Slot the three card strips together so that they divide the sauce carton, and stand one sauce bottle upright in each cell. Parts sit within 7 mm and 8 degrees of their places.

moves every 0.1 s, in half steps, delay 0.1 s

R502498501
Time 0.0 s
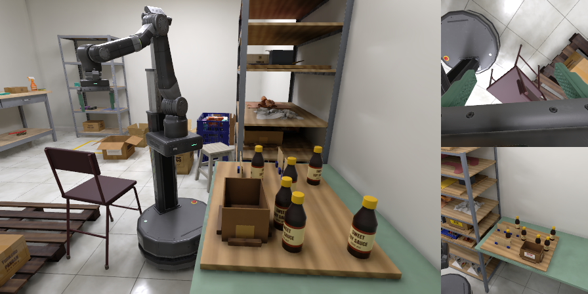C518 R367545517500600500421500438110e423448581

B501498503
B505491513
R502500501 B511482525
B517473538
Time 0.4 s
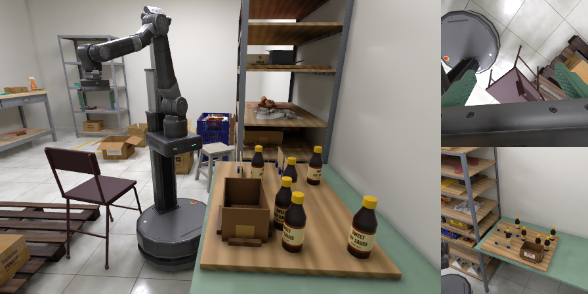C518 R369545514500600500423500436110e423449579

B522466549
B527460558
B530455566
B533451572
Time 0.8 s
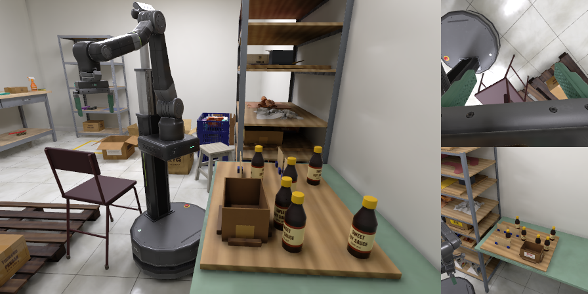C518 R380545488500600500434500425110e423448563

B535449576
B536448577
B536449576
B534451574
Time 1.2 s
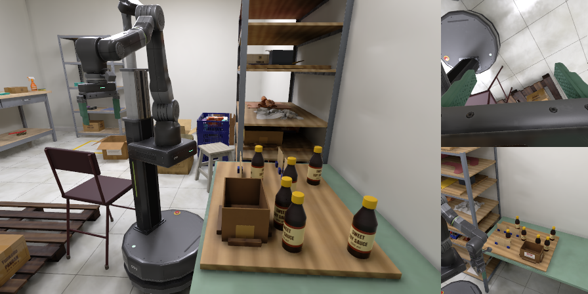C518 R404545454500600500452500412110e429448538

B532454569
B528458562
B524464553
B519471542
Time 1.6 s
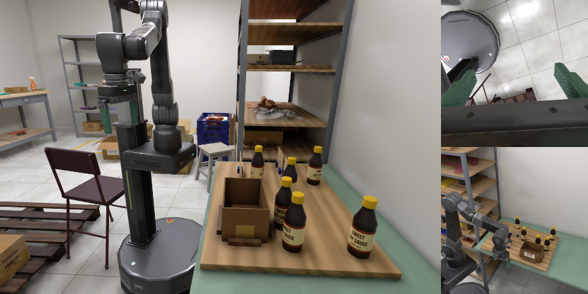C518 R431545430500600500471500404110e439448517

B513479530
B507487518
B502494509
B499493509
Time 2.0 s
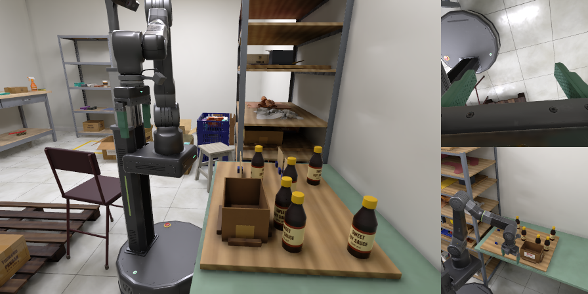C518 R443545422500600500479500402110e445448507

B498485519
B497473532
B496463545
B495454555
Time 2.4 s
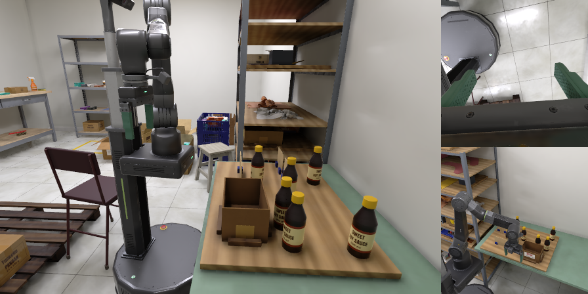C518 R448545417500600500486500401110e445448502

B495447563
B495442569
B495439574
B495437577
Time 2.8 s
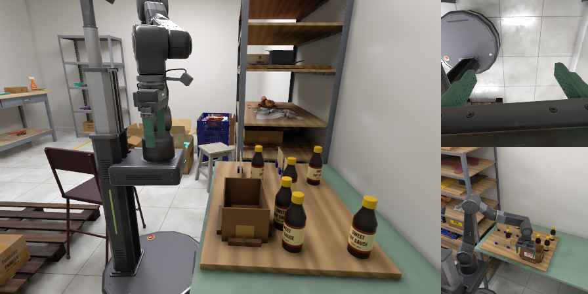C518 R465545400500600500505500400110e445448485

B495437578
B495439575
B495442571
B496447565
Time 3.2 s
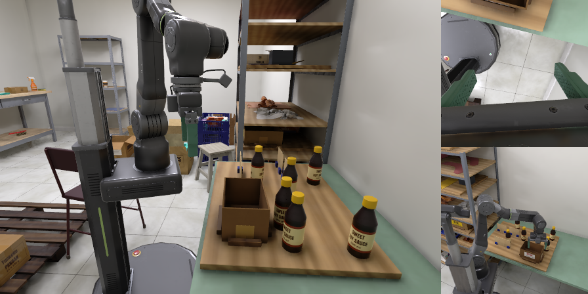C518 R488545386500600500528500404110e450448464

B496454557
B496462546
B496471535
B498481524
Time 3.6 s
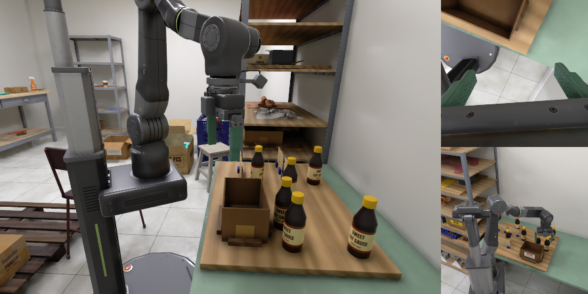C518 R506545380500600500543500410110e456448450

B499492511
hold
hold
R500500500
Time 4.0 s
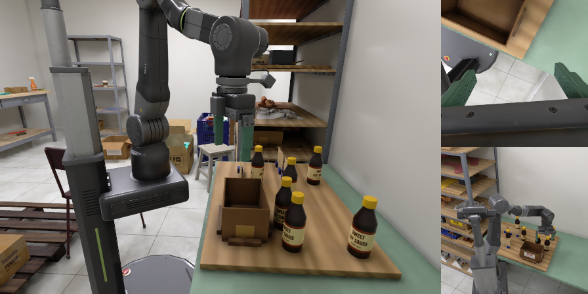C518 R510545380500600500545500411110e458448447

hold
hold
hold
R509498515500496500460
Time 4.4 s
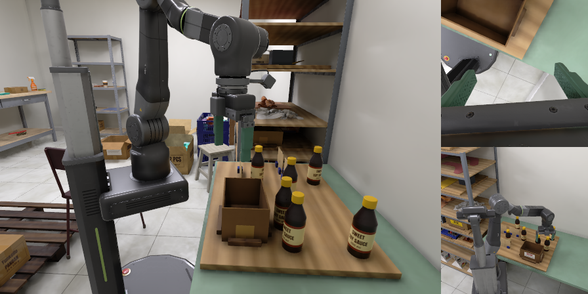C518 R510545380500600500545500411110e458448447

R520500530500490500460
R537500552500484500460
R550498568500478500500
R558498580500476500500
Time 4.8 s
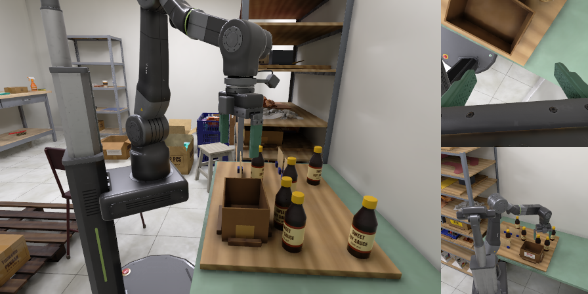C518 R516546387500600500553500415110e459448449

R561500583500474500500
R562500586501472498500
R562500586501472498460
R562500586501472498460
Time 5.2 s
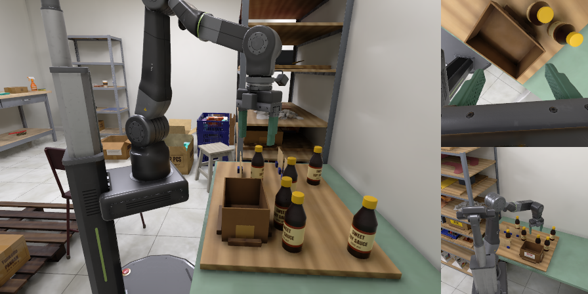C518 R529545405500600500569500428074e461448454

R562500586500474500460
R563498584500474500469
R563498584503472499500
R561502585503472499500
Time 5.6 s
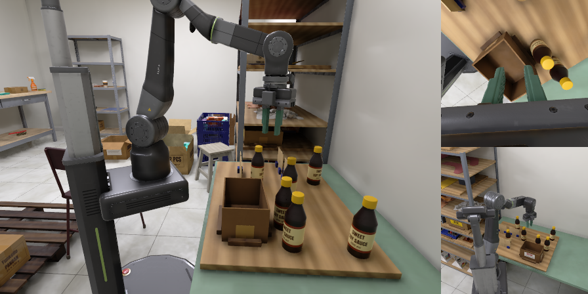C518 R543545423499600499582500443026e466449458

R561506585501472498500
R561510583501474498500
R561514583500474500500
R560520581500472500500
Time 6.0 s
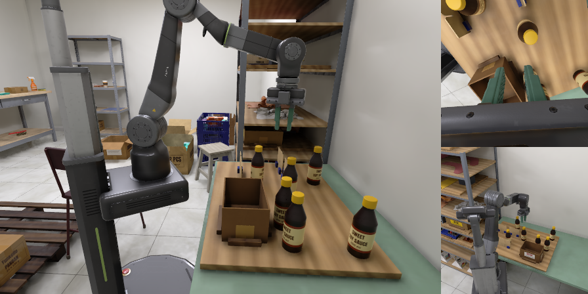C518 R557547441500600500592500461026e473451462

R558528580501472498500
R555540576501472498500
R549552570501474498500
R540564555503474499500
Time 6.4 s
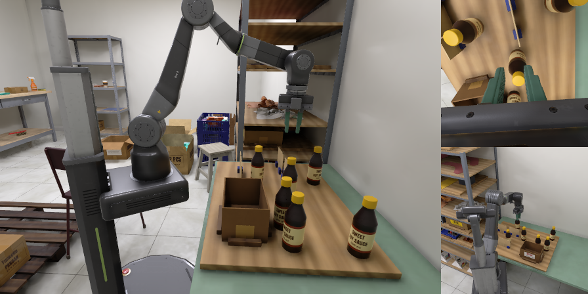C518 R570555458500600499598500481026e485456468

R527570539502476501500
R513560520500482500500
R503542508501488498500
R497520501
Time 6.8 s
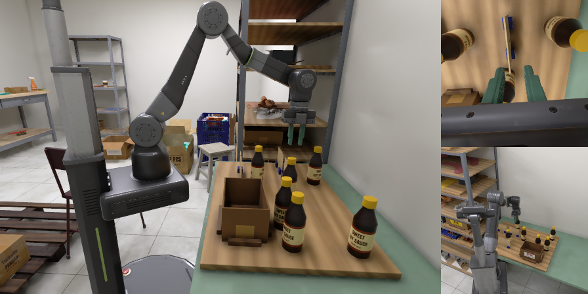C518 R575569465499600500600501497026e496462472

hold
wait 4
R496496500
hold
hold
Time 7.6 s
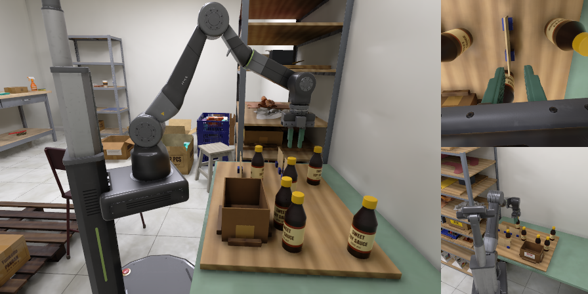C518 R575570465500600500600500498026e496463472

hold
R490500494
R479506487500502500500
R480526485500504500500
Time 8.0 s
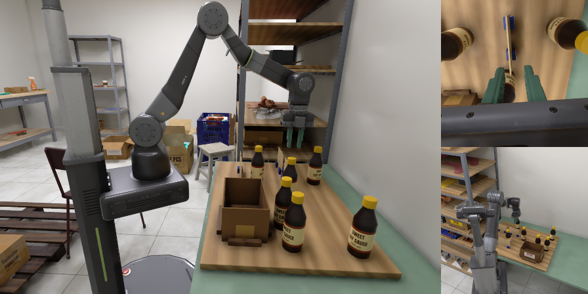C518 R574571464500600500600500498026e496462472

R487546490498504499500
R493546495498504499500
R496532498
R498514499
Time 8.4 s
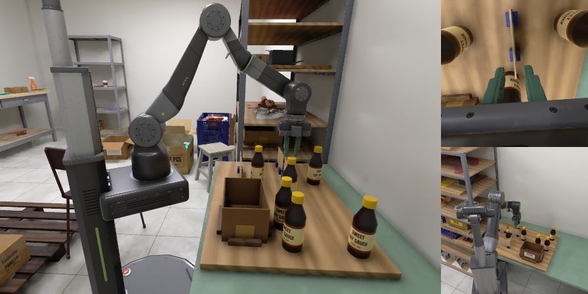C518 R572579463500600499600500495026e498464472

R497504501
hold
hold
R496512498
R496526498
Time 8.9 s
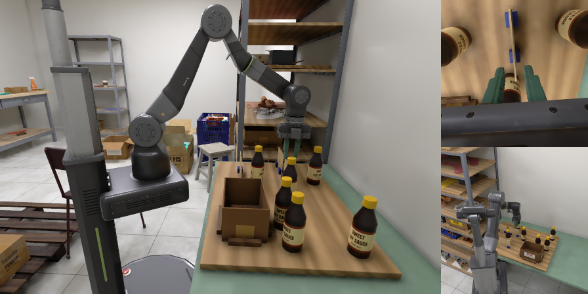C518 R572580463500600499600500495026e499464472

R498538499
R497542501
R497534501
R498522499
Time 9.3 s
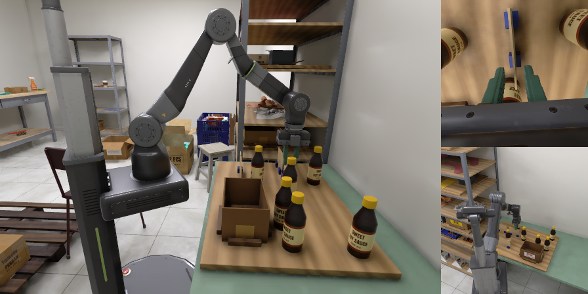C518 R571588462500600499600500495026e503467472

R498510499
hold
hold
hold
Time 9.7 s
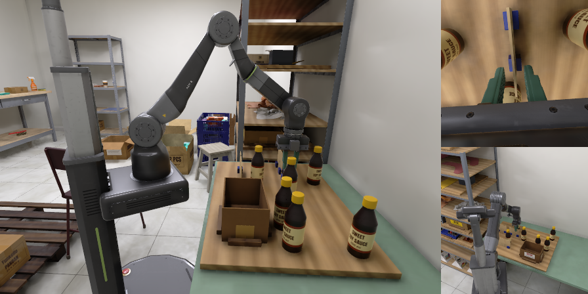C518 R571591462500600499600500495026e505469472

R497498501500500500474
hold
hold
hold
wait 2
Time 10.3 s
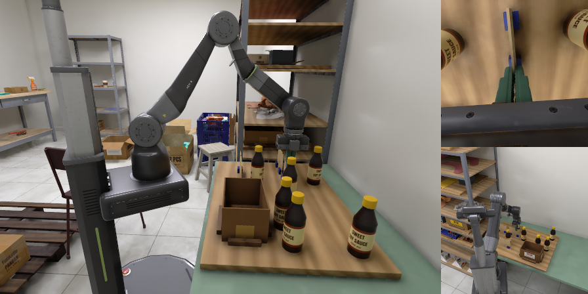C518 R571591462500600499600500495002e505469472

R498490499
R498472499
R497448501500506500500
R497422503500516500500
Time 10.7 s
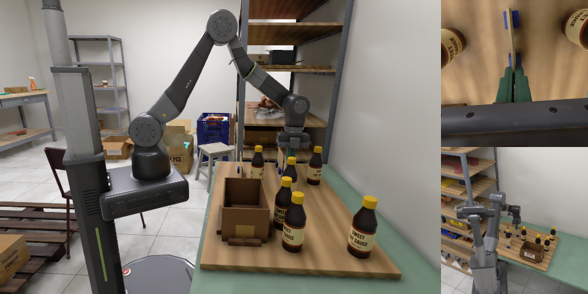C518 R571588462500600499600500494002e504468472

R492404503500530500500
R486396507500544500500
R476396512500552500500
R465400518500554500500
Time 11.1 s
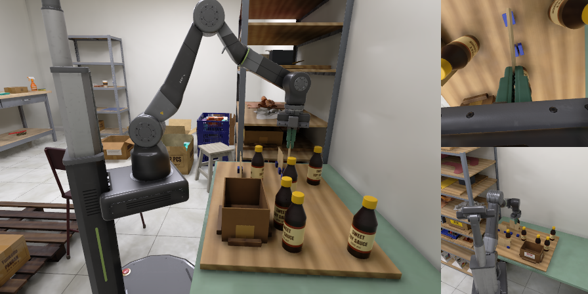C518 R570567463500600500595500469002e493460471

R446412526500554500500
R429428536500554500500
R418446542502554501500
R410466547502554501500
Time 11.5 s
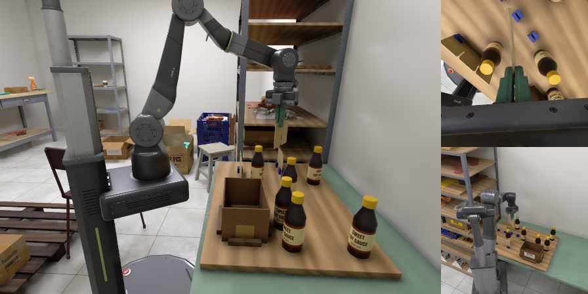C518 R558550470500600499575499434002e476452472

R405486548500554500500
R402500549500554500500
R405514548502554501500
R408528547502554501500
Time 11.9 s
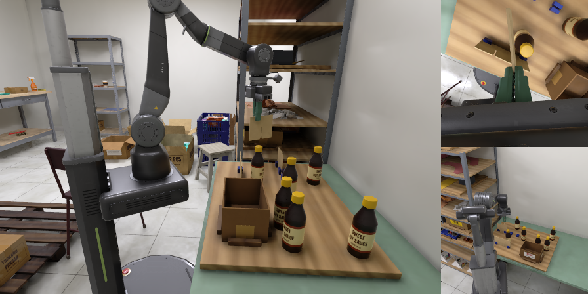C518 R537548480501600499543499410002e457447471

R419544540502552501500
R438562531502550501500
R459566520501542503500
R481554510499530502500
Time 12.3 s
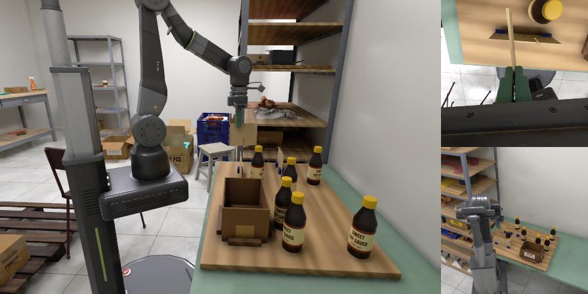C518 R522559488500600500506500400002e448445470

R494534504500518500500
hold
R498502499500502500500
hold
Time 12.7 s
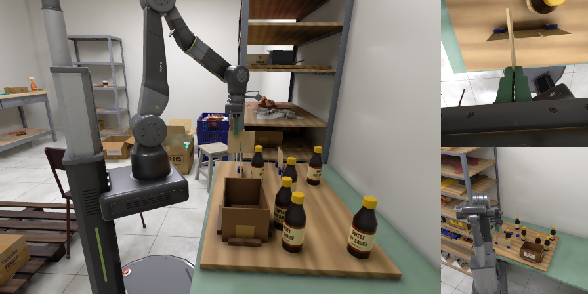C518 R520565489500600500495500400002e452446473

hold
hold
hold
R503500499
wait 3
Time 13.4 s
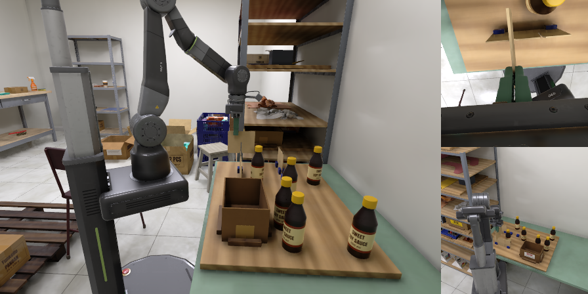C518 R521565489500600500495500400002e452446473

R500516500
R500534500
R500548500
R498552499
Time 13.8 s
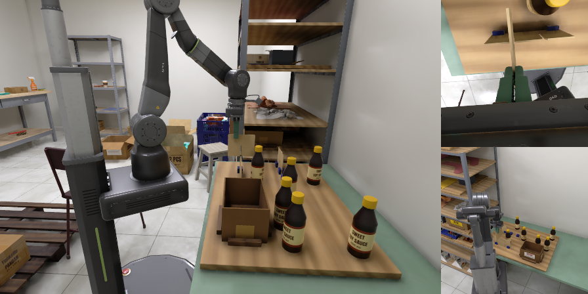C518 R521570489500600499495499400002e455447474

R500546500
R500536500
R498528499
R498524499
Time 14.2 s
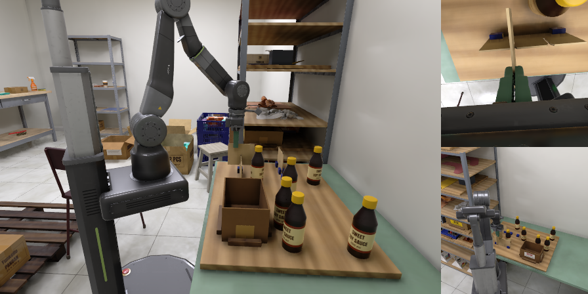C518 R521579489500600500495499400002e463449478

R498524499
R498526499
R500534500
R500540500
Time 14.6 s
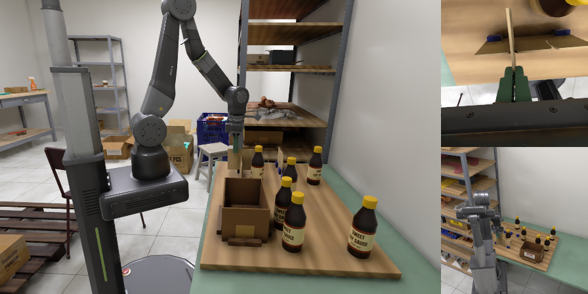C518 R521585488500600499495499400002e468450480

R498534499
R498522499
hold
hold
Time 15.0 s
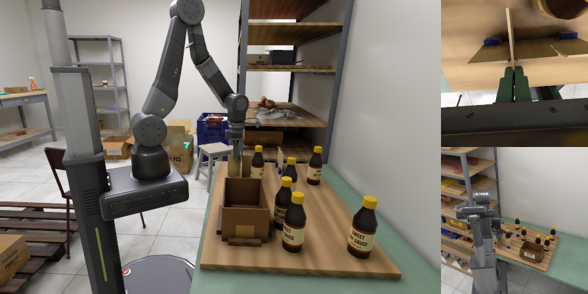C518 R521591489500600499495499400002e474453484

R498500499
hold
R498500499500500500524
hold
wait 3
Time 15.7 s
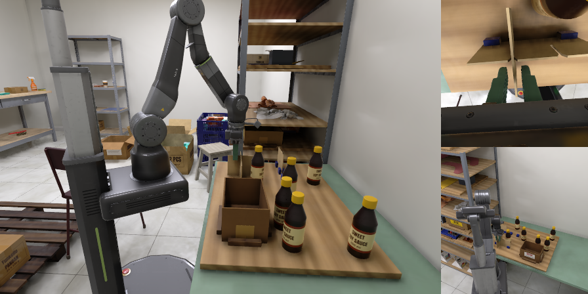C518 R521592488500600500495500400026e474453484

hold
R500496500
R500484500
R498472499501498498500
R498466499501482498500
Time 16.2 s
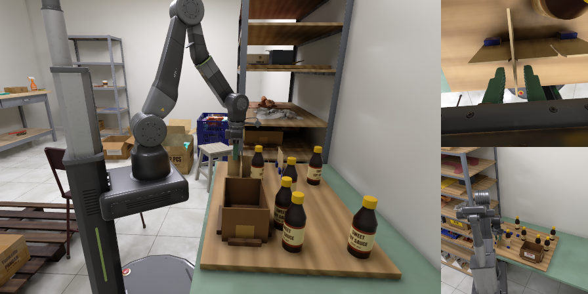C518 R521590489500600500495499400026e473453483

R498466499500464500500
R501470498499450502500
R501474498500440500500
R502476494500436500500
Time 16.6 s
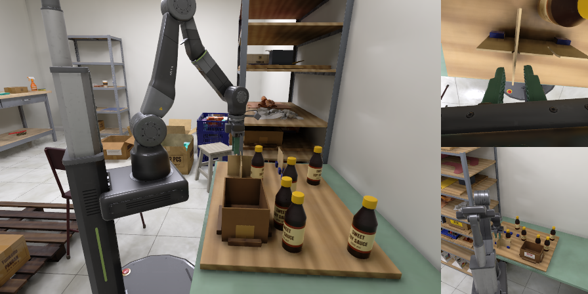C518 R521583488500600500518500402026e467450480

R503478493500436500500
R506482490500438500500
R510486485500438500500
R512490481500436500500
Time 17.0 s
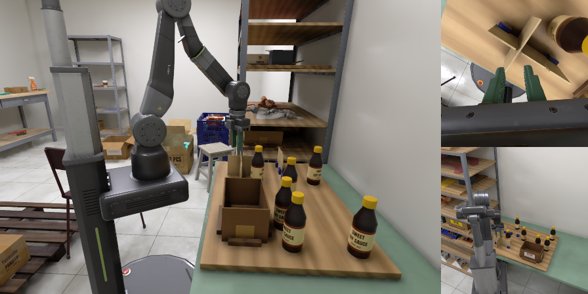C518 R522579487500600500561500421026e463449478

R514496482500436500500
R514502482500436500500
R511508483498438499500
R508512486498440499500
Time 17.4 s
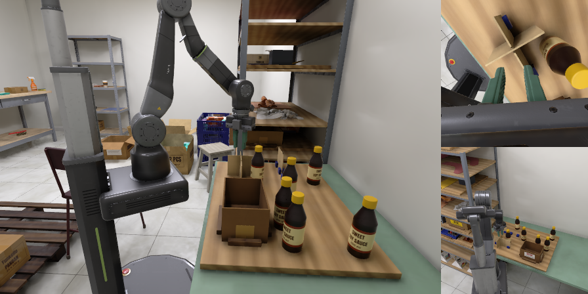C518 R525578483500600500591500458026e465449476

R506514491500444500500
R502510494500466500500
hold
hold
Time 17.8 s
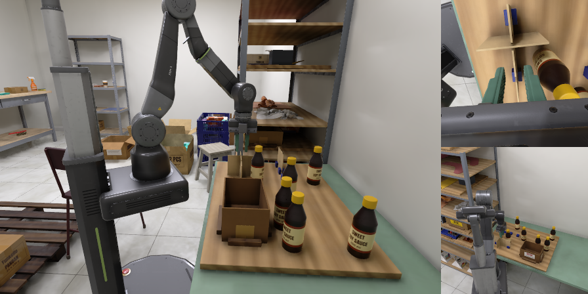C518 R526580481500600500600500494026e468450477

R497498501500500500500
R497502501
R500512500
R500526500
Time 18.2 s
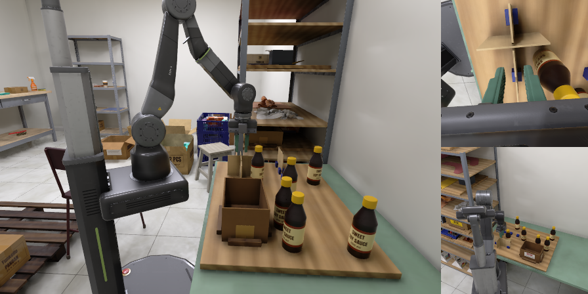C518 R526581481500600500600500495026e468450477

R498538499
R497544501
R498536499
R498522499
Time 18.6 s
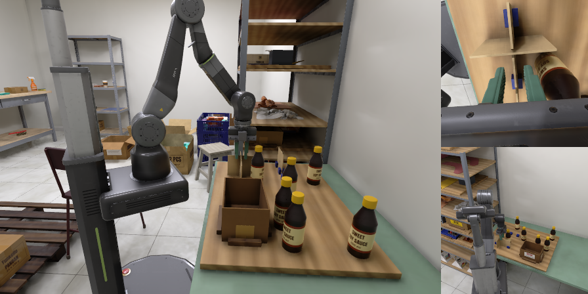C518 R526589481500600500600500495026e475453479

R498510499
hold
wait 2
R498498499500500500474
hold
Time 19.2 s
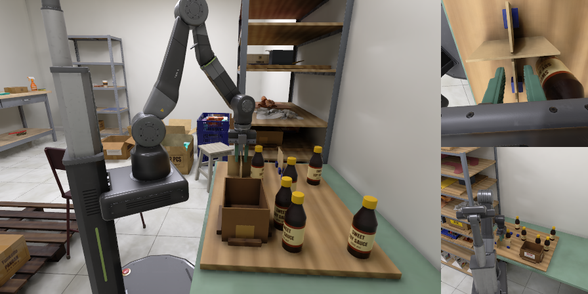C518 R526591481500600500600500495026e478454480

hold
hold
hold
hold
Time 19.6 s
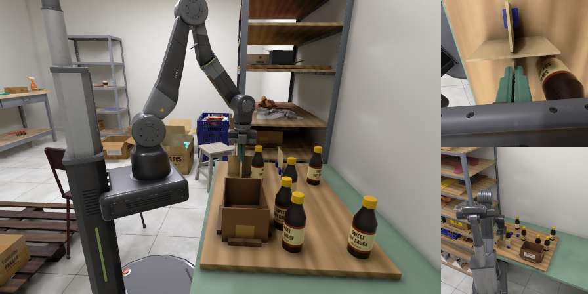C518 R526591481500600500600500495002e478454480

R498490499
R498474499
R500450500
R499424502
R497406501
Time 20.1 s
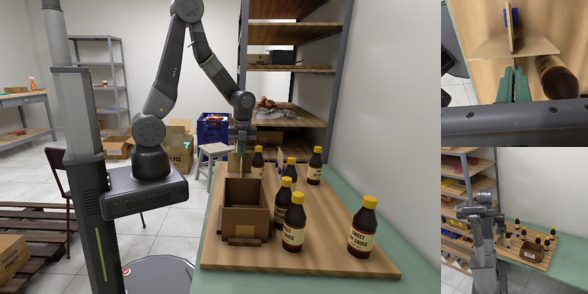C518 R526586481500600500600500495002e473452478

R496396498
R500394496
R499394491
R497406471
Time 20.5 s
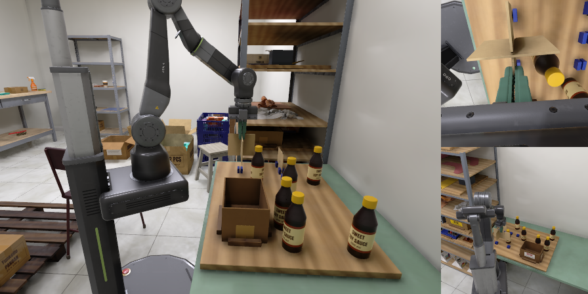C518 R526564481500600500600500495002e455447472

R494424439
R496446414
R495466401
R495480395
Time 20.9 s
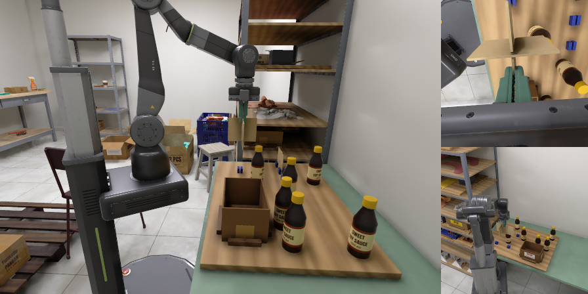C518 R525547469500600500600500495002e444445467

R494488392
R494496392
R494502392
R494506392
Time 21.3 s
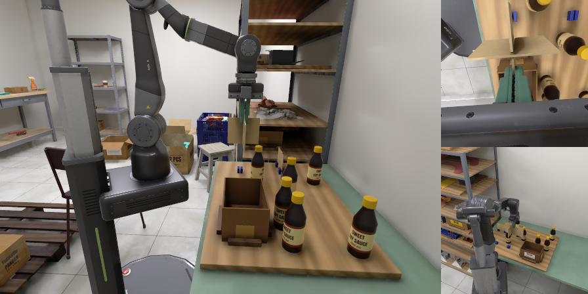C518 R524544446500600501600500495002e443445465

R494510392
R493520394
R495532396
R494548407
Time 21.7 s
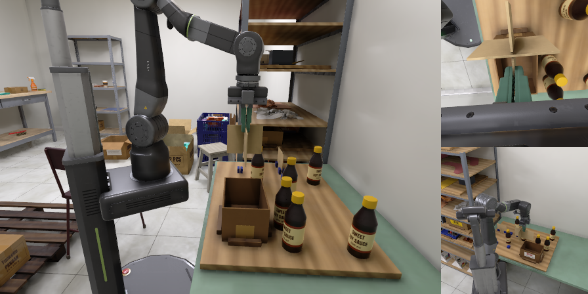C518 R523546423500600501600500495002e450446461

R496562425
R499564450
R499554476
R499534493
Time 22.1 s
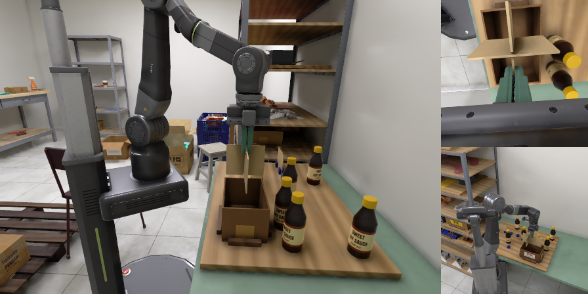C518 R522557407500600500600500495002e461448454

R497514501
hold
R499500502
hold
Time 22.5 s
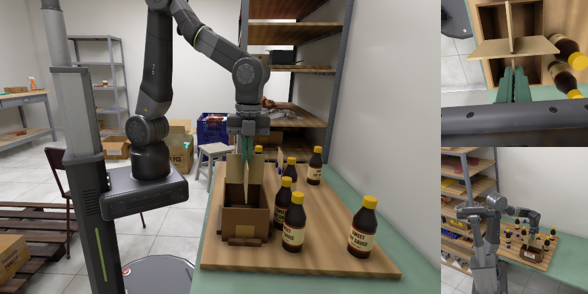C518 R522562406500600500600500495002e464449452

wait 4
R498510504
R496520505
R497526503
R499526502
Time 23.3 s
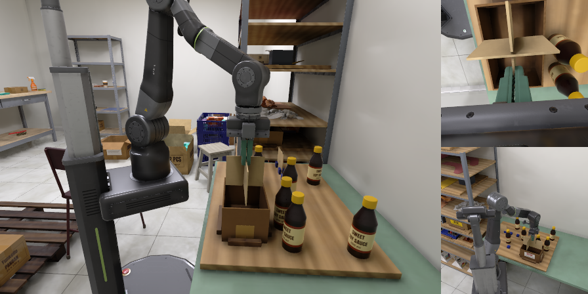C518 R522564406500600500600500495002e465449452

R499526502
R499528502
R499532502
R499538502
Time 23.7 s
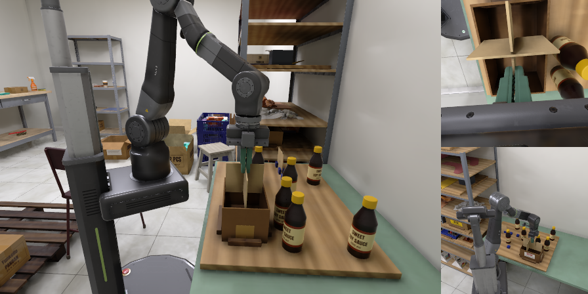C518 R522571406500600500600500495002e468450450

R497552501
R497566501
R499562502
R499548502
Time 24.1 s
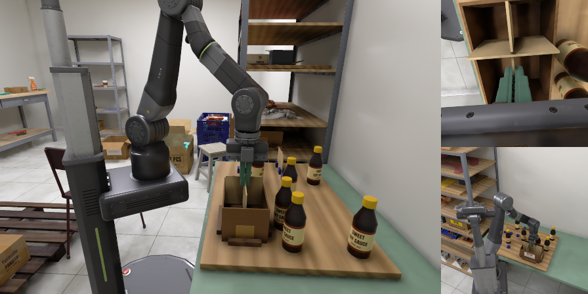C518 R522582406499600500600501495002e476454447

R499532502
R497518501
R497508501
hold
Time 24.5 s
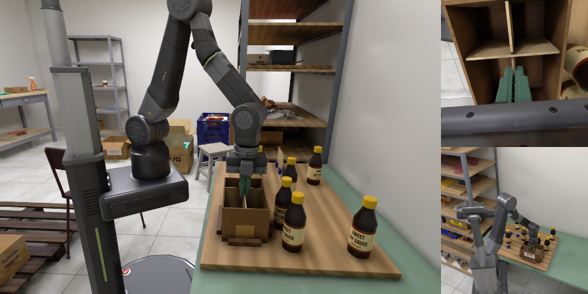C518 R522590406500600500600500495002e482457444

hold
R499500502500500500524
hold
hold
hold
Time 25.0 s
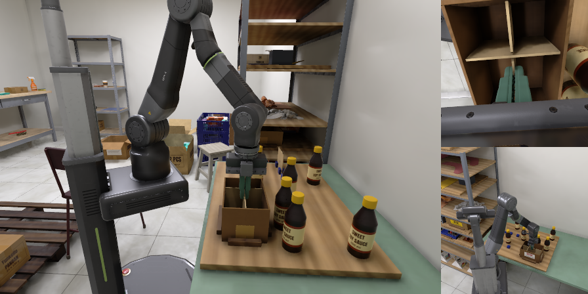C518 R522590406500600500600500495012e482457444

hold
hold
R497488501
R497472501
R501452507
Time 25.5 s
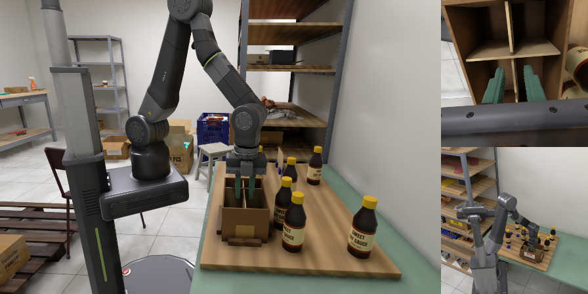C518 R522590406500600500600500495026e481457444

R510432519
R520428541
R534442566
R545464585
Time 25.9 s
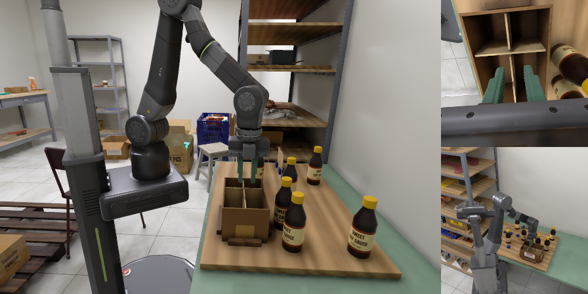C518 R524577410500600500600500494026e473452450

R551480592
R552490595
R552496595
R550500596
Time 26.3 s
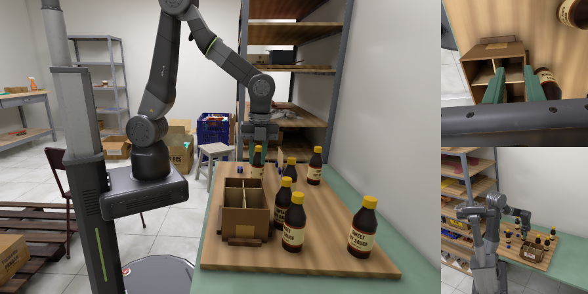C518 R535571429500600499600500495026e472451458

R550500596
R550500594
R552500595
R550500594
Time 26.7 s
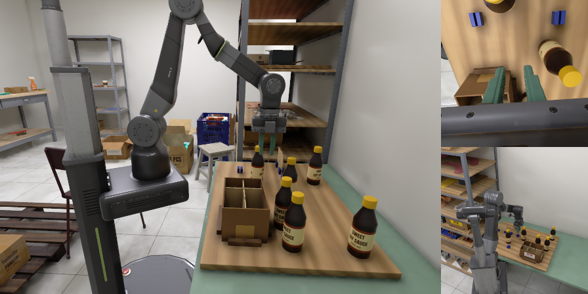C518 R546571450499600499600501495026e478453466

R550500594
R550500594
R550500594
R550500594
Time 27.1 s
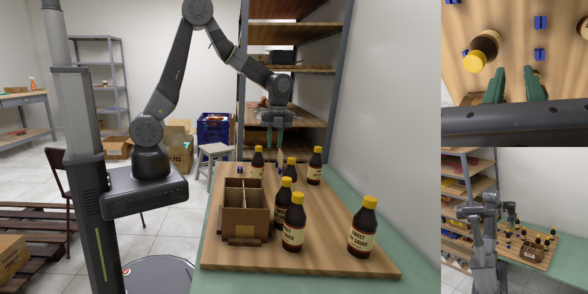C518 R558572470499600499600501495026e485456474

R549504593
R546514588
R543526580
R532534560
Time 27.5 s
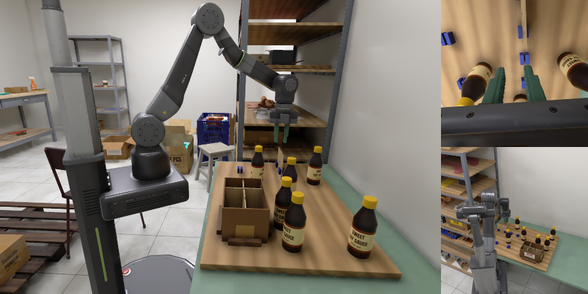C518 R569573490499600499600501495026e493462483

R516536535
R506526513
hold
R498502499
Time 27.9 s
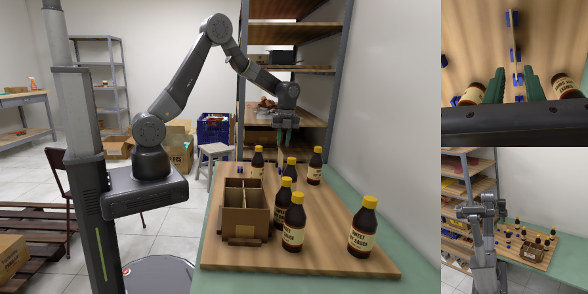C518 R574580499499600499600501495026e499467489

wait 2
R498498499
hold
R497496497
hold
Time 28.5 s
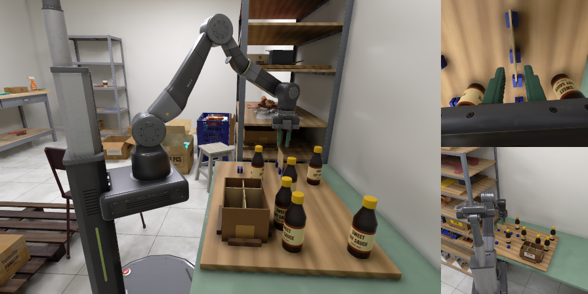C518 R574581499500600500600500495026e499467489

hold
hold
R498512499
R498528499
R498540499
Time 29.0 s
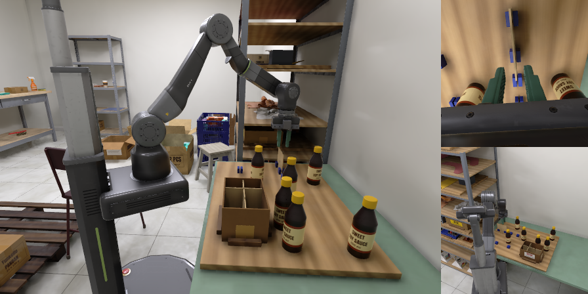C518 R573581499500600500600500495026e499468488

R500542500
R498536499
R498522499
R498510499
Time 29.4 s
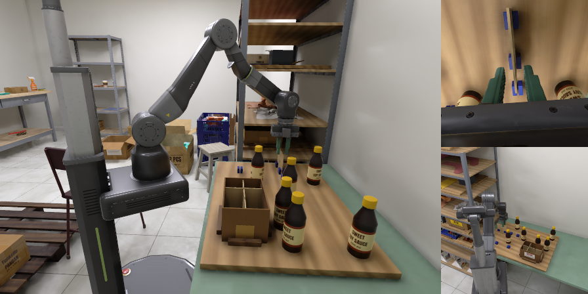C518 R574590499500600500600500495026e504471490

hold
hold
hold
R497498501501500498474
hold
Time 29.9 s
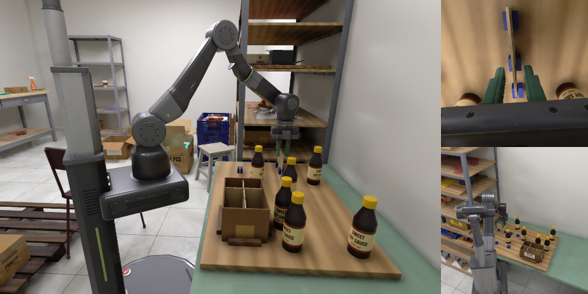C518 R574591498500600500600500495026e504472490

R496498498500500500500
hold
hold
hold
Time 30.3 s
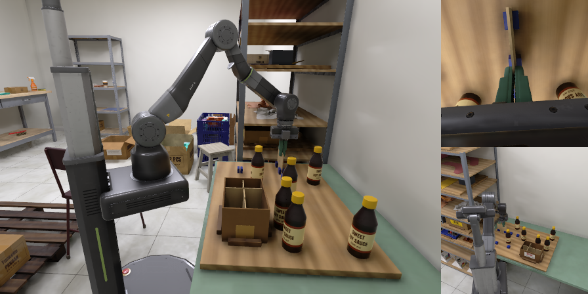C518 R573591498500600500600500495002e504472490

R497490501
R497474501
R498448499500504500500
R496422494500512500500
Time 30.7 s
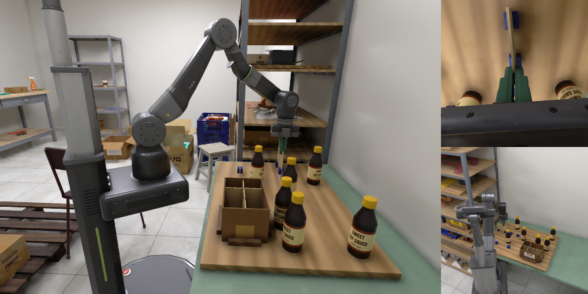C518 R573588499500600500600500494002e503471490

R487410480500522500500
R474412457500532500500
R463424437500538500500
R454442423500538500500
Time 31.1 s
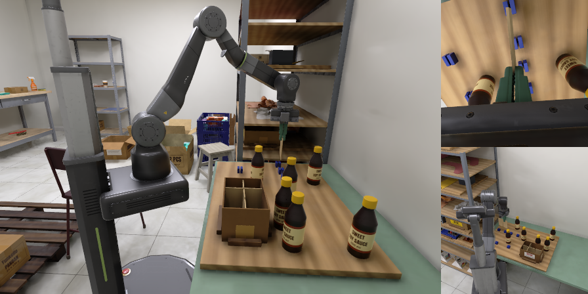C518 R570570492500600500597500476002e493463485

R448458414500538500500
R445470411499538502500
R444478408499538502500
R445484407498540499500
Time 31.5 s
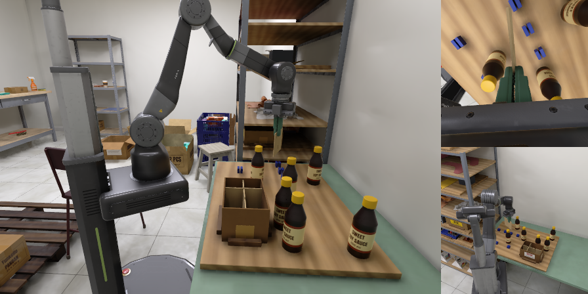C518 R559561474500600500586500449002e481455475

R443488406498540499500
R442492408500538500500
R442494408499538502500
R443496406499538502500
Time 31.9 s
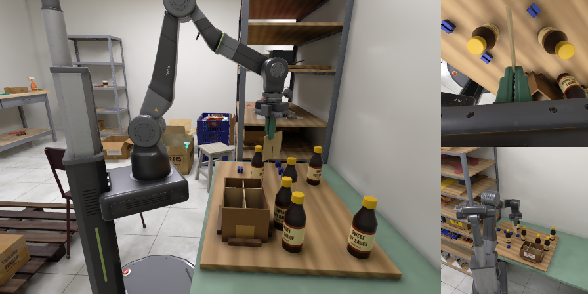C518 R547559453500600501567500426002e471450467

R445498407498538499500
R445500407498538499500
R442500408499538502500
R443498406499538502500
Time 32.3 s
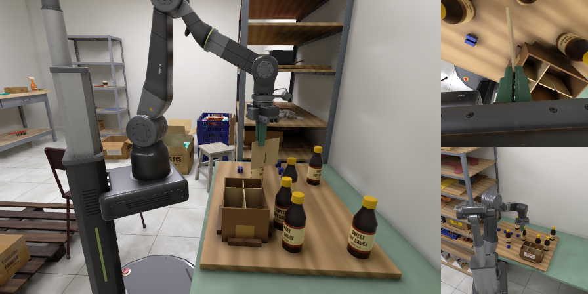C518 R535559433500600500543500410002e464448462

R445498407497538501500
R445498407498538499500
R446500409498538499500
R447502414499536502500
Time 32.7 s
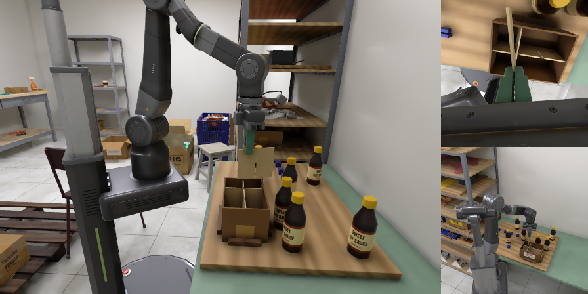C518 R523559413501600500516500401002e461448456

R458508429499530502500
R473516455497522501500
R487516478497514501500
hold
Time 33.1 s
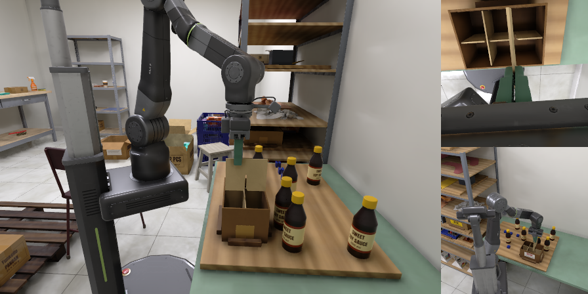C518 R515561399500600500496500400002e461448451

hold
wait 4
R498500504
hold
hold
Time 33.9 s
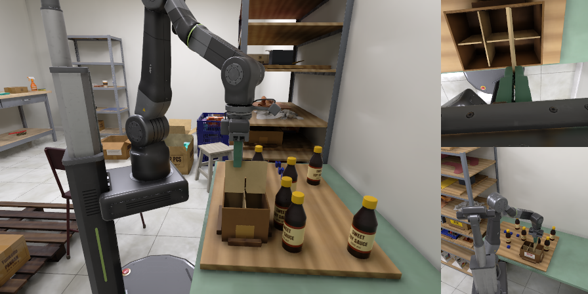C518 R515562399500600500494500400002e461449451

hold
R501510503
R500522504
R501528503
R499528502501500498500
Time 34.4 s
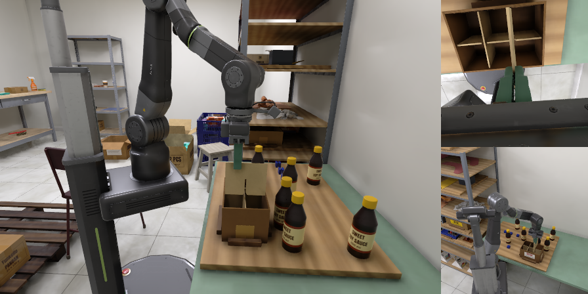C518 R516564399500600500494500400002e463449450

R499528502
R499528502
R499532502
R499534502
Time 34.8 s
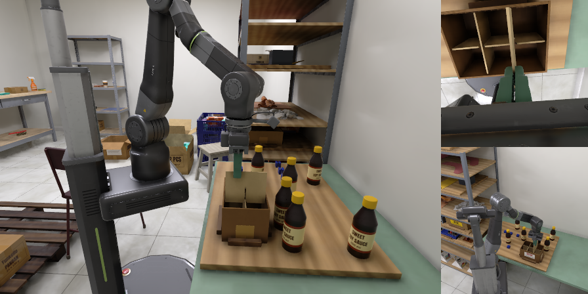C518 R516571399500600500494500400002e466450448

R499530502
R497526501
R497522503
R499522502
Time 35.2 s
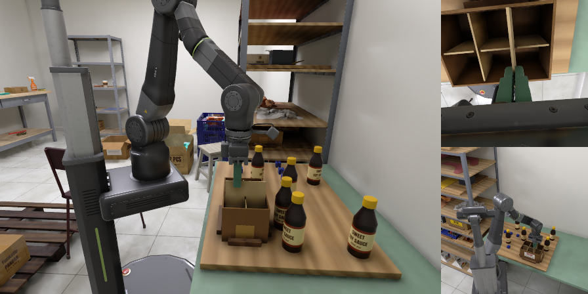C518 R516578399500600500494500400002e471452445

R499524502
R499526502
R499532502
R499538502
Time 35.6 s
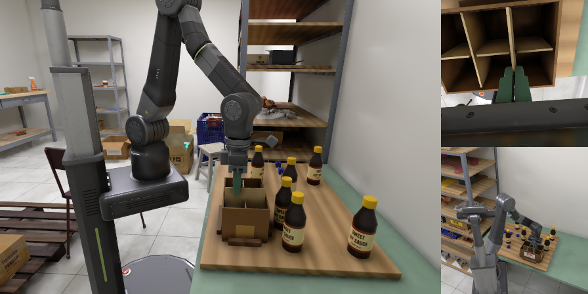C518 R516583399500600500494500400002e474454443

R499532502
R497520501
R497508501
hold
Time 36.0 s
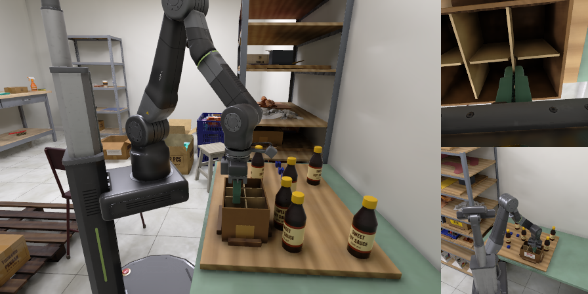C518 R516590399500600500494500400002e479456440

hold
R499500502500500500540
R499500502500500500540
R499500502500500500540
R499500502500500500540
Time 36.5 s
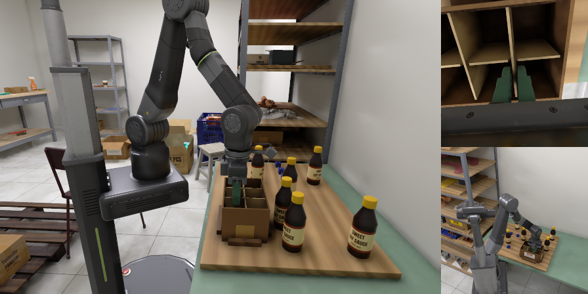C518 R516590399500600500494500400019e479457440

R499498502500500500521
hold
R500490500
R500474500
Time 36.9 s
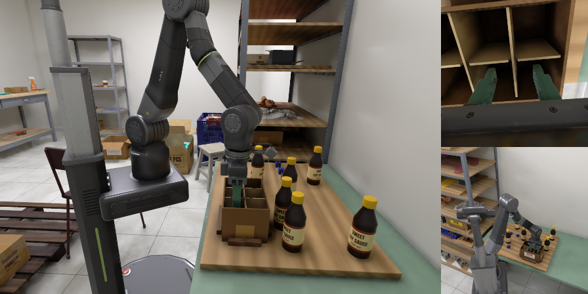C518 R516590399500600500494500400050e479457440

R499448502
R503422503
R520410504
R544412503
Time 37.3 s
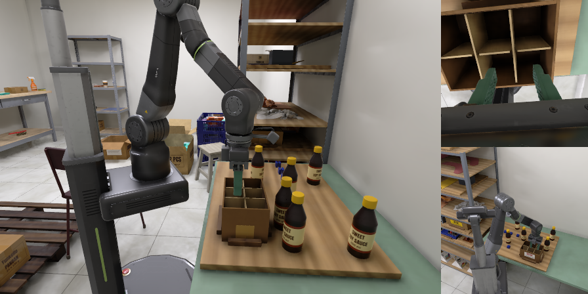C518 R517577399500600500494500400050e472453444

R569432504
R593458505
R603482507
R601494506
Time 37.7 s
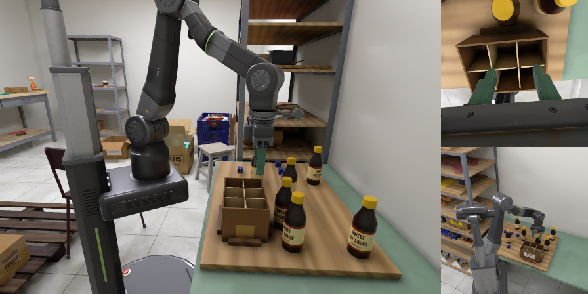C518 R533565400500600500494500400050e472452447

R584500506
R559500504
R533498505
R512498503
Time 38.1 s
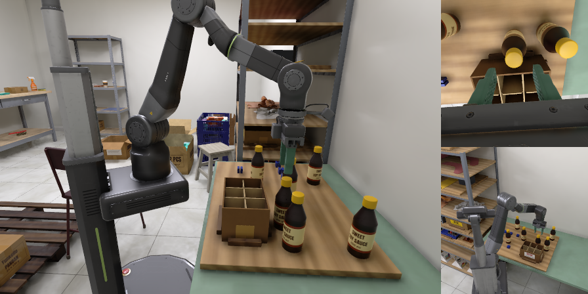C518 R550565401499600500494500400050e484457446

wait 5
R497498501
hold
hold
R498512499
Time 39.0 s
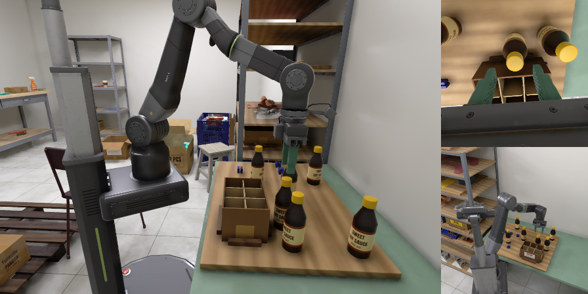C518 R550565401500600500494500400050e485458446

R498528499
R498542499
R497544501
R497536501
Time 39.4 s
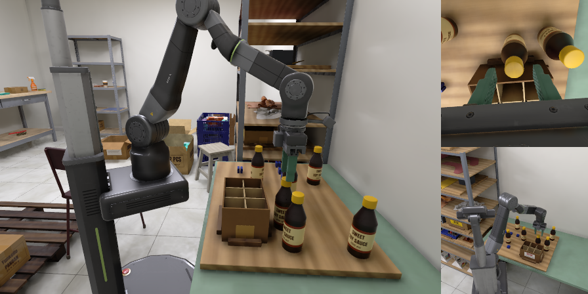C518 R550571401500600500494500400050e487459444

R497524501
R497510501
hold
hold
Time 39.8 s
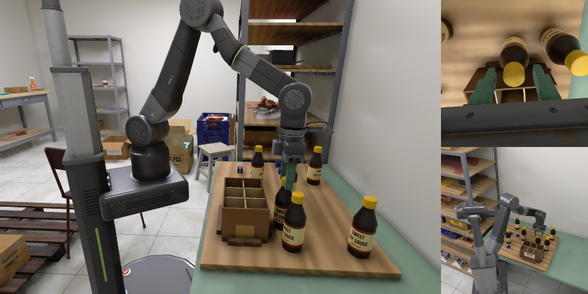C518 R550576401500600500494500400050e490461443

R497500501498500499473
hold
R499498502500500500500
hold
hold
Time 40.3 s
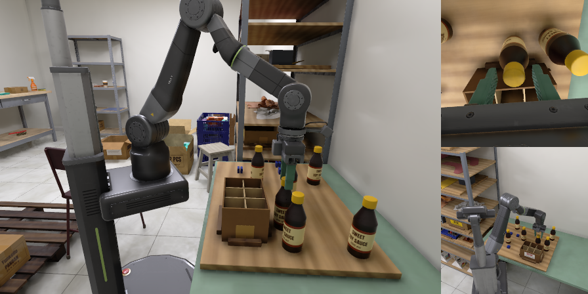C518 R550576401500600500494500400038e490461443

hold
R497490501
R497474501500500500494
R497446501
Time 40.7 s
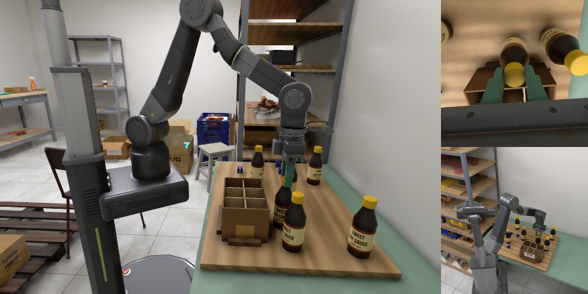C518 R550575401500600500494500400028e490461444

R497418501
R494398500
R486392498
R464402494
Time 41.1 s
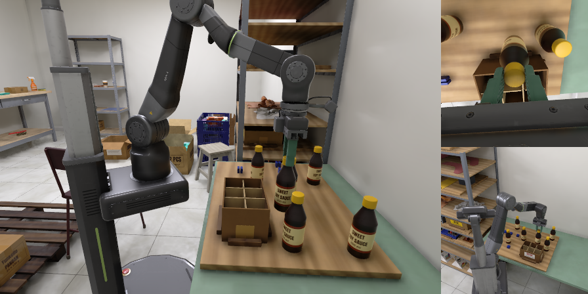C518 R550557401500600500494500400028e483457446

R435424484
R409450478
R398474476
R397492478
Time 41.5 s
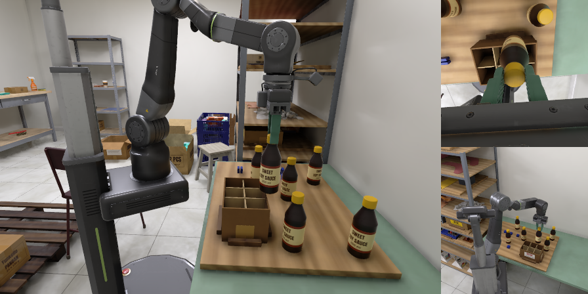C518 R535544397500600500494500400028e469451450

R401500479
R419506482
R446514489
R472514495
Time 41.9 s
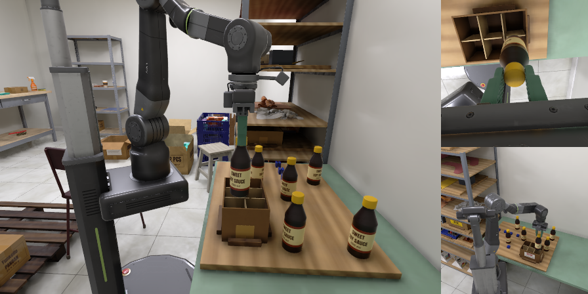C518 R516544392500600500494500400028e457447452

R489506500
hold
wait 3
R501498503
hold
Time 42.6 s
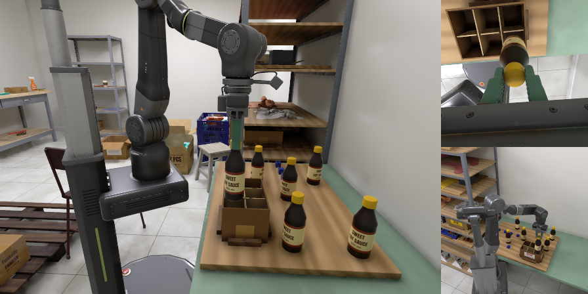C518 R514546392500600500494500400028e456447452

hold
hold
R499508502
R499520502
R501526503
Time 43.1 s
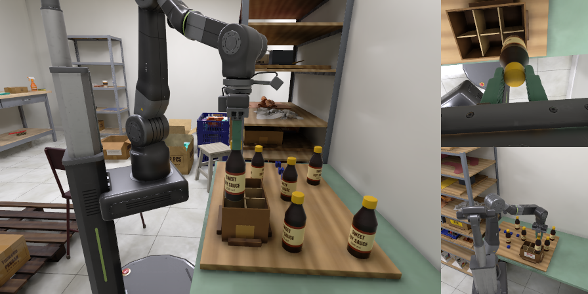C518 R514547392500600500494500400028e456447452

R499524502
R499524502
R499526502
R499530502
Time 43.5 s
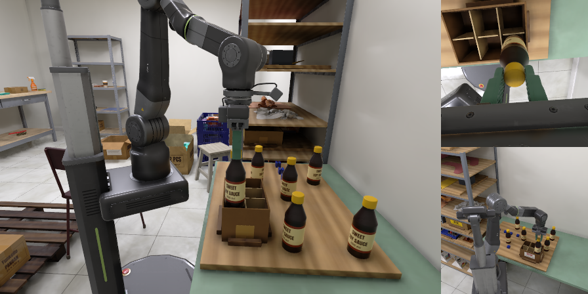C518 R514553392500600500494500400028e459448450

R497536501
R499550502
R499564502
R499560502
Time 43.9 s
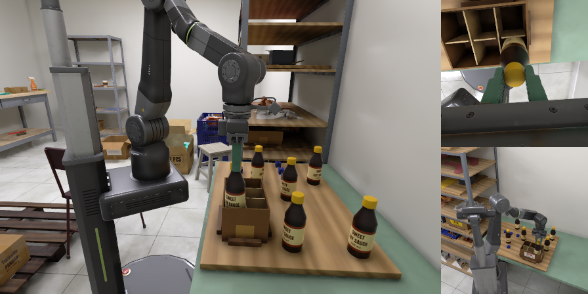C518 R514562392500600500494500400028e463449447

R497548503
R497532503
R499518502
R499506502
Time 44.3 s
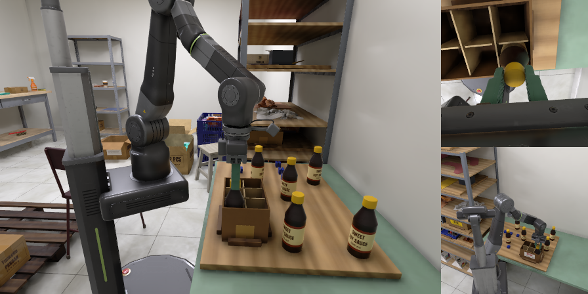C518 R514574392500600500494500400028e469452443

hold
hold
R499500502500500500522
hold
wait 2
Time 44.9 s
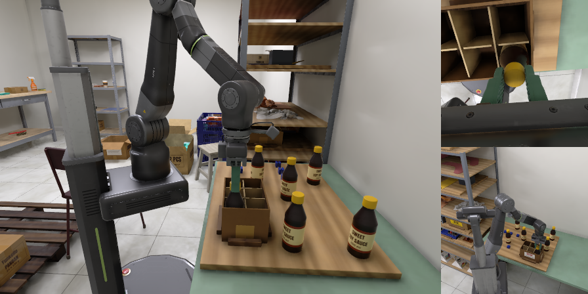C518 R514575392500600499494499400028e470452443

hold
hold
hold
hold
R499488502
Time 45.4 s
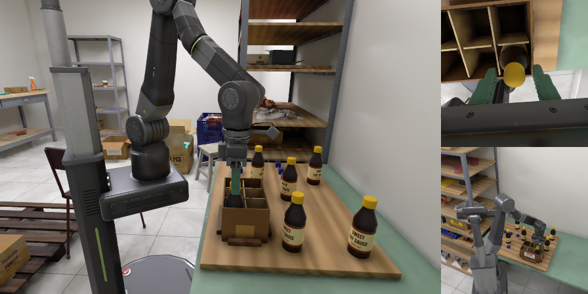C518 R514575392500600500494500400050e470452443

R499472502
R507452499
R522434494
R546434486
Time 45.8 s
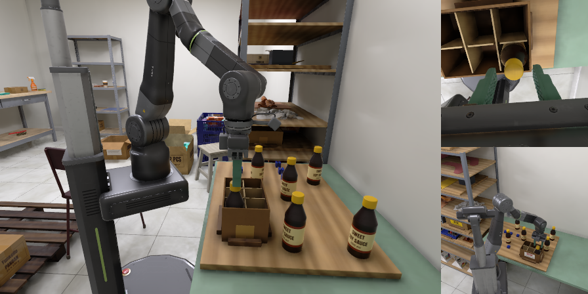C518 R515568391500600500494500400050e467451445

R576454477
R596476470
R602490468
R598502471
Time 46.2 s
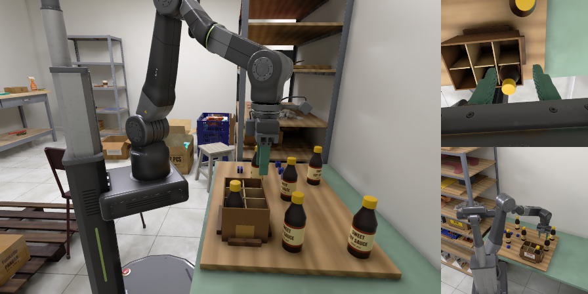C518 R532559386500600500494500400050e473453443

R591512472
R572522477
R542528487
R517524496
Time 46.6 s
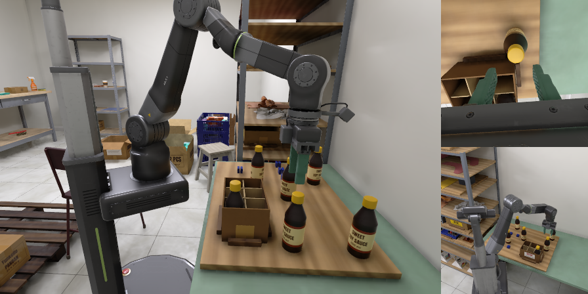C518 R550563380499600500494500400050e487462436

R504510500
hold
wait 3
R496498500
hold
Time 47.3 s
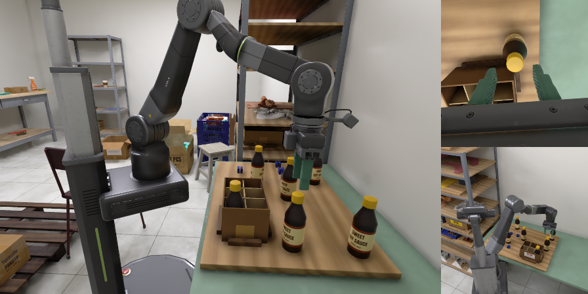C518 R552565380500600500494500400050e490464435

hold
hold
R497512501
R498528499
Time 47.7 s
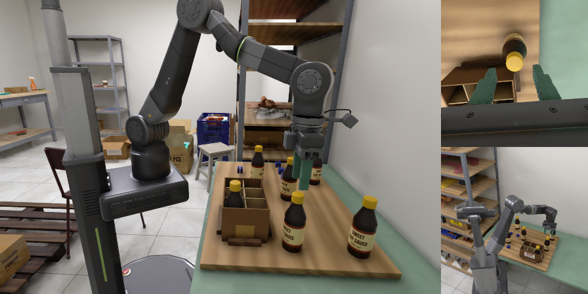C518 R551565380500600500494500400050e490463435

R500540500
R500544500
R497536501
R497524501
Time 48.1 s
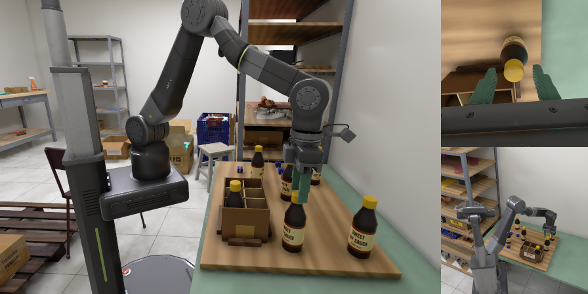C518 R551574379500600500494500400050e493466433

R499510502
hold
hold
R497498501
R497498501500500500474
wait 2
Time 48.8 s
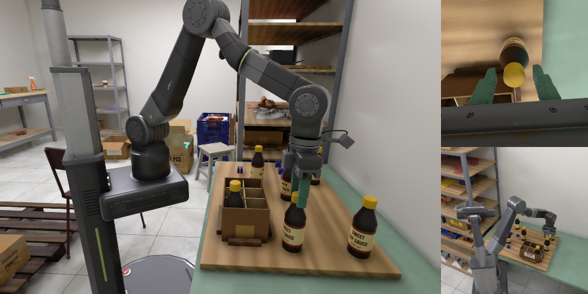C518 R551576379500600500494500400050e494467432

hold
hold
hold
R497496501
R497484501500500500494
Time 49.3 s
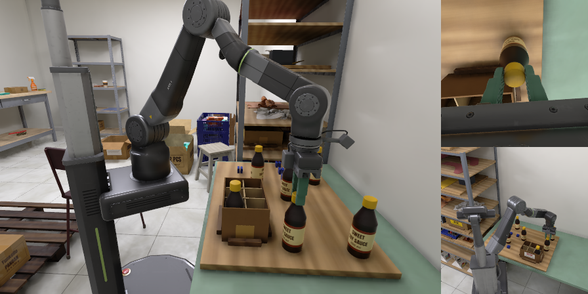C518 R551576379500600500494500400028e494467432

R497464501
R499436502
R499412502
R496400505
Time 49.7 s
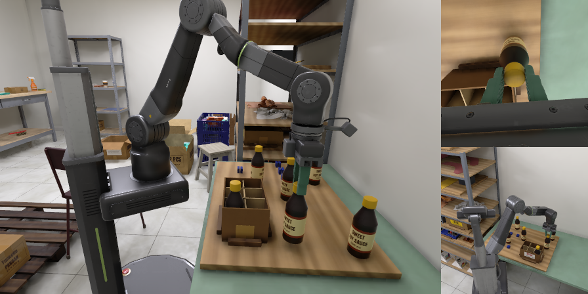C518 R551567379500600500494500400028e491465434

R488398513
R472412532
R456430551
R441456567
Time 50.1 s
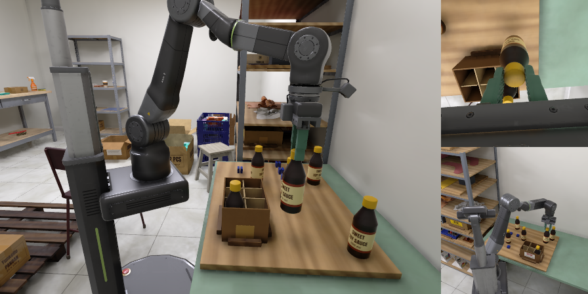C518 R548548384500600500494500400028e483458439

R434480577
R431494580
R431498580
R429498579
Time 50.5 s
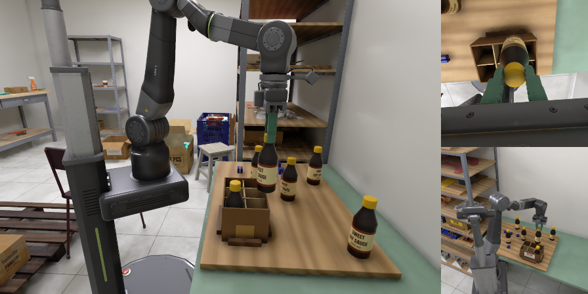C518 R534544400500600499494499400028e467450450

R432496578
R435496575
R442500567
R459510548
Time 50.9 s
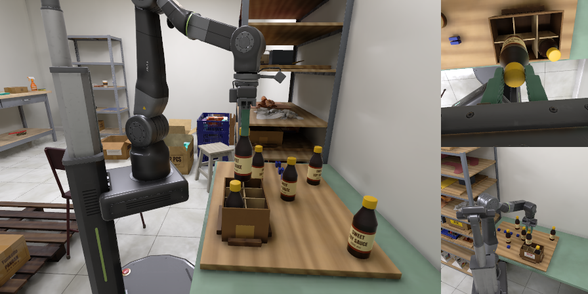C518 R520544416500600499494499400028e450446460

R479518526
R492512510
hold
R499498502
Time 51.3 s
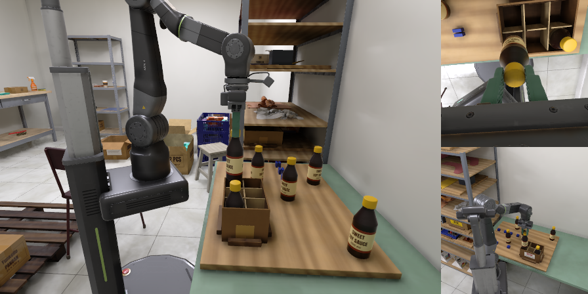C518 R515547421500600500494500400028e445445463

hold
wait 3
R502498501
hold
hold
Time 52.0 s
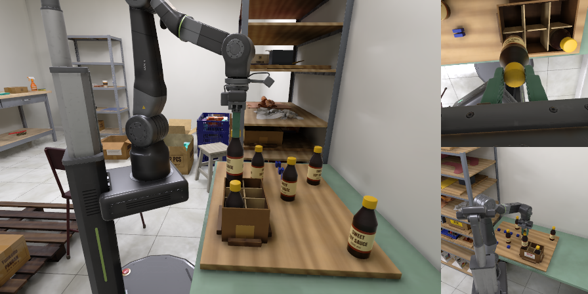C518 R516547421500600500494500400028e445445463

hold
R497508501
R497518501
R497524501
R497524501
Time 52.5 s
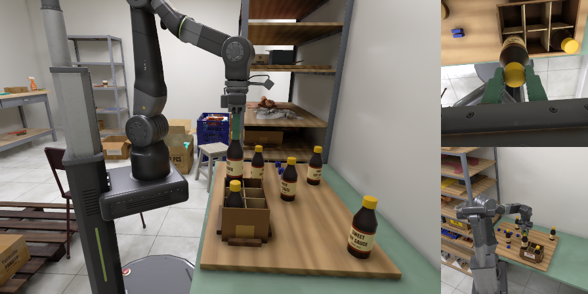C518 R516549421500600500494500400028e446445462

R499526502
R499526502
R499530502
R497536501
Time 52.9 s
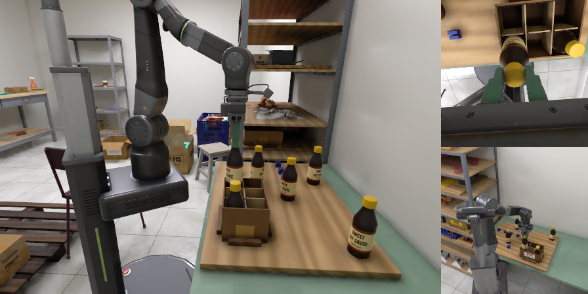C518 R516555421500600500494500400028e449446461

R499552502
R500564500
R499560502
R497546501
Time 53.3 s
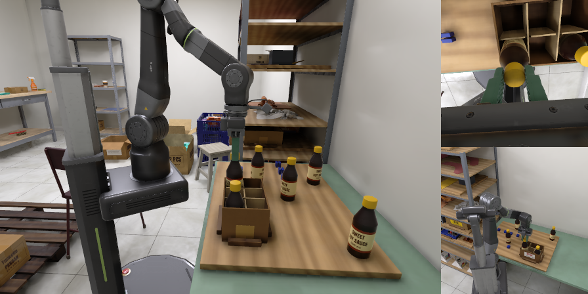C518 R516567421500600499494499400028e457447459

R497530501
R497518501
hold
hold
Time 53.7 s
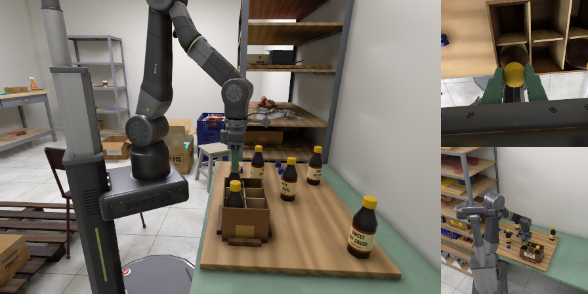C518 R515575421500600500494500400028e463448456

R499502502500500500522
hold
hold
hold
hold
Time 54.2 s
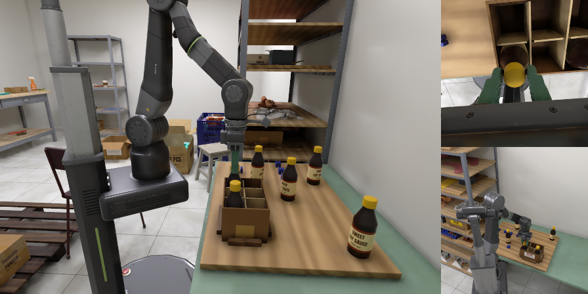C518 R515575421500600499494499400045e463448456

hold
R499496502
R499484502
R499468502
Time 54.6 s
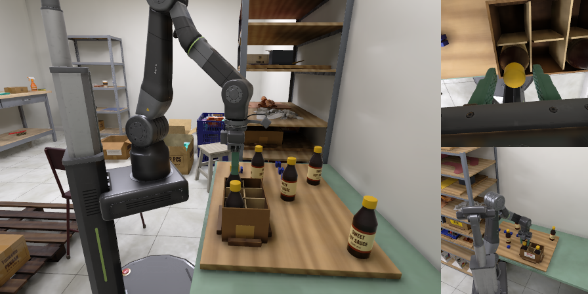C518 R515575421500600500494500400050e463448456

R507448505
R520436510
R548442520
R572458529
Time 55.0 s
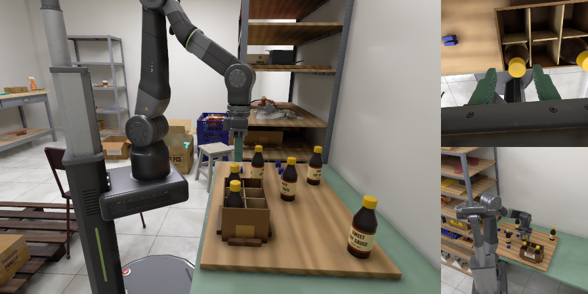C518 R519563423500600499494499400050e457447459

R587476535
R589488536
R589496536
R589498536
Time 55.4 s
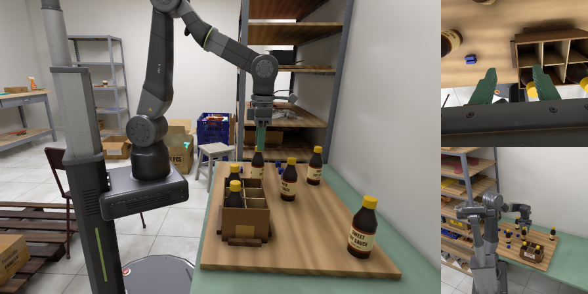C518 R537559430499600499494499400050e465448460

R591500537
R589504536
R582512533
R569518528
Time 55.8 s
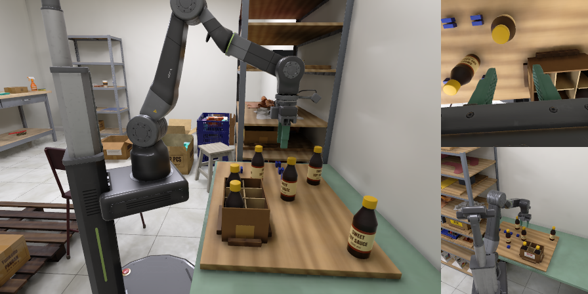C518 R557560437499600499494499400050e479453461

R544524518
R520524508
R505514504
R499504502
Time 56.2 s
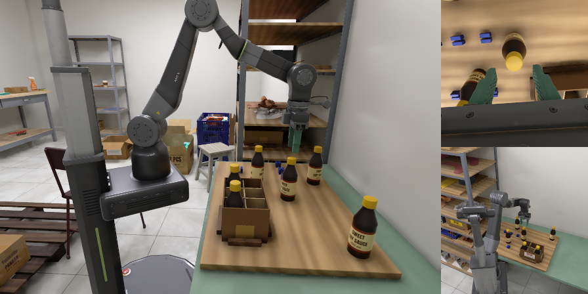C518 R566565441499600499494499400050e489458462

hold
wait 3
R496496500
hold
R496498500
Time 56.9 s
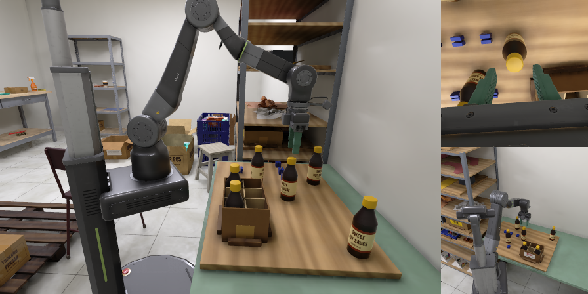C518 R566565441500600500494499400050e489458462

hold
hold
R497512501
R497528501
R497540501
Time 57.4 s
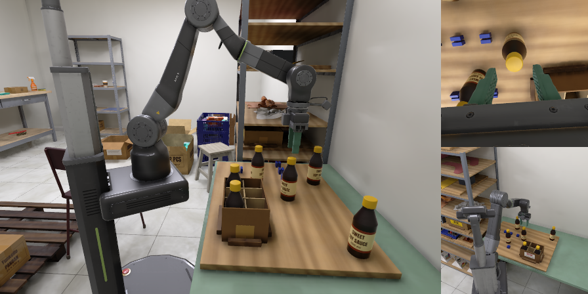C518 R566566441500600500494499400050e490458462

R497544501
R497536501
R497524501
R496510500
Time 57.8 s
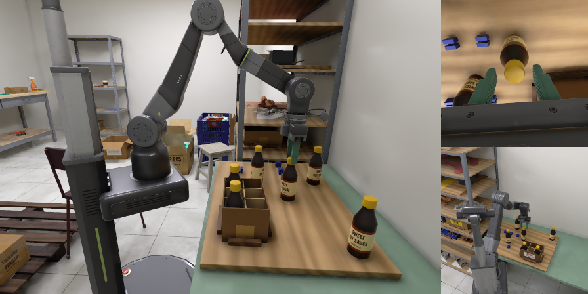C518 R566575441500600500494500400050e494461462

hold
R498498499
hold
hold
hold
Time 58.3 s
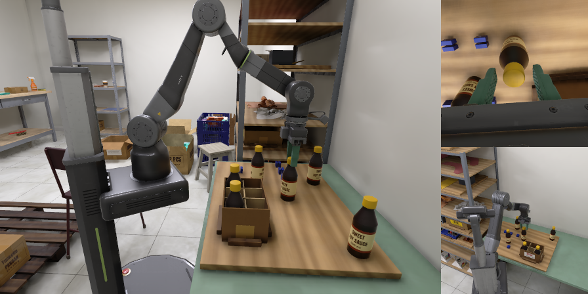C518 R566576440500600500494500400050e495461462

R497498501500500500473
hold
hold
hold
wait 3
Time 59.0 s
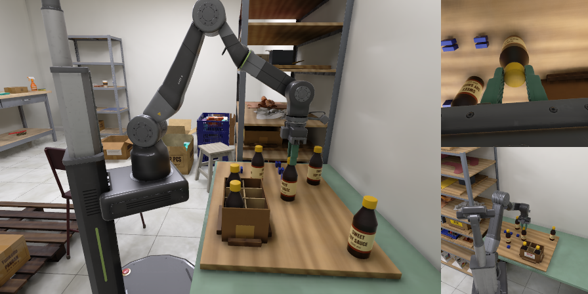C518 R566576440500600499494499400028e495462462

R497498501501500498494
R497490501
R497474501
R496450500
R494424500500500500500
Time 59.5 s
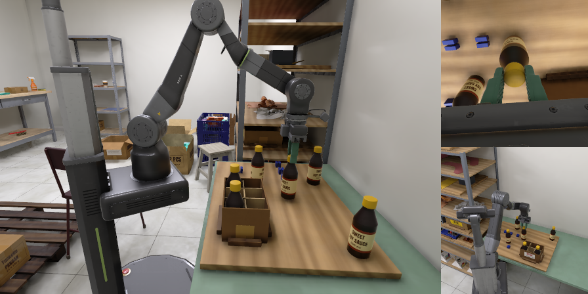C518 R566573440500600500494500400028e494461462

R493404497
R487398495
R479398489
R471400482
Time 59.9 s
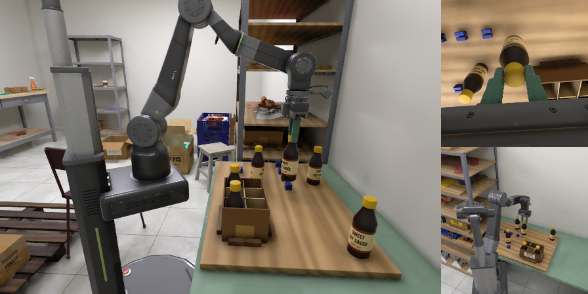C518 R564554439500600500494500400028e484456462

R459406475
R446414467
R434430460
R424450452
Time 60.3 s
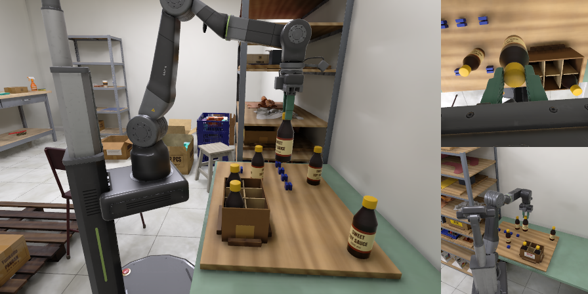C518 R554535433500600500494500400028e471450461

R420468448
R414482446
R412492445
R413498443
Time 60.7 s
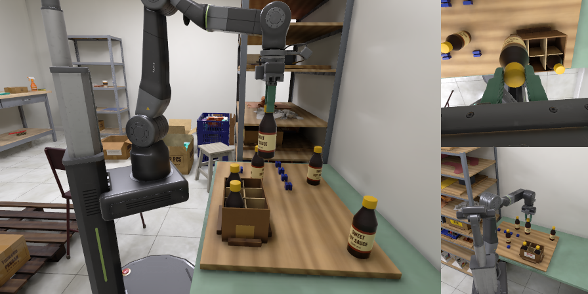C518 R537529422500600500494500400028e457447460

R415510444
R420526448
R433546458
R453566472
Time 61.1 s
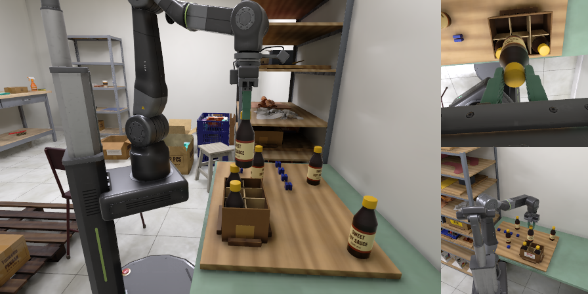C518 R519533410500600500494500400028e448445461

R474568485
R488552493
R496530498
hold
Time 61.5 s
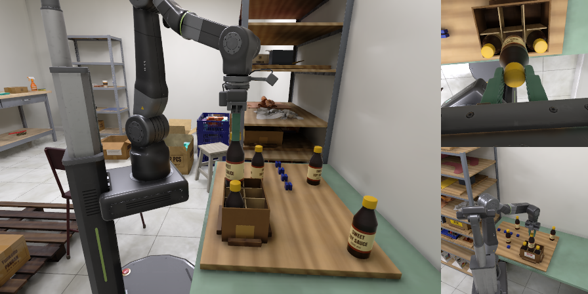C518 R514546406500600500494500400028e449446459

R498500504
hold
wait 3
R501498503
hold
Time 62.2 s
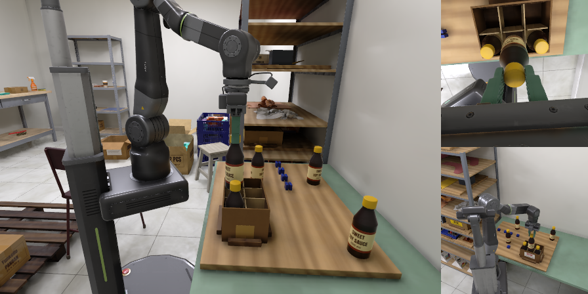C518 R514547407500600500494500400028e450446458

hold
hold
R499508502
R501518503
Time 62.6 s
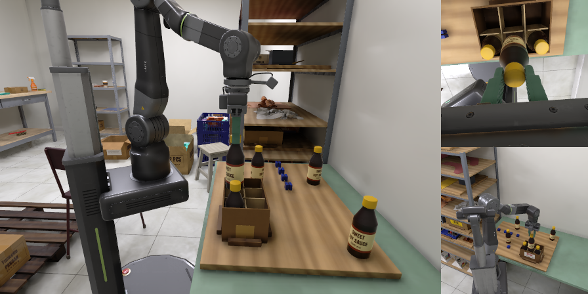C518 R515547407500600500494500400028e450446458

R499524502
R499526502
R499526502
R499526502
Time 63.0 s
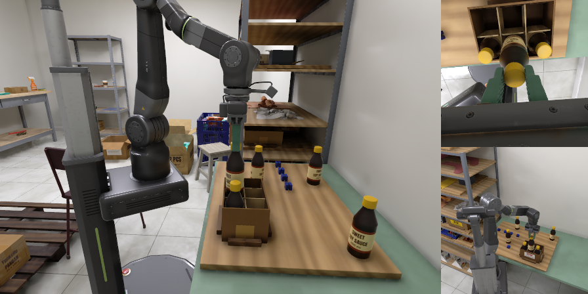C518 R515553407500600500494500400028e453446457

R499528502
R499534502
R499550502
R497564501
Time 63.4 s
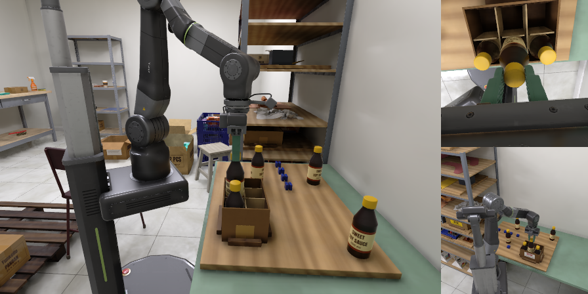C518 R515561407500600500494500400028e457447455

R497562501
R499548502
R499530502
R499516502
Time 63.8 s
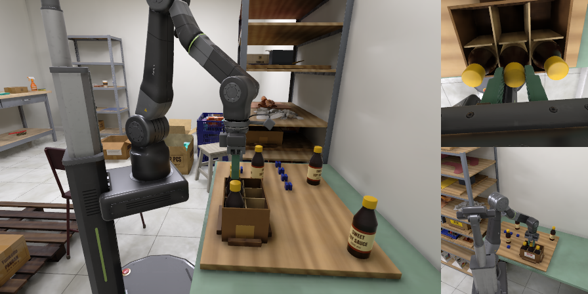C518 R515574407500600500494500400028e465449451

R497506501
hold
hold
R499498502
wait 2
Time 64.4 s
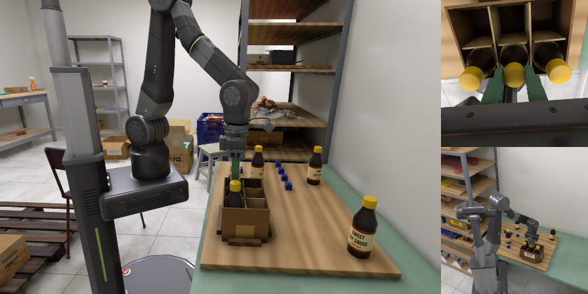C518 R515575407500600500494500400028e467450450

hold
R499500502500500500522
hold
hold
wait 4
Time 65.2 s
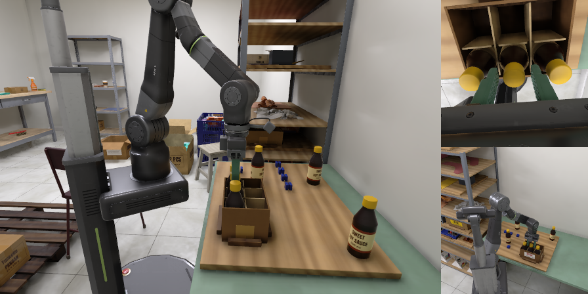C518 R515575407500600500494500400050e467450450

R497498501
R497492501
R499478502
R501460507
R505440519
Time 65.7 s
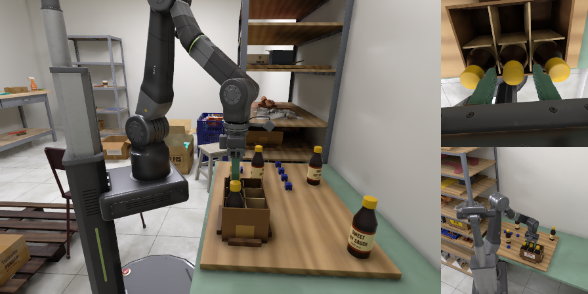C518 R515573406500600500494500400050e465450451

R514434540
R525448566
R536466588
R539482596
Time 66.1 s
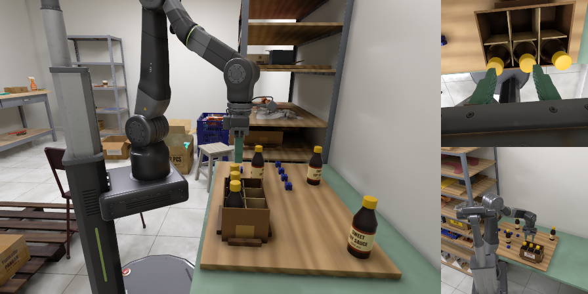C518 R518561415500600500494500400050e457447457

R540492598
R540500598
R540502598
R540502598
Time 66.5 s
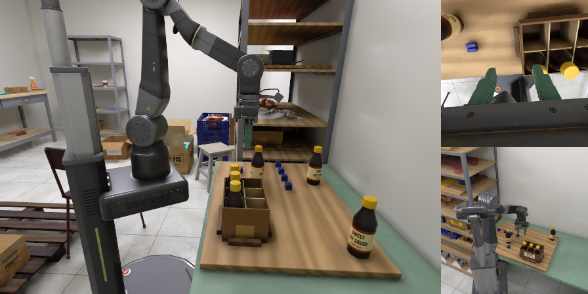C518 R527559435500600499494499400050e456446462

R540500598
R540500598
R539504596
R537514590
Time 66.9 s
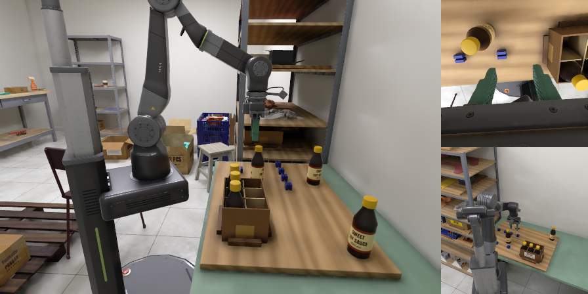C518 R536559456500600499494499400050e460447467

R530522575
R520530547
R509526521
R501514507
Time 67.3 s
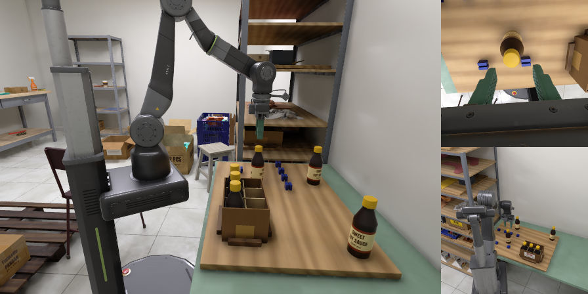C518 R542563472500600499494499400050e468449472

hold
R498500499
hold
hold
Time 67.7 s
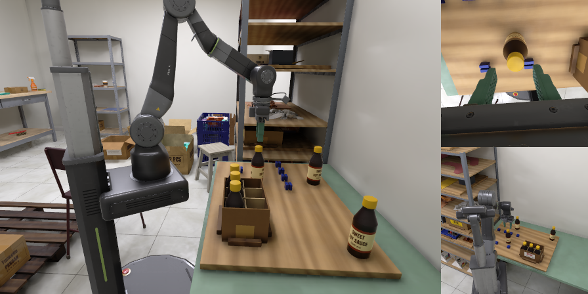C518 R543565473500600500494500400050e469450473

hold
R499500497
hold
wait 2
R496512498
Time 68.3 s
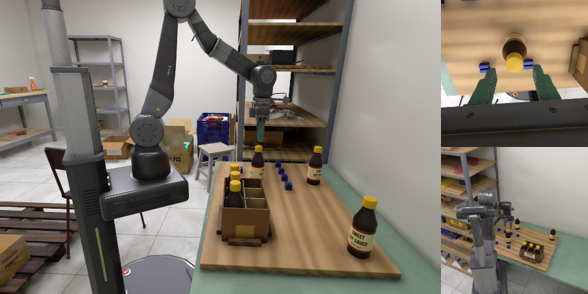C518 R543565472500600500494500400050e469450472

R496528498
R498540499
R500544500
R497536501
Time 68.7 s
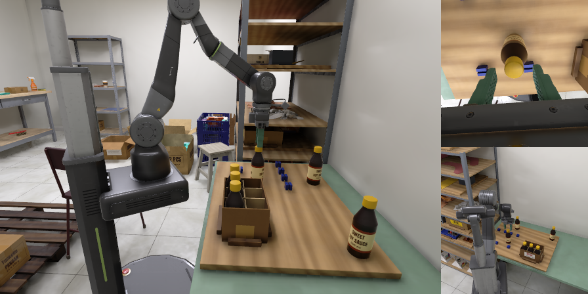C518 R542572472500600500494500400050e472451473

R497524501
hold
R498502499
hold
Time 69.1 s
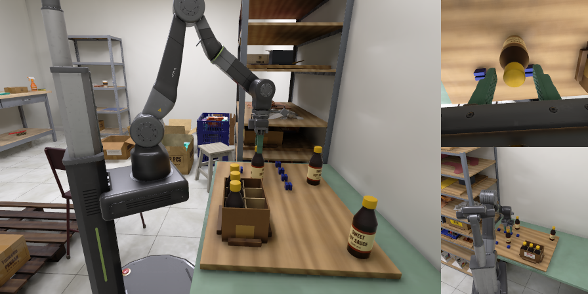C518 R542576472500600500494500400050e476453474

hold
R498500499500500500473
hold
hold
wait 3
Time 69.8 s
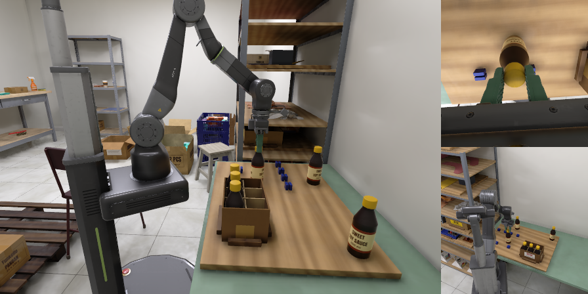C518 R542576472500600500494500400028e476453474

R499496502
R499482502500500500493
R498462499500500500504
R496436494
R496416488
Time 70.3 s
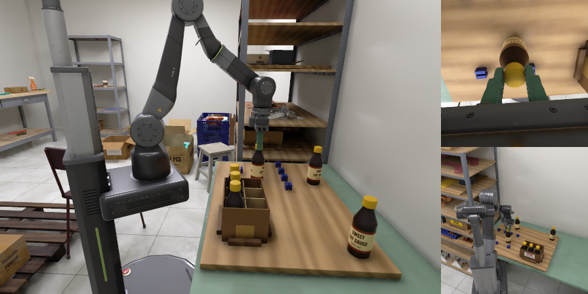C518 R542573472499600500494500400028e474452474

R494406472
R492408456
R488418439
R485432425
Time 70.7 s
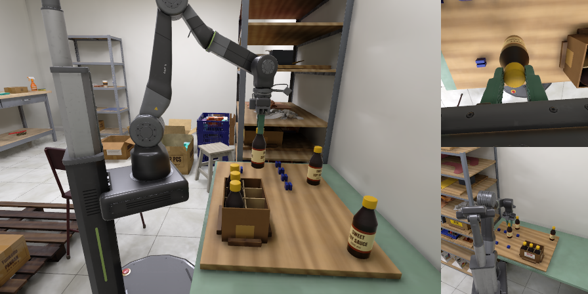C518 R541554466499600500494500400028e462448470

R483448413
R484462405
R482474400
R480484399
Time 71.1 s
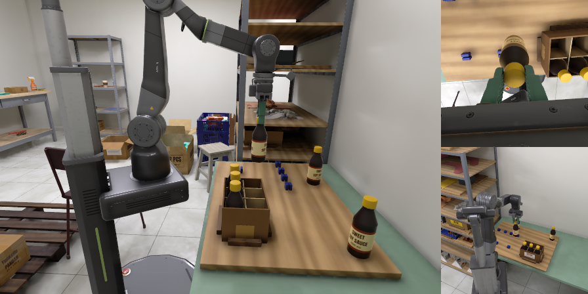C518 R538543448500600500494500400028e456446465

R483492398
R483496398
R481498397
R481498397
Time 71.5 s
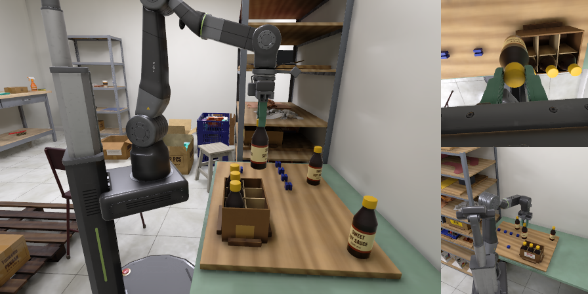C518 R535541426500600500494500400028e456447461

R481500397
R482502400
R483508404
R484516416
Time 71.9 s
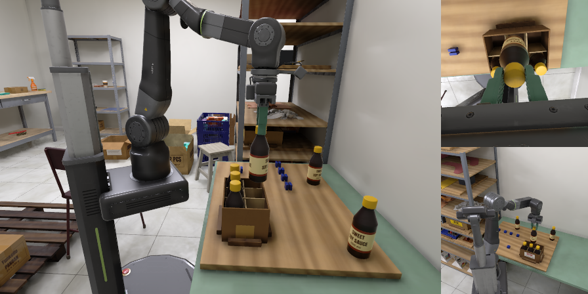C518 R531541404500600500494500400028e461448454

R490524444
R495528474
R497516492
R498504499
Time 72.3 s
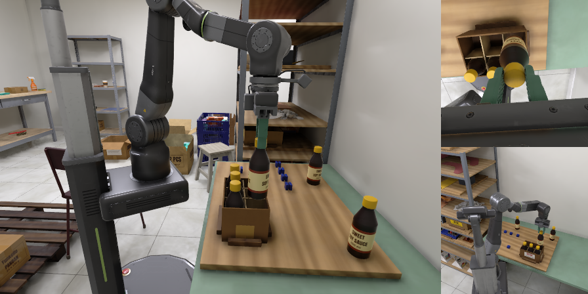C518 R529546391500600500494500400028e466450448

hold
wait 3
R498496504
hold
R498496504
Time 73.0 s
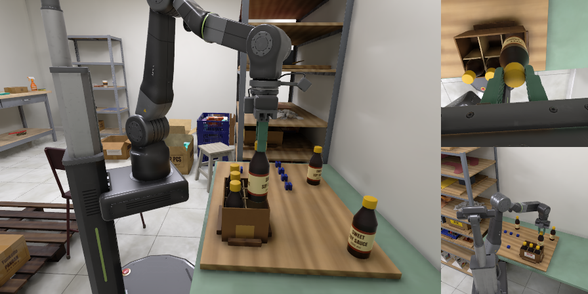C518 R529547391500600500494500400028e466450448

hold
hold
R499508502
R497520501
R497526501
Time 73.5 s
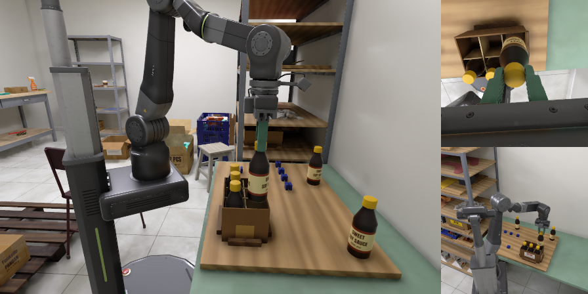C518 R529548391500600500494500400028e466450448

R499524502
R498524504
R498526504
R497530501
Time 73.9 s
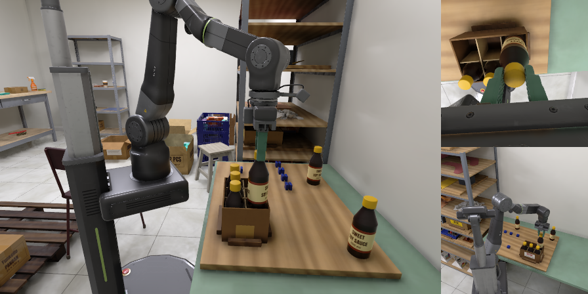C518 R529554391500600500494500400028e469451446

R497536501
R499550502
R499564502
R497562501
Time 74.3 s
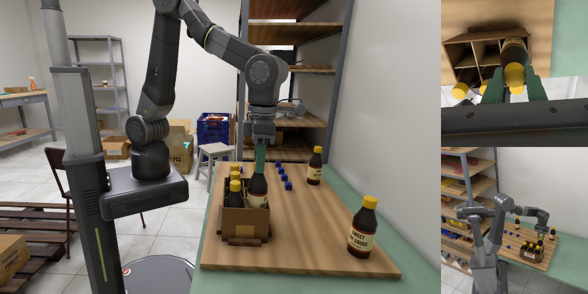C518 R529563391500600500494500400028e472453444

R497548501
R497530501
R499516502
hold
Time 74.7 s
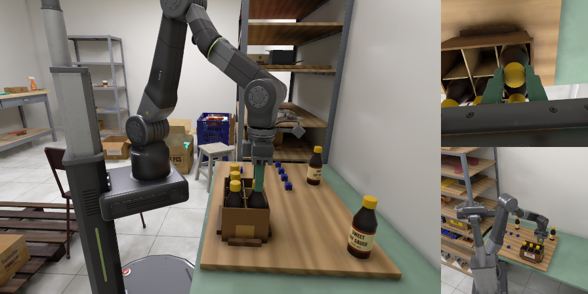C518 R529574391500600500494500400028e478456441

R499500502
hold
R497498501
R497500501500500500522
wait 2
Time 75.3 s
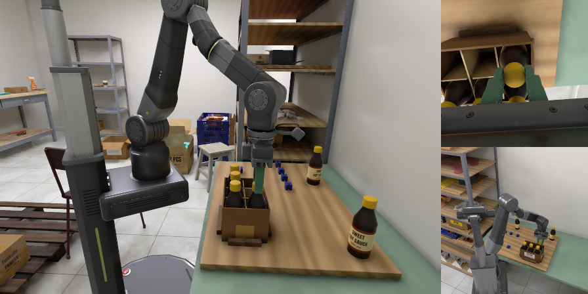C518 R529575391500600500494500400028e478456440

hold
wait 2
R499496502
R499484502
R501468503
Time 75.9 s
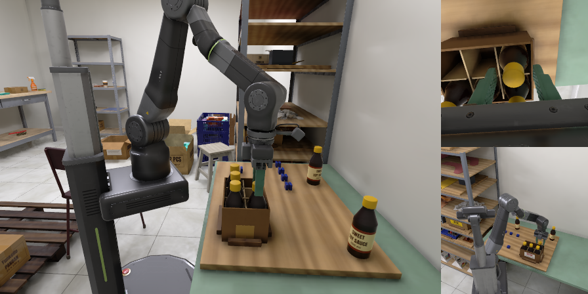C518 R529575391500600500494500400050e479456440

R509446499
R524432495
R550440488
R576458483
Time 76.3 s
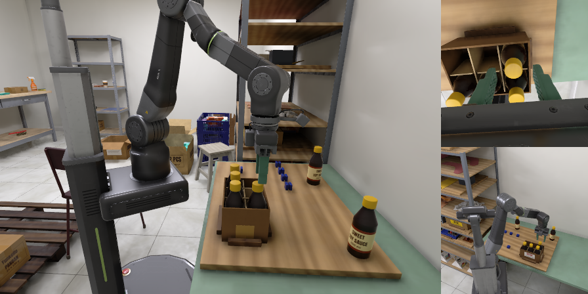C518 R531565390500600500494500400050e475454443

R591478479
R593488477
R595494478
R595496478
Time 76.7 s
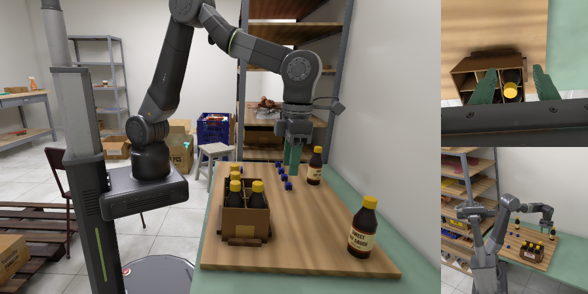C518 R550559386499600500494500400050e486460439

R594500476
R594500476
R593500477
R593500477
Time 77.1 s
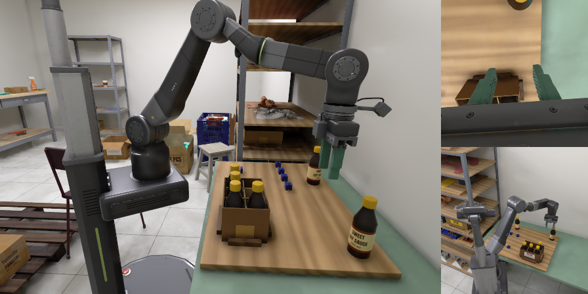C518 R571559380499600500494500400050e501471434

R586510479
R574520483
R548524487
R524524495
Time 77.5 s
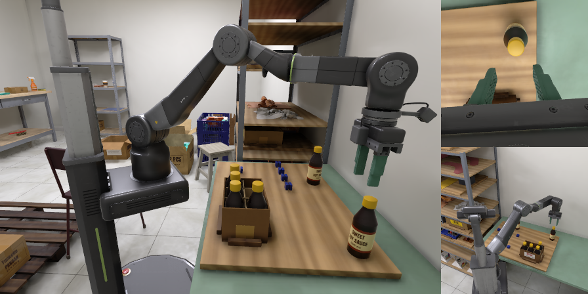C518 R589561376499600500494500400050e515487429

R505514498
hold
hold
hold
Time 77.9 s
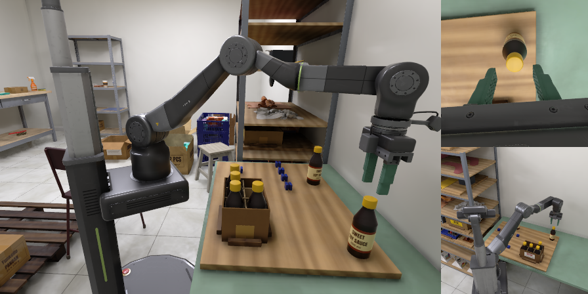C518 R593565375499600500494500400050e518492428

hold
hold
hold
R496496500
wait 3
R497512501
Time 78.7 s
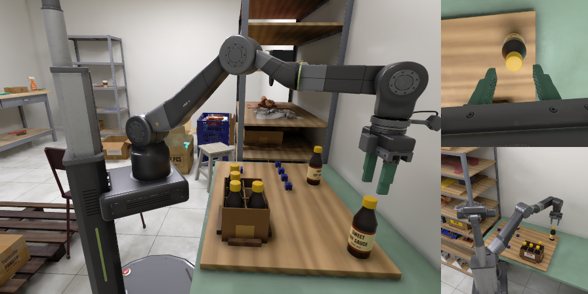C518 R593565375500600500494500400050e518491428

R497528501
R497540501
R497544501
R496536500
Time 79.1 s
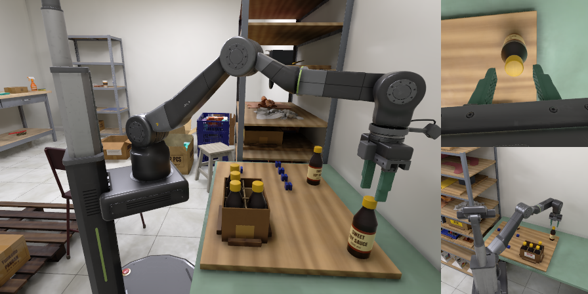C518 R593570375499600500494500400050e519493427

R497522501
R497508501
R497502501
hold
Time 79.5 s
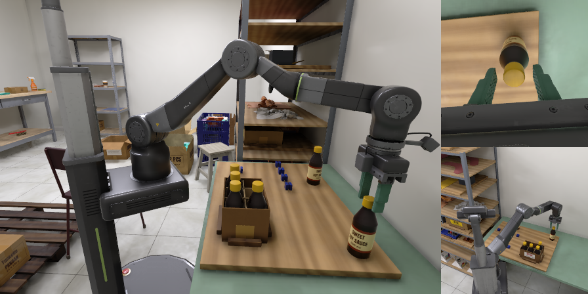C518 R593576375499600500494500400050e519494427

hold
R497498501501500498473
hold
hold
hold
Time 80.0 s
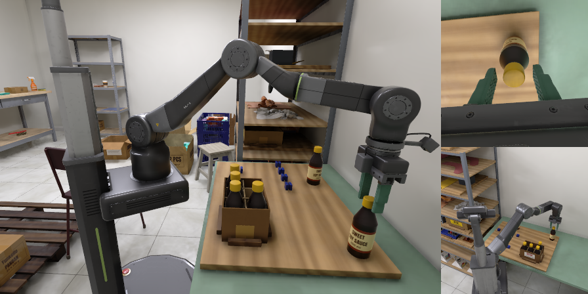C518 R593576375500600500494500400050e519494427

hold
hold
R497494501
R497480501500500500493
R495460502500500500504
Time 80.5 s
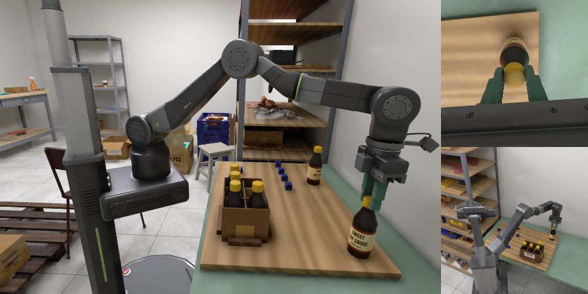C518 R593576375500600500494500400028e519494427

R491432505
R485410511
R469404522
R454408533
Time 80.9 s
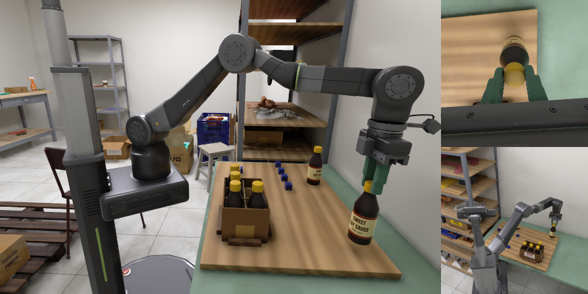C518 R591564376500600500494500400028e516489428

R439422544
R427438552
R418456558
R415470561
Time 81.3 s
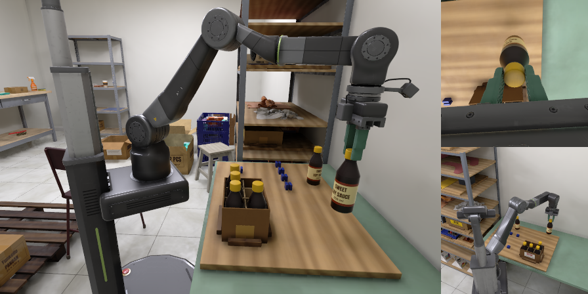C518 R579548384500600500494500400028e503473436

R412482563
R412488563
R412492563
R412496563
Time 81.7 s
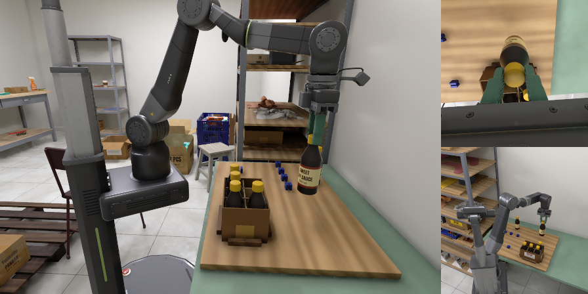C518 R561544398500600500494500400028e486458446

R412496563
R412496563
R417498561
R424502555
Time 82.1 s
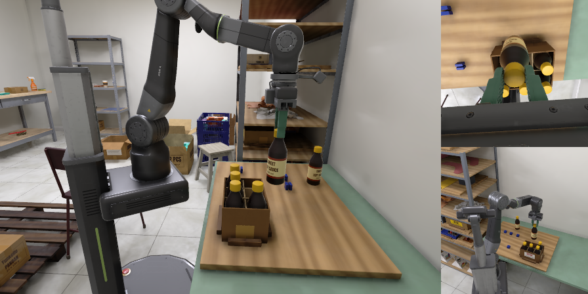C518 R542544411500600500494500400028e468450454

R445510540
R466514525
R487510510
R497502503
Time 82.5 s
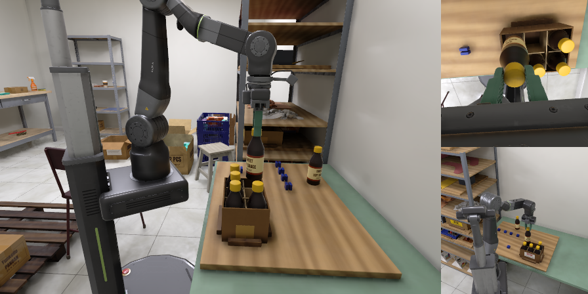C518 R530546420500600500494500400028e457447459

hold
hold
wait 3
R501498503
hold
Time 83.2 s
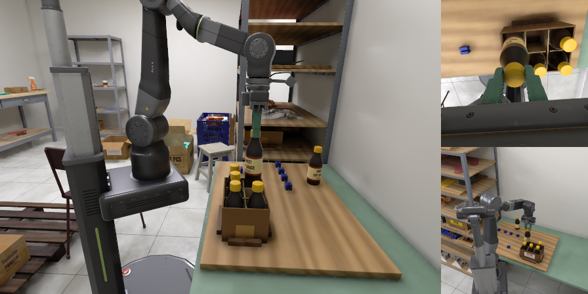C518 R530547420500600500494500400028e457447459

hold
hold
R497506501
R498518499
R498524499
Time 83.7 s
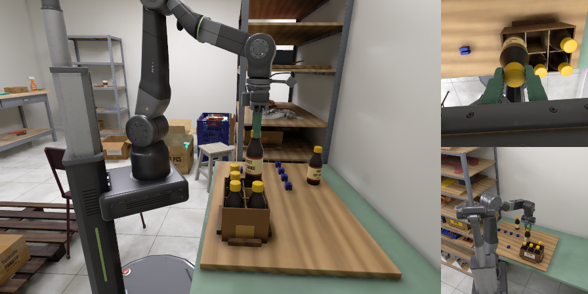C518 R530547420500600500494500400028e457447459

R497526501
R497526503
R499526502
R499528502
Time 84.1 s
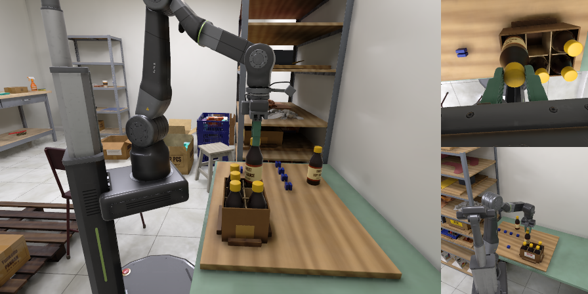C518 R530554420500600500494500400028e460447458

R499536502
R497552501
R497564501
R497560501
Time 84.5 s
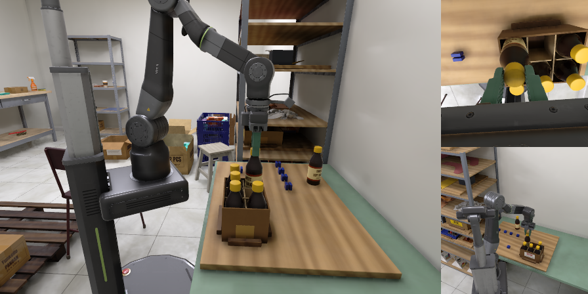C518 R530563420500600500494500400028e465449457

R497548501
R497530501
R497516501
R499504502
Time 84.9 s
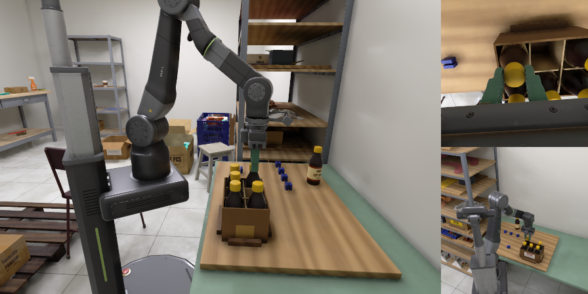C518 R530574420500600500494500400028e473451454

R499498502
hold
hold
R499500502498500499522
hold
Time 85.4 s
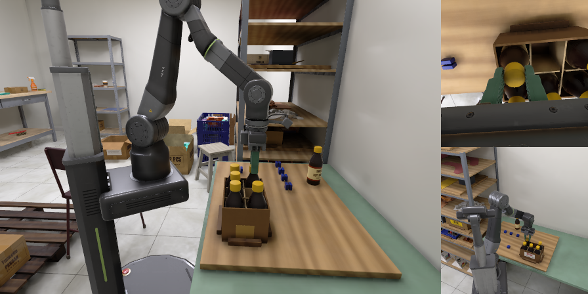C518 R530575420500600500494500400028e473452454

R497500501500500500500
hold
hold
hold
R499490502
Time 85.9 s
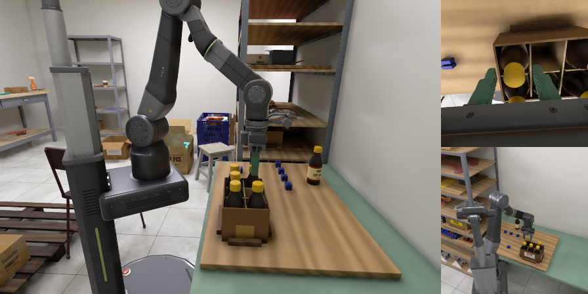C518 R530575420500600500494500400050e473452454

R499472502
R506452507
R518434518
R542436534
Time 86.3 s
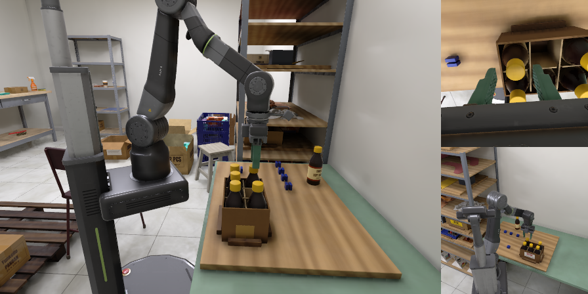C518 R531568421500600500494500400050e470450456

R566454550
R581474561
R586488565
R586494565
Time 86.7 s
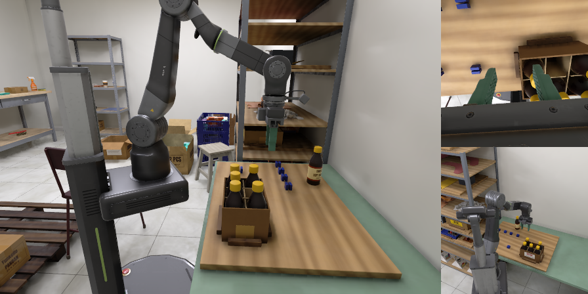C518 R546559432500600500494499400050e472451459

R586498565
R586500565
R586500565
R586500565
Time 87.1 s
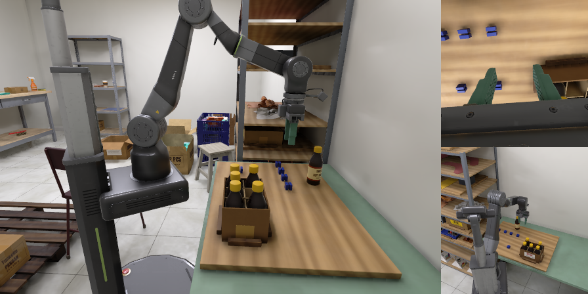C518 R565559446499600499494499400050e484456464

R586498565
R585498562
R585498562
R582504564
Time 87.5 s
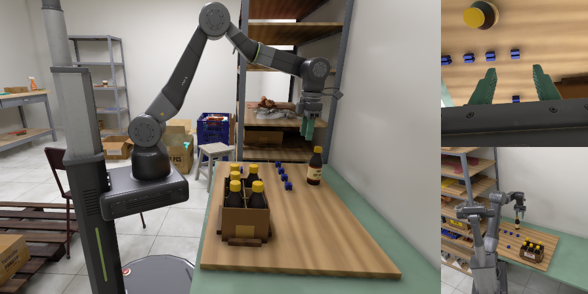C518 R585559460499600499494499400050e498463469

R577512559
R561522546
R534528527
R513522512
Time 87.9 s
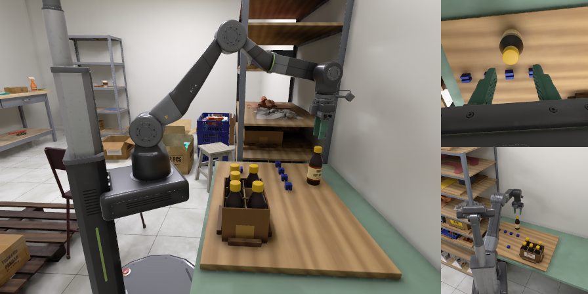C518 R600563471499600499494499400050e511474475

R503508503
hold
hold
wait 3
R496498500
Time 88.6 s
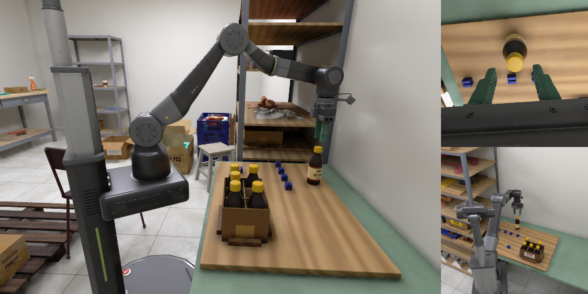C518 R601565472500600500494500400050e513477476

R494498500
hold
hold
hold
R498512499
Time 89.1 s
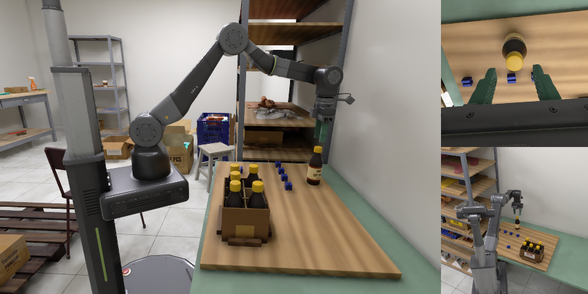C518 R601565472500600500494500400050e513476476

R498528499
R500540500
R500542500
R497536501
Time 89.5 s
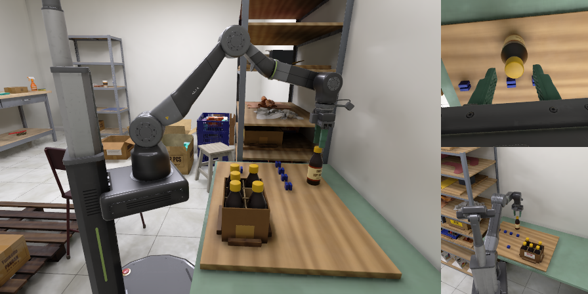C518 R601571471500600500494500400050e514478476

R496524500
R497510501
hold
hold
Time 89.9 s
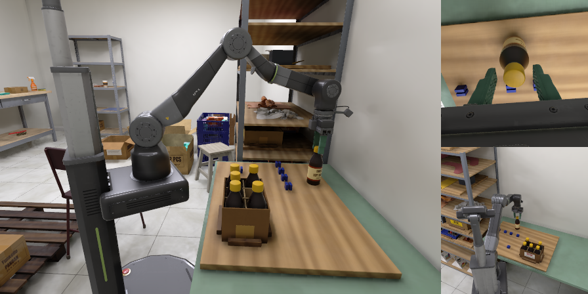C518 R601576471500600500494500400050e516480476

hold
R496498500500500500473
hold
hold
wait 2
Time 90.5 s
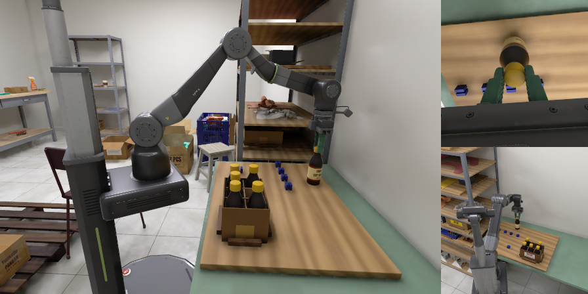C518 R601576471500600500494500400028e516480476

hold
R498490499501500498494
R498474499
R496448498500500500500
R494424498
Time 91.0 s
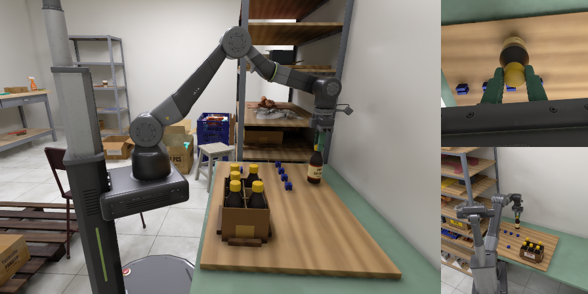C518 R601573471500600500494500400028e515479476

R491408494
R485398490
R475398481
R466404473
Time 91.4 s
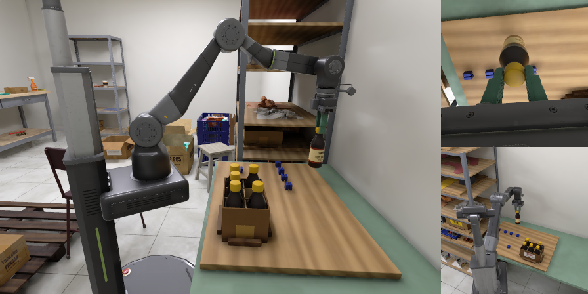C518 R599554469500600500494500400028e510473475

R457412463
R447422455
R439436447
R433450442
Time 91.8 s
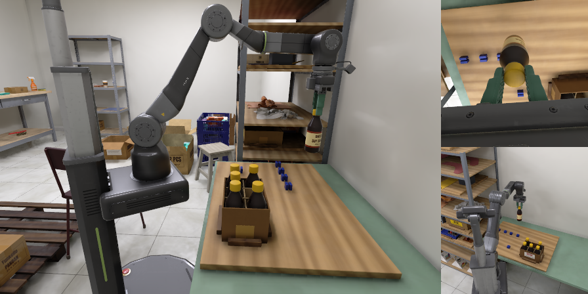C518 R589536460500600500494500400028e499464470

R427462436
R424472432
R424482432
R424490432
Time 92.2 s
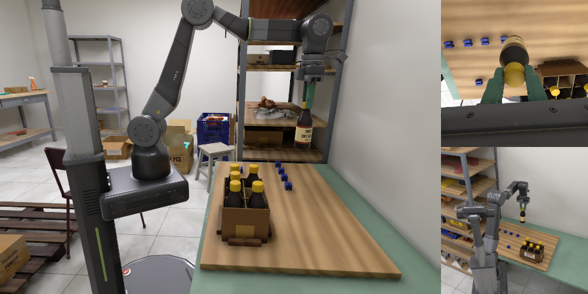C518 R574530446500600500494500400028e486456465

R422494432
R422494432
R420494431
R420496431
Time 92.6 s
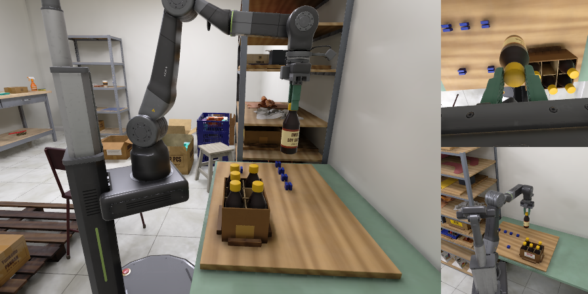C518 R557529431500600500494500400028e473451461

R422498432
R423498434
R425508435
R429524437
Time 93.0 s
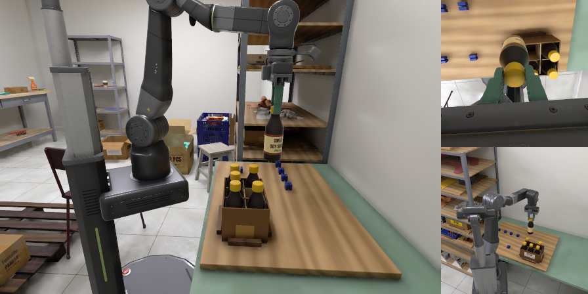C518 R541529416500600500494500400028e462448458

R441546448
R460566466
R477566482
R490550494
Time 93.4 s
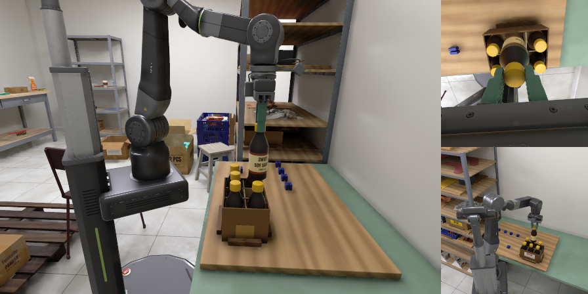C518 R530541406500600500494500400028e459447456

R496528500
hold
hold
hold
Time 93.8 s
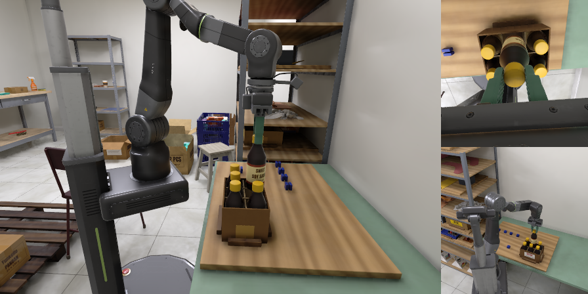C518 R529547406500600500494500400028e461448454

hold
R499498502
hold
R498498504
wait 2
R499496502
R499498502
R499508502
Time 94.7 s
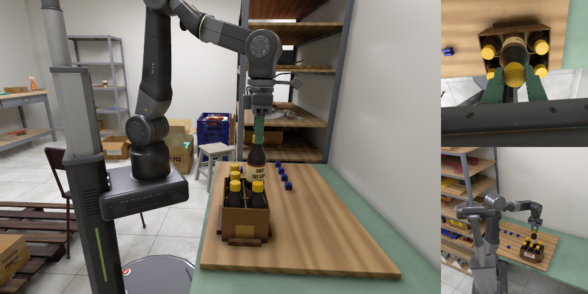C518 R529547406500600500494500400028e461448454

R497518501
R497524501
R497524501
R497524501
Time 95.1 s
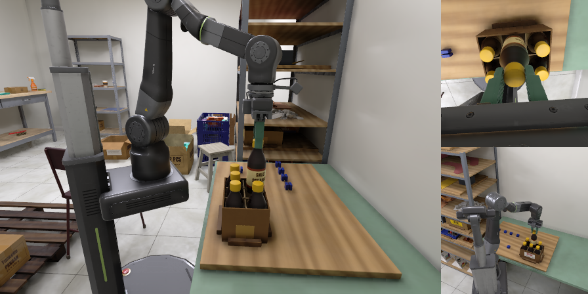C518 R530551406500600500494500400028e463449454

R497526501
R499530502
R498534504
R499550502
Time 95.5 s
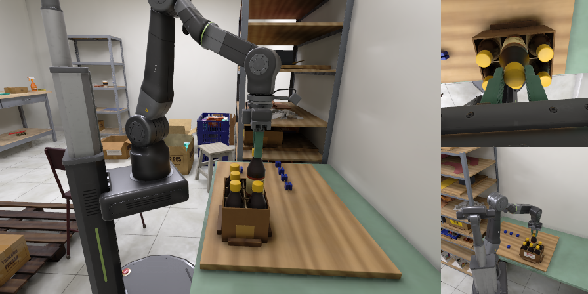C518 R529557406500600500494500400028e466450452

R497564501
R497562501
R497546503
R497530503
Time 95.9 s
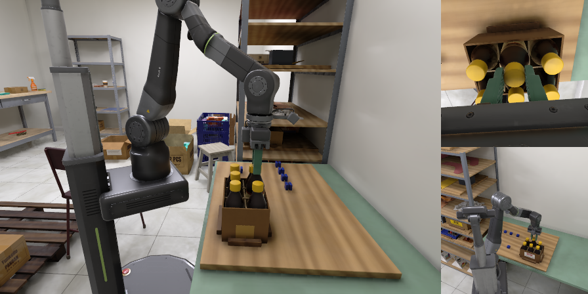C518 R530570405500600500494500400028e473452449

R499516502
R499506502
hold
R497498501
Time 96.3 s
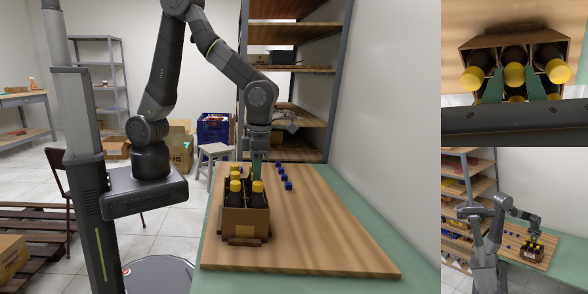C518 R530575406500600500494500400028e476453448

hold
R497500501500500500522
hold
hold
hold
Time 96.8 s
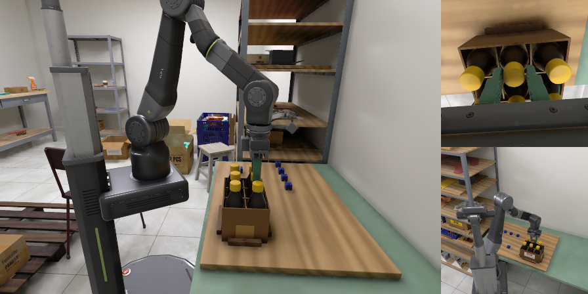C518 R529575406500600500494500400043e476453448

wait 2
R499496502
R499484502
R499466502
R497442501
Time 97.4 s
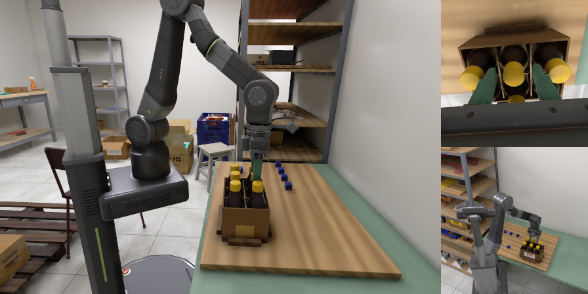C518 R529574406500600500494500400050e475453448

R495422502
R484410502
R469408502
R446418504
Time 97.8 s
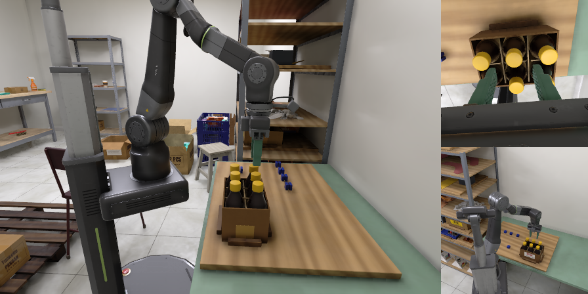C518 R528559406500600500494500400050e466449452

R429434506
R420454506
R420472506
R435488506
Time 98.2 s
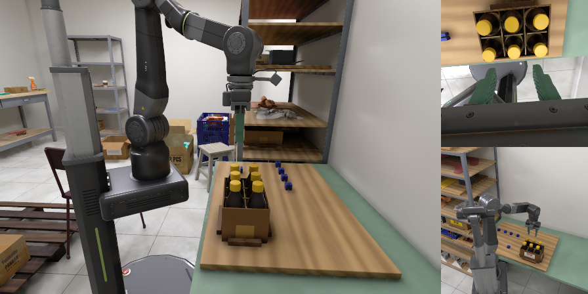C518 R514544406500600500494500400050e449446459

R457496504
R480498503
hold
hold
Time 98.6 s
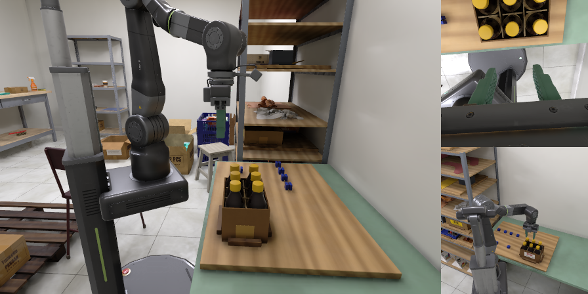C518 R504543407500600500494500400050e441445463

R502500501
hold
hold
hold
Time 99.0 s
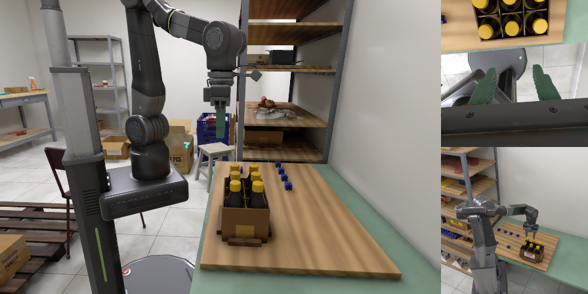C518 R504543407500600500494500400050e441445463

hold
hold
hold
hold
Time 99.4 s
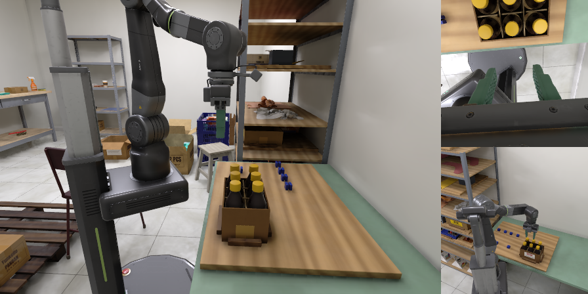C518 R504543407500600500494500400050e442445463

hold
hold
hold
hold
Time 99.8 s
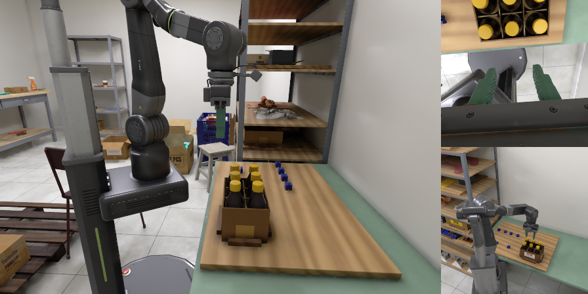C518 R504543407500600500494500400050e442445463

done
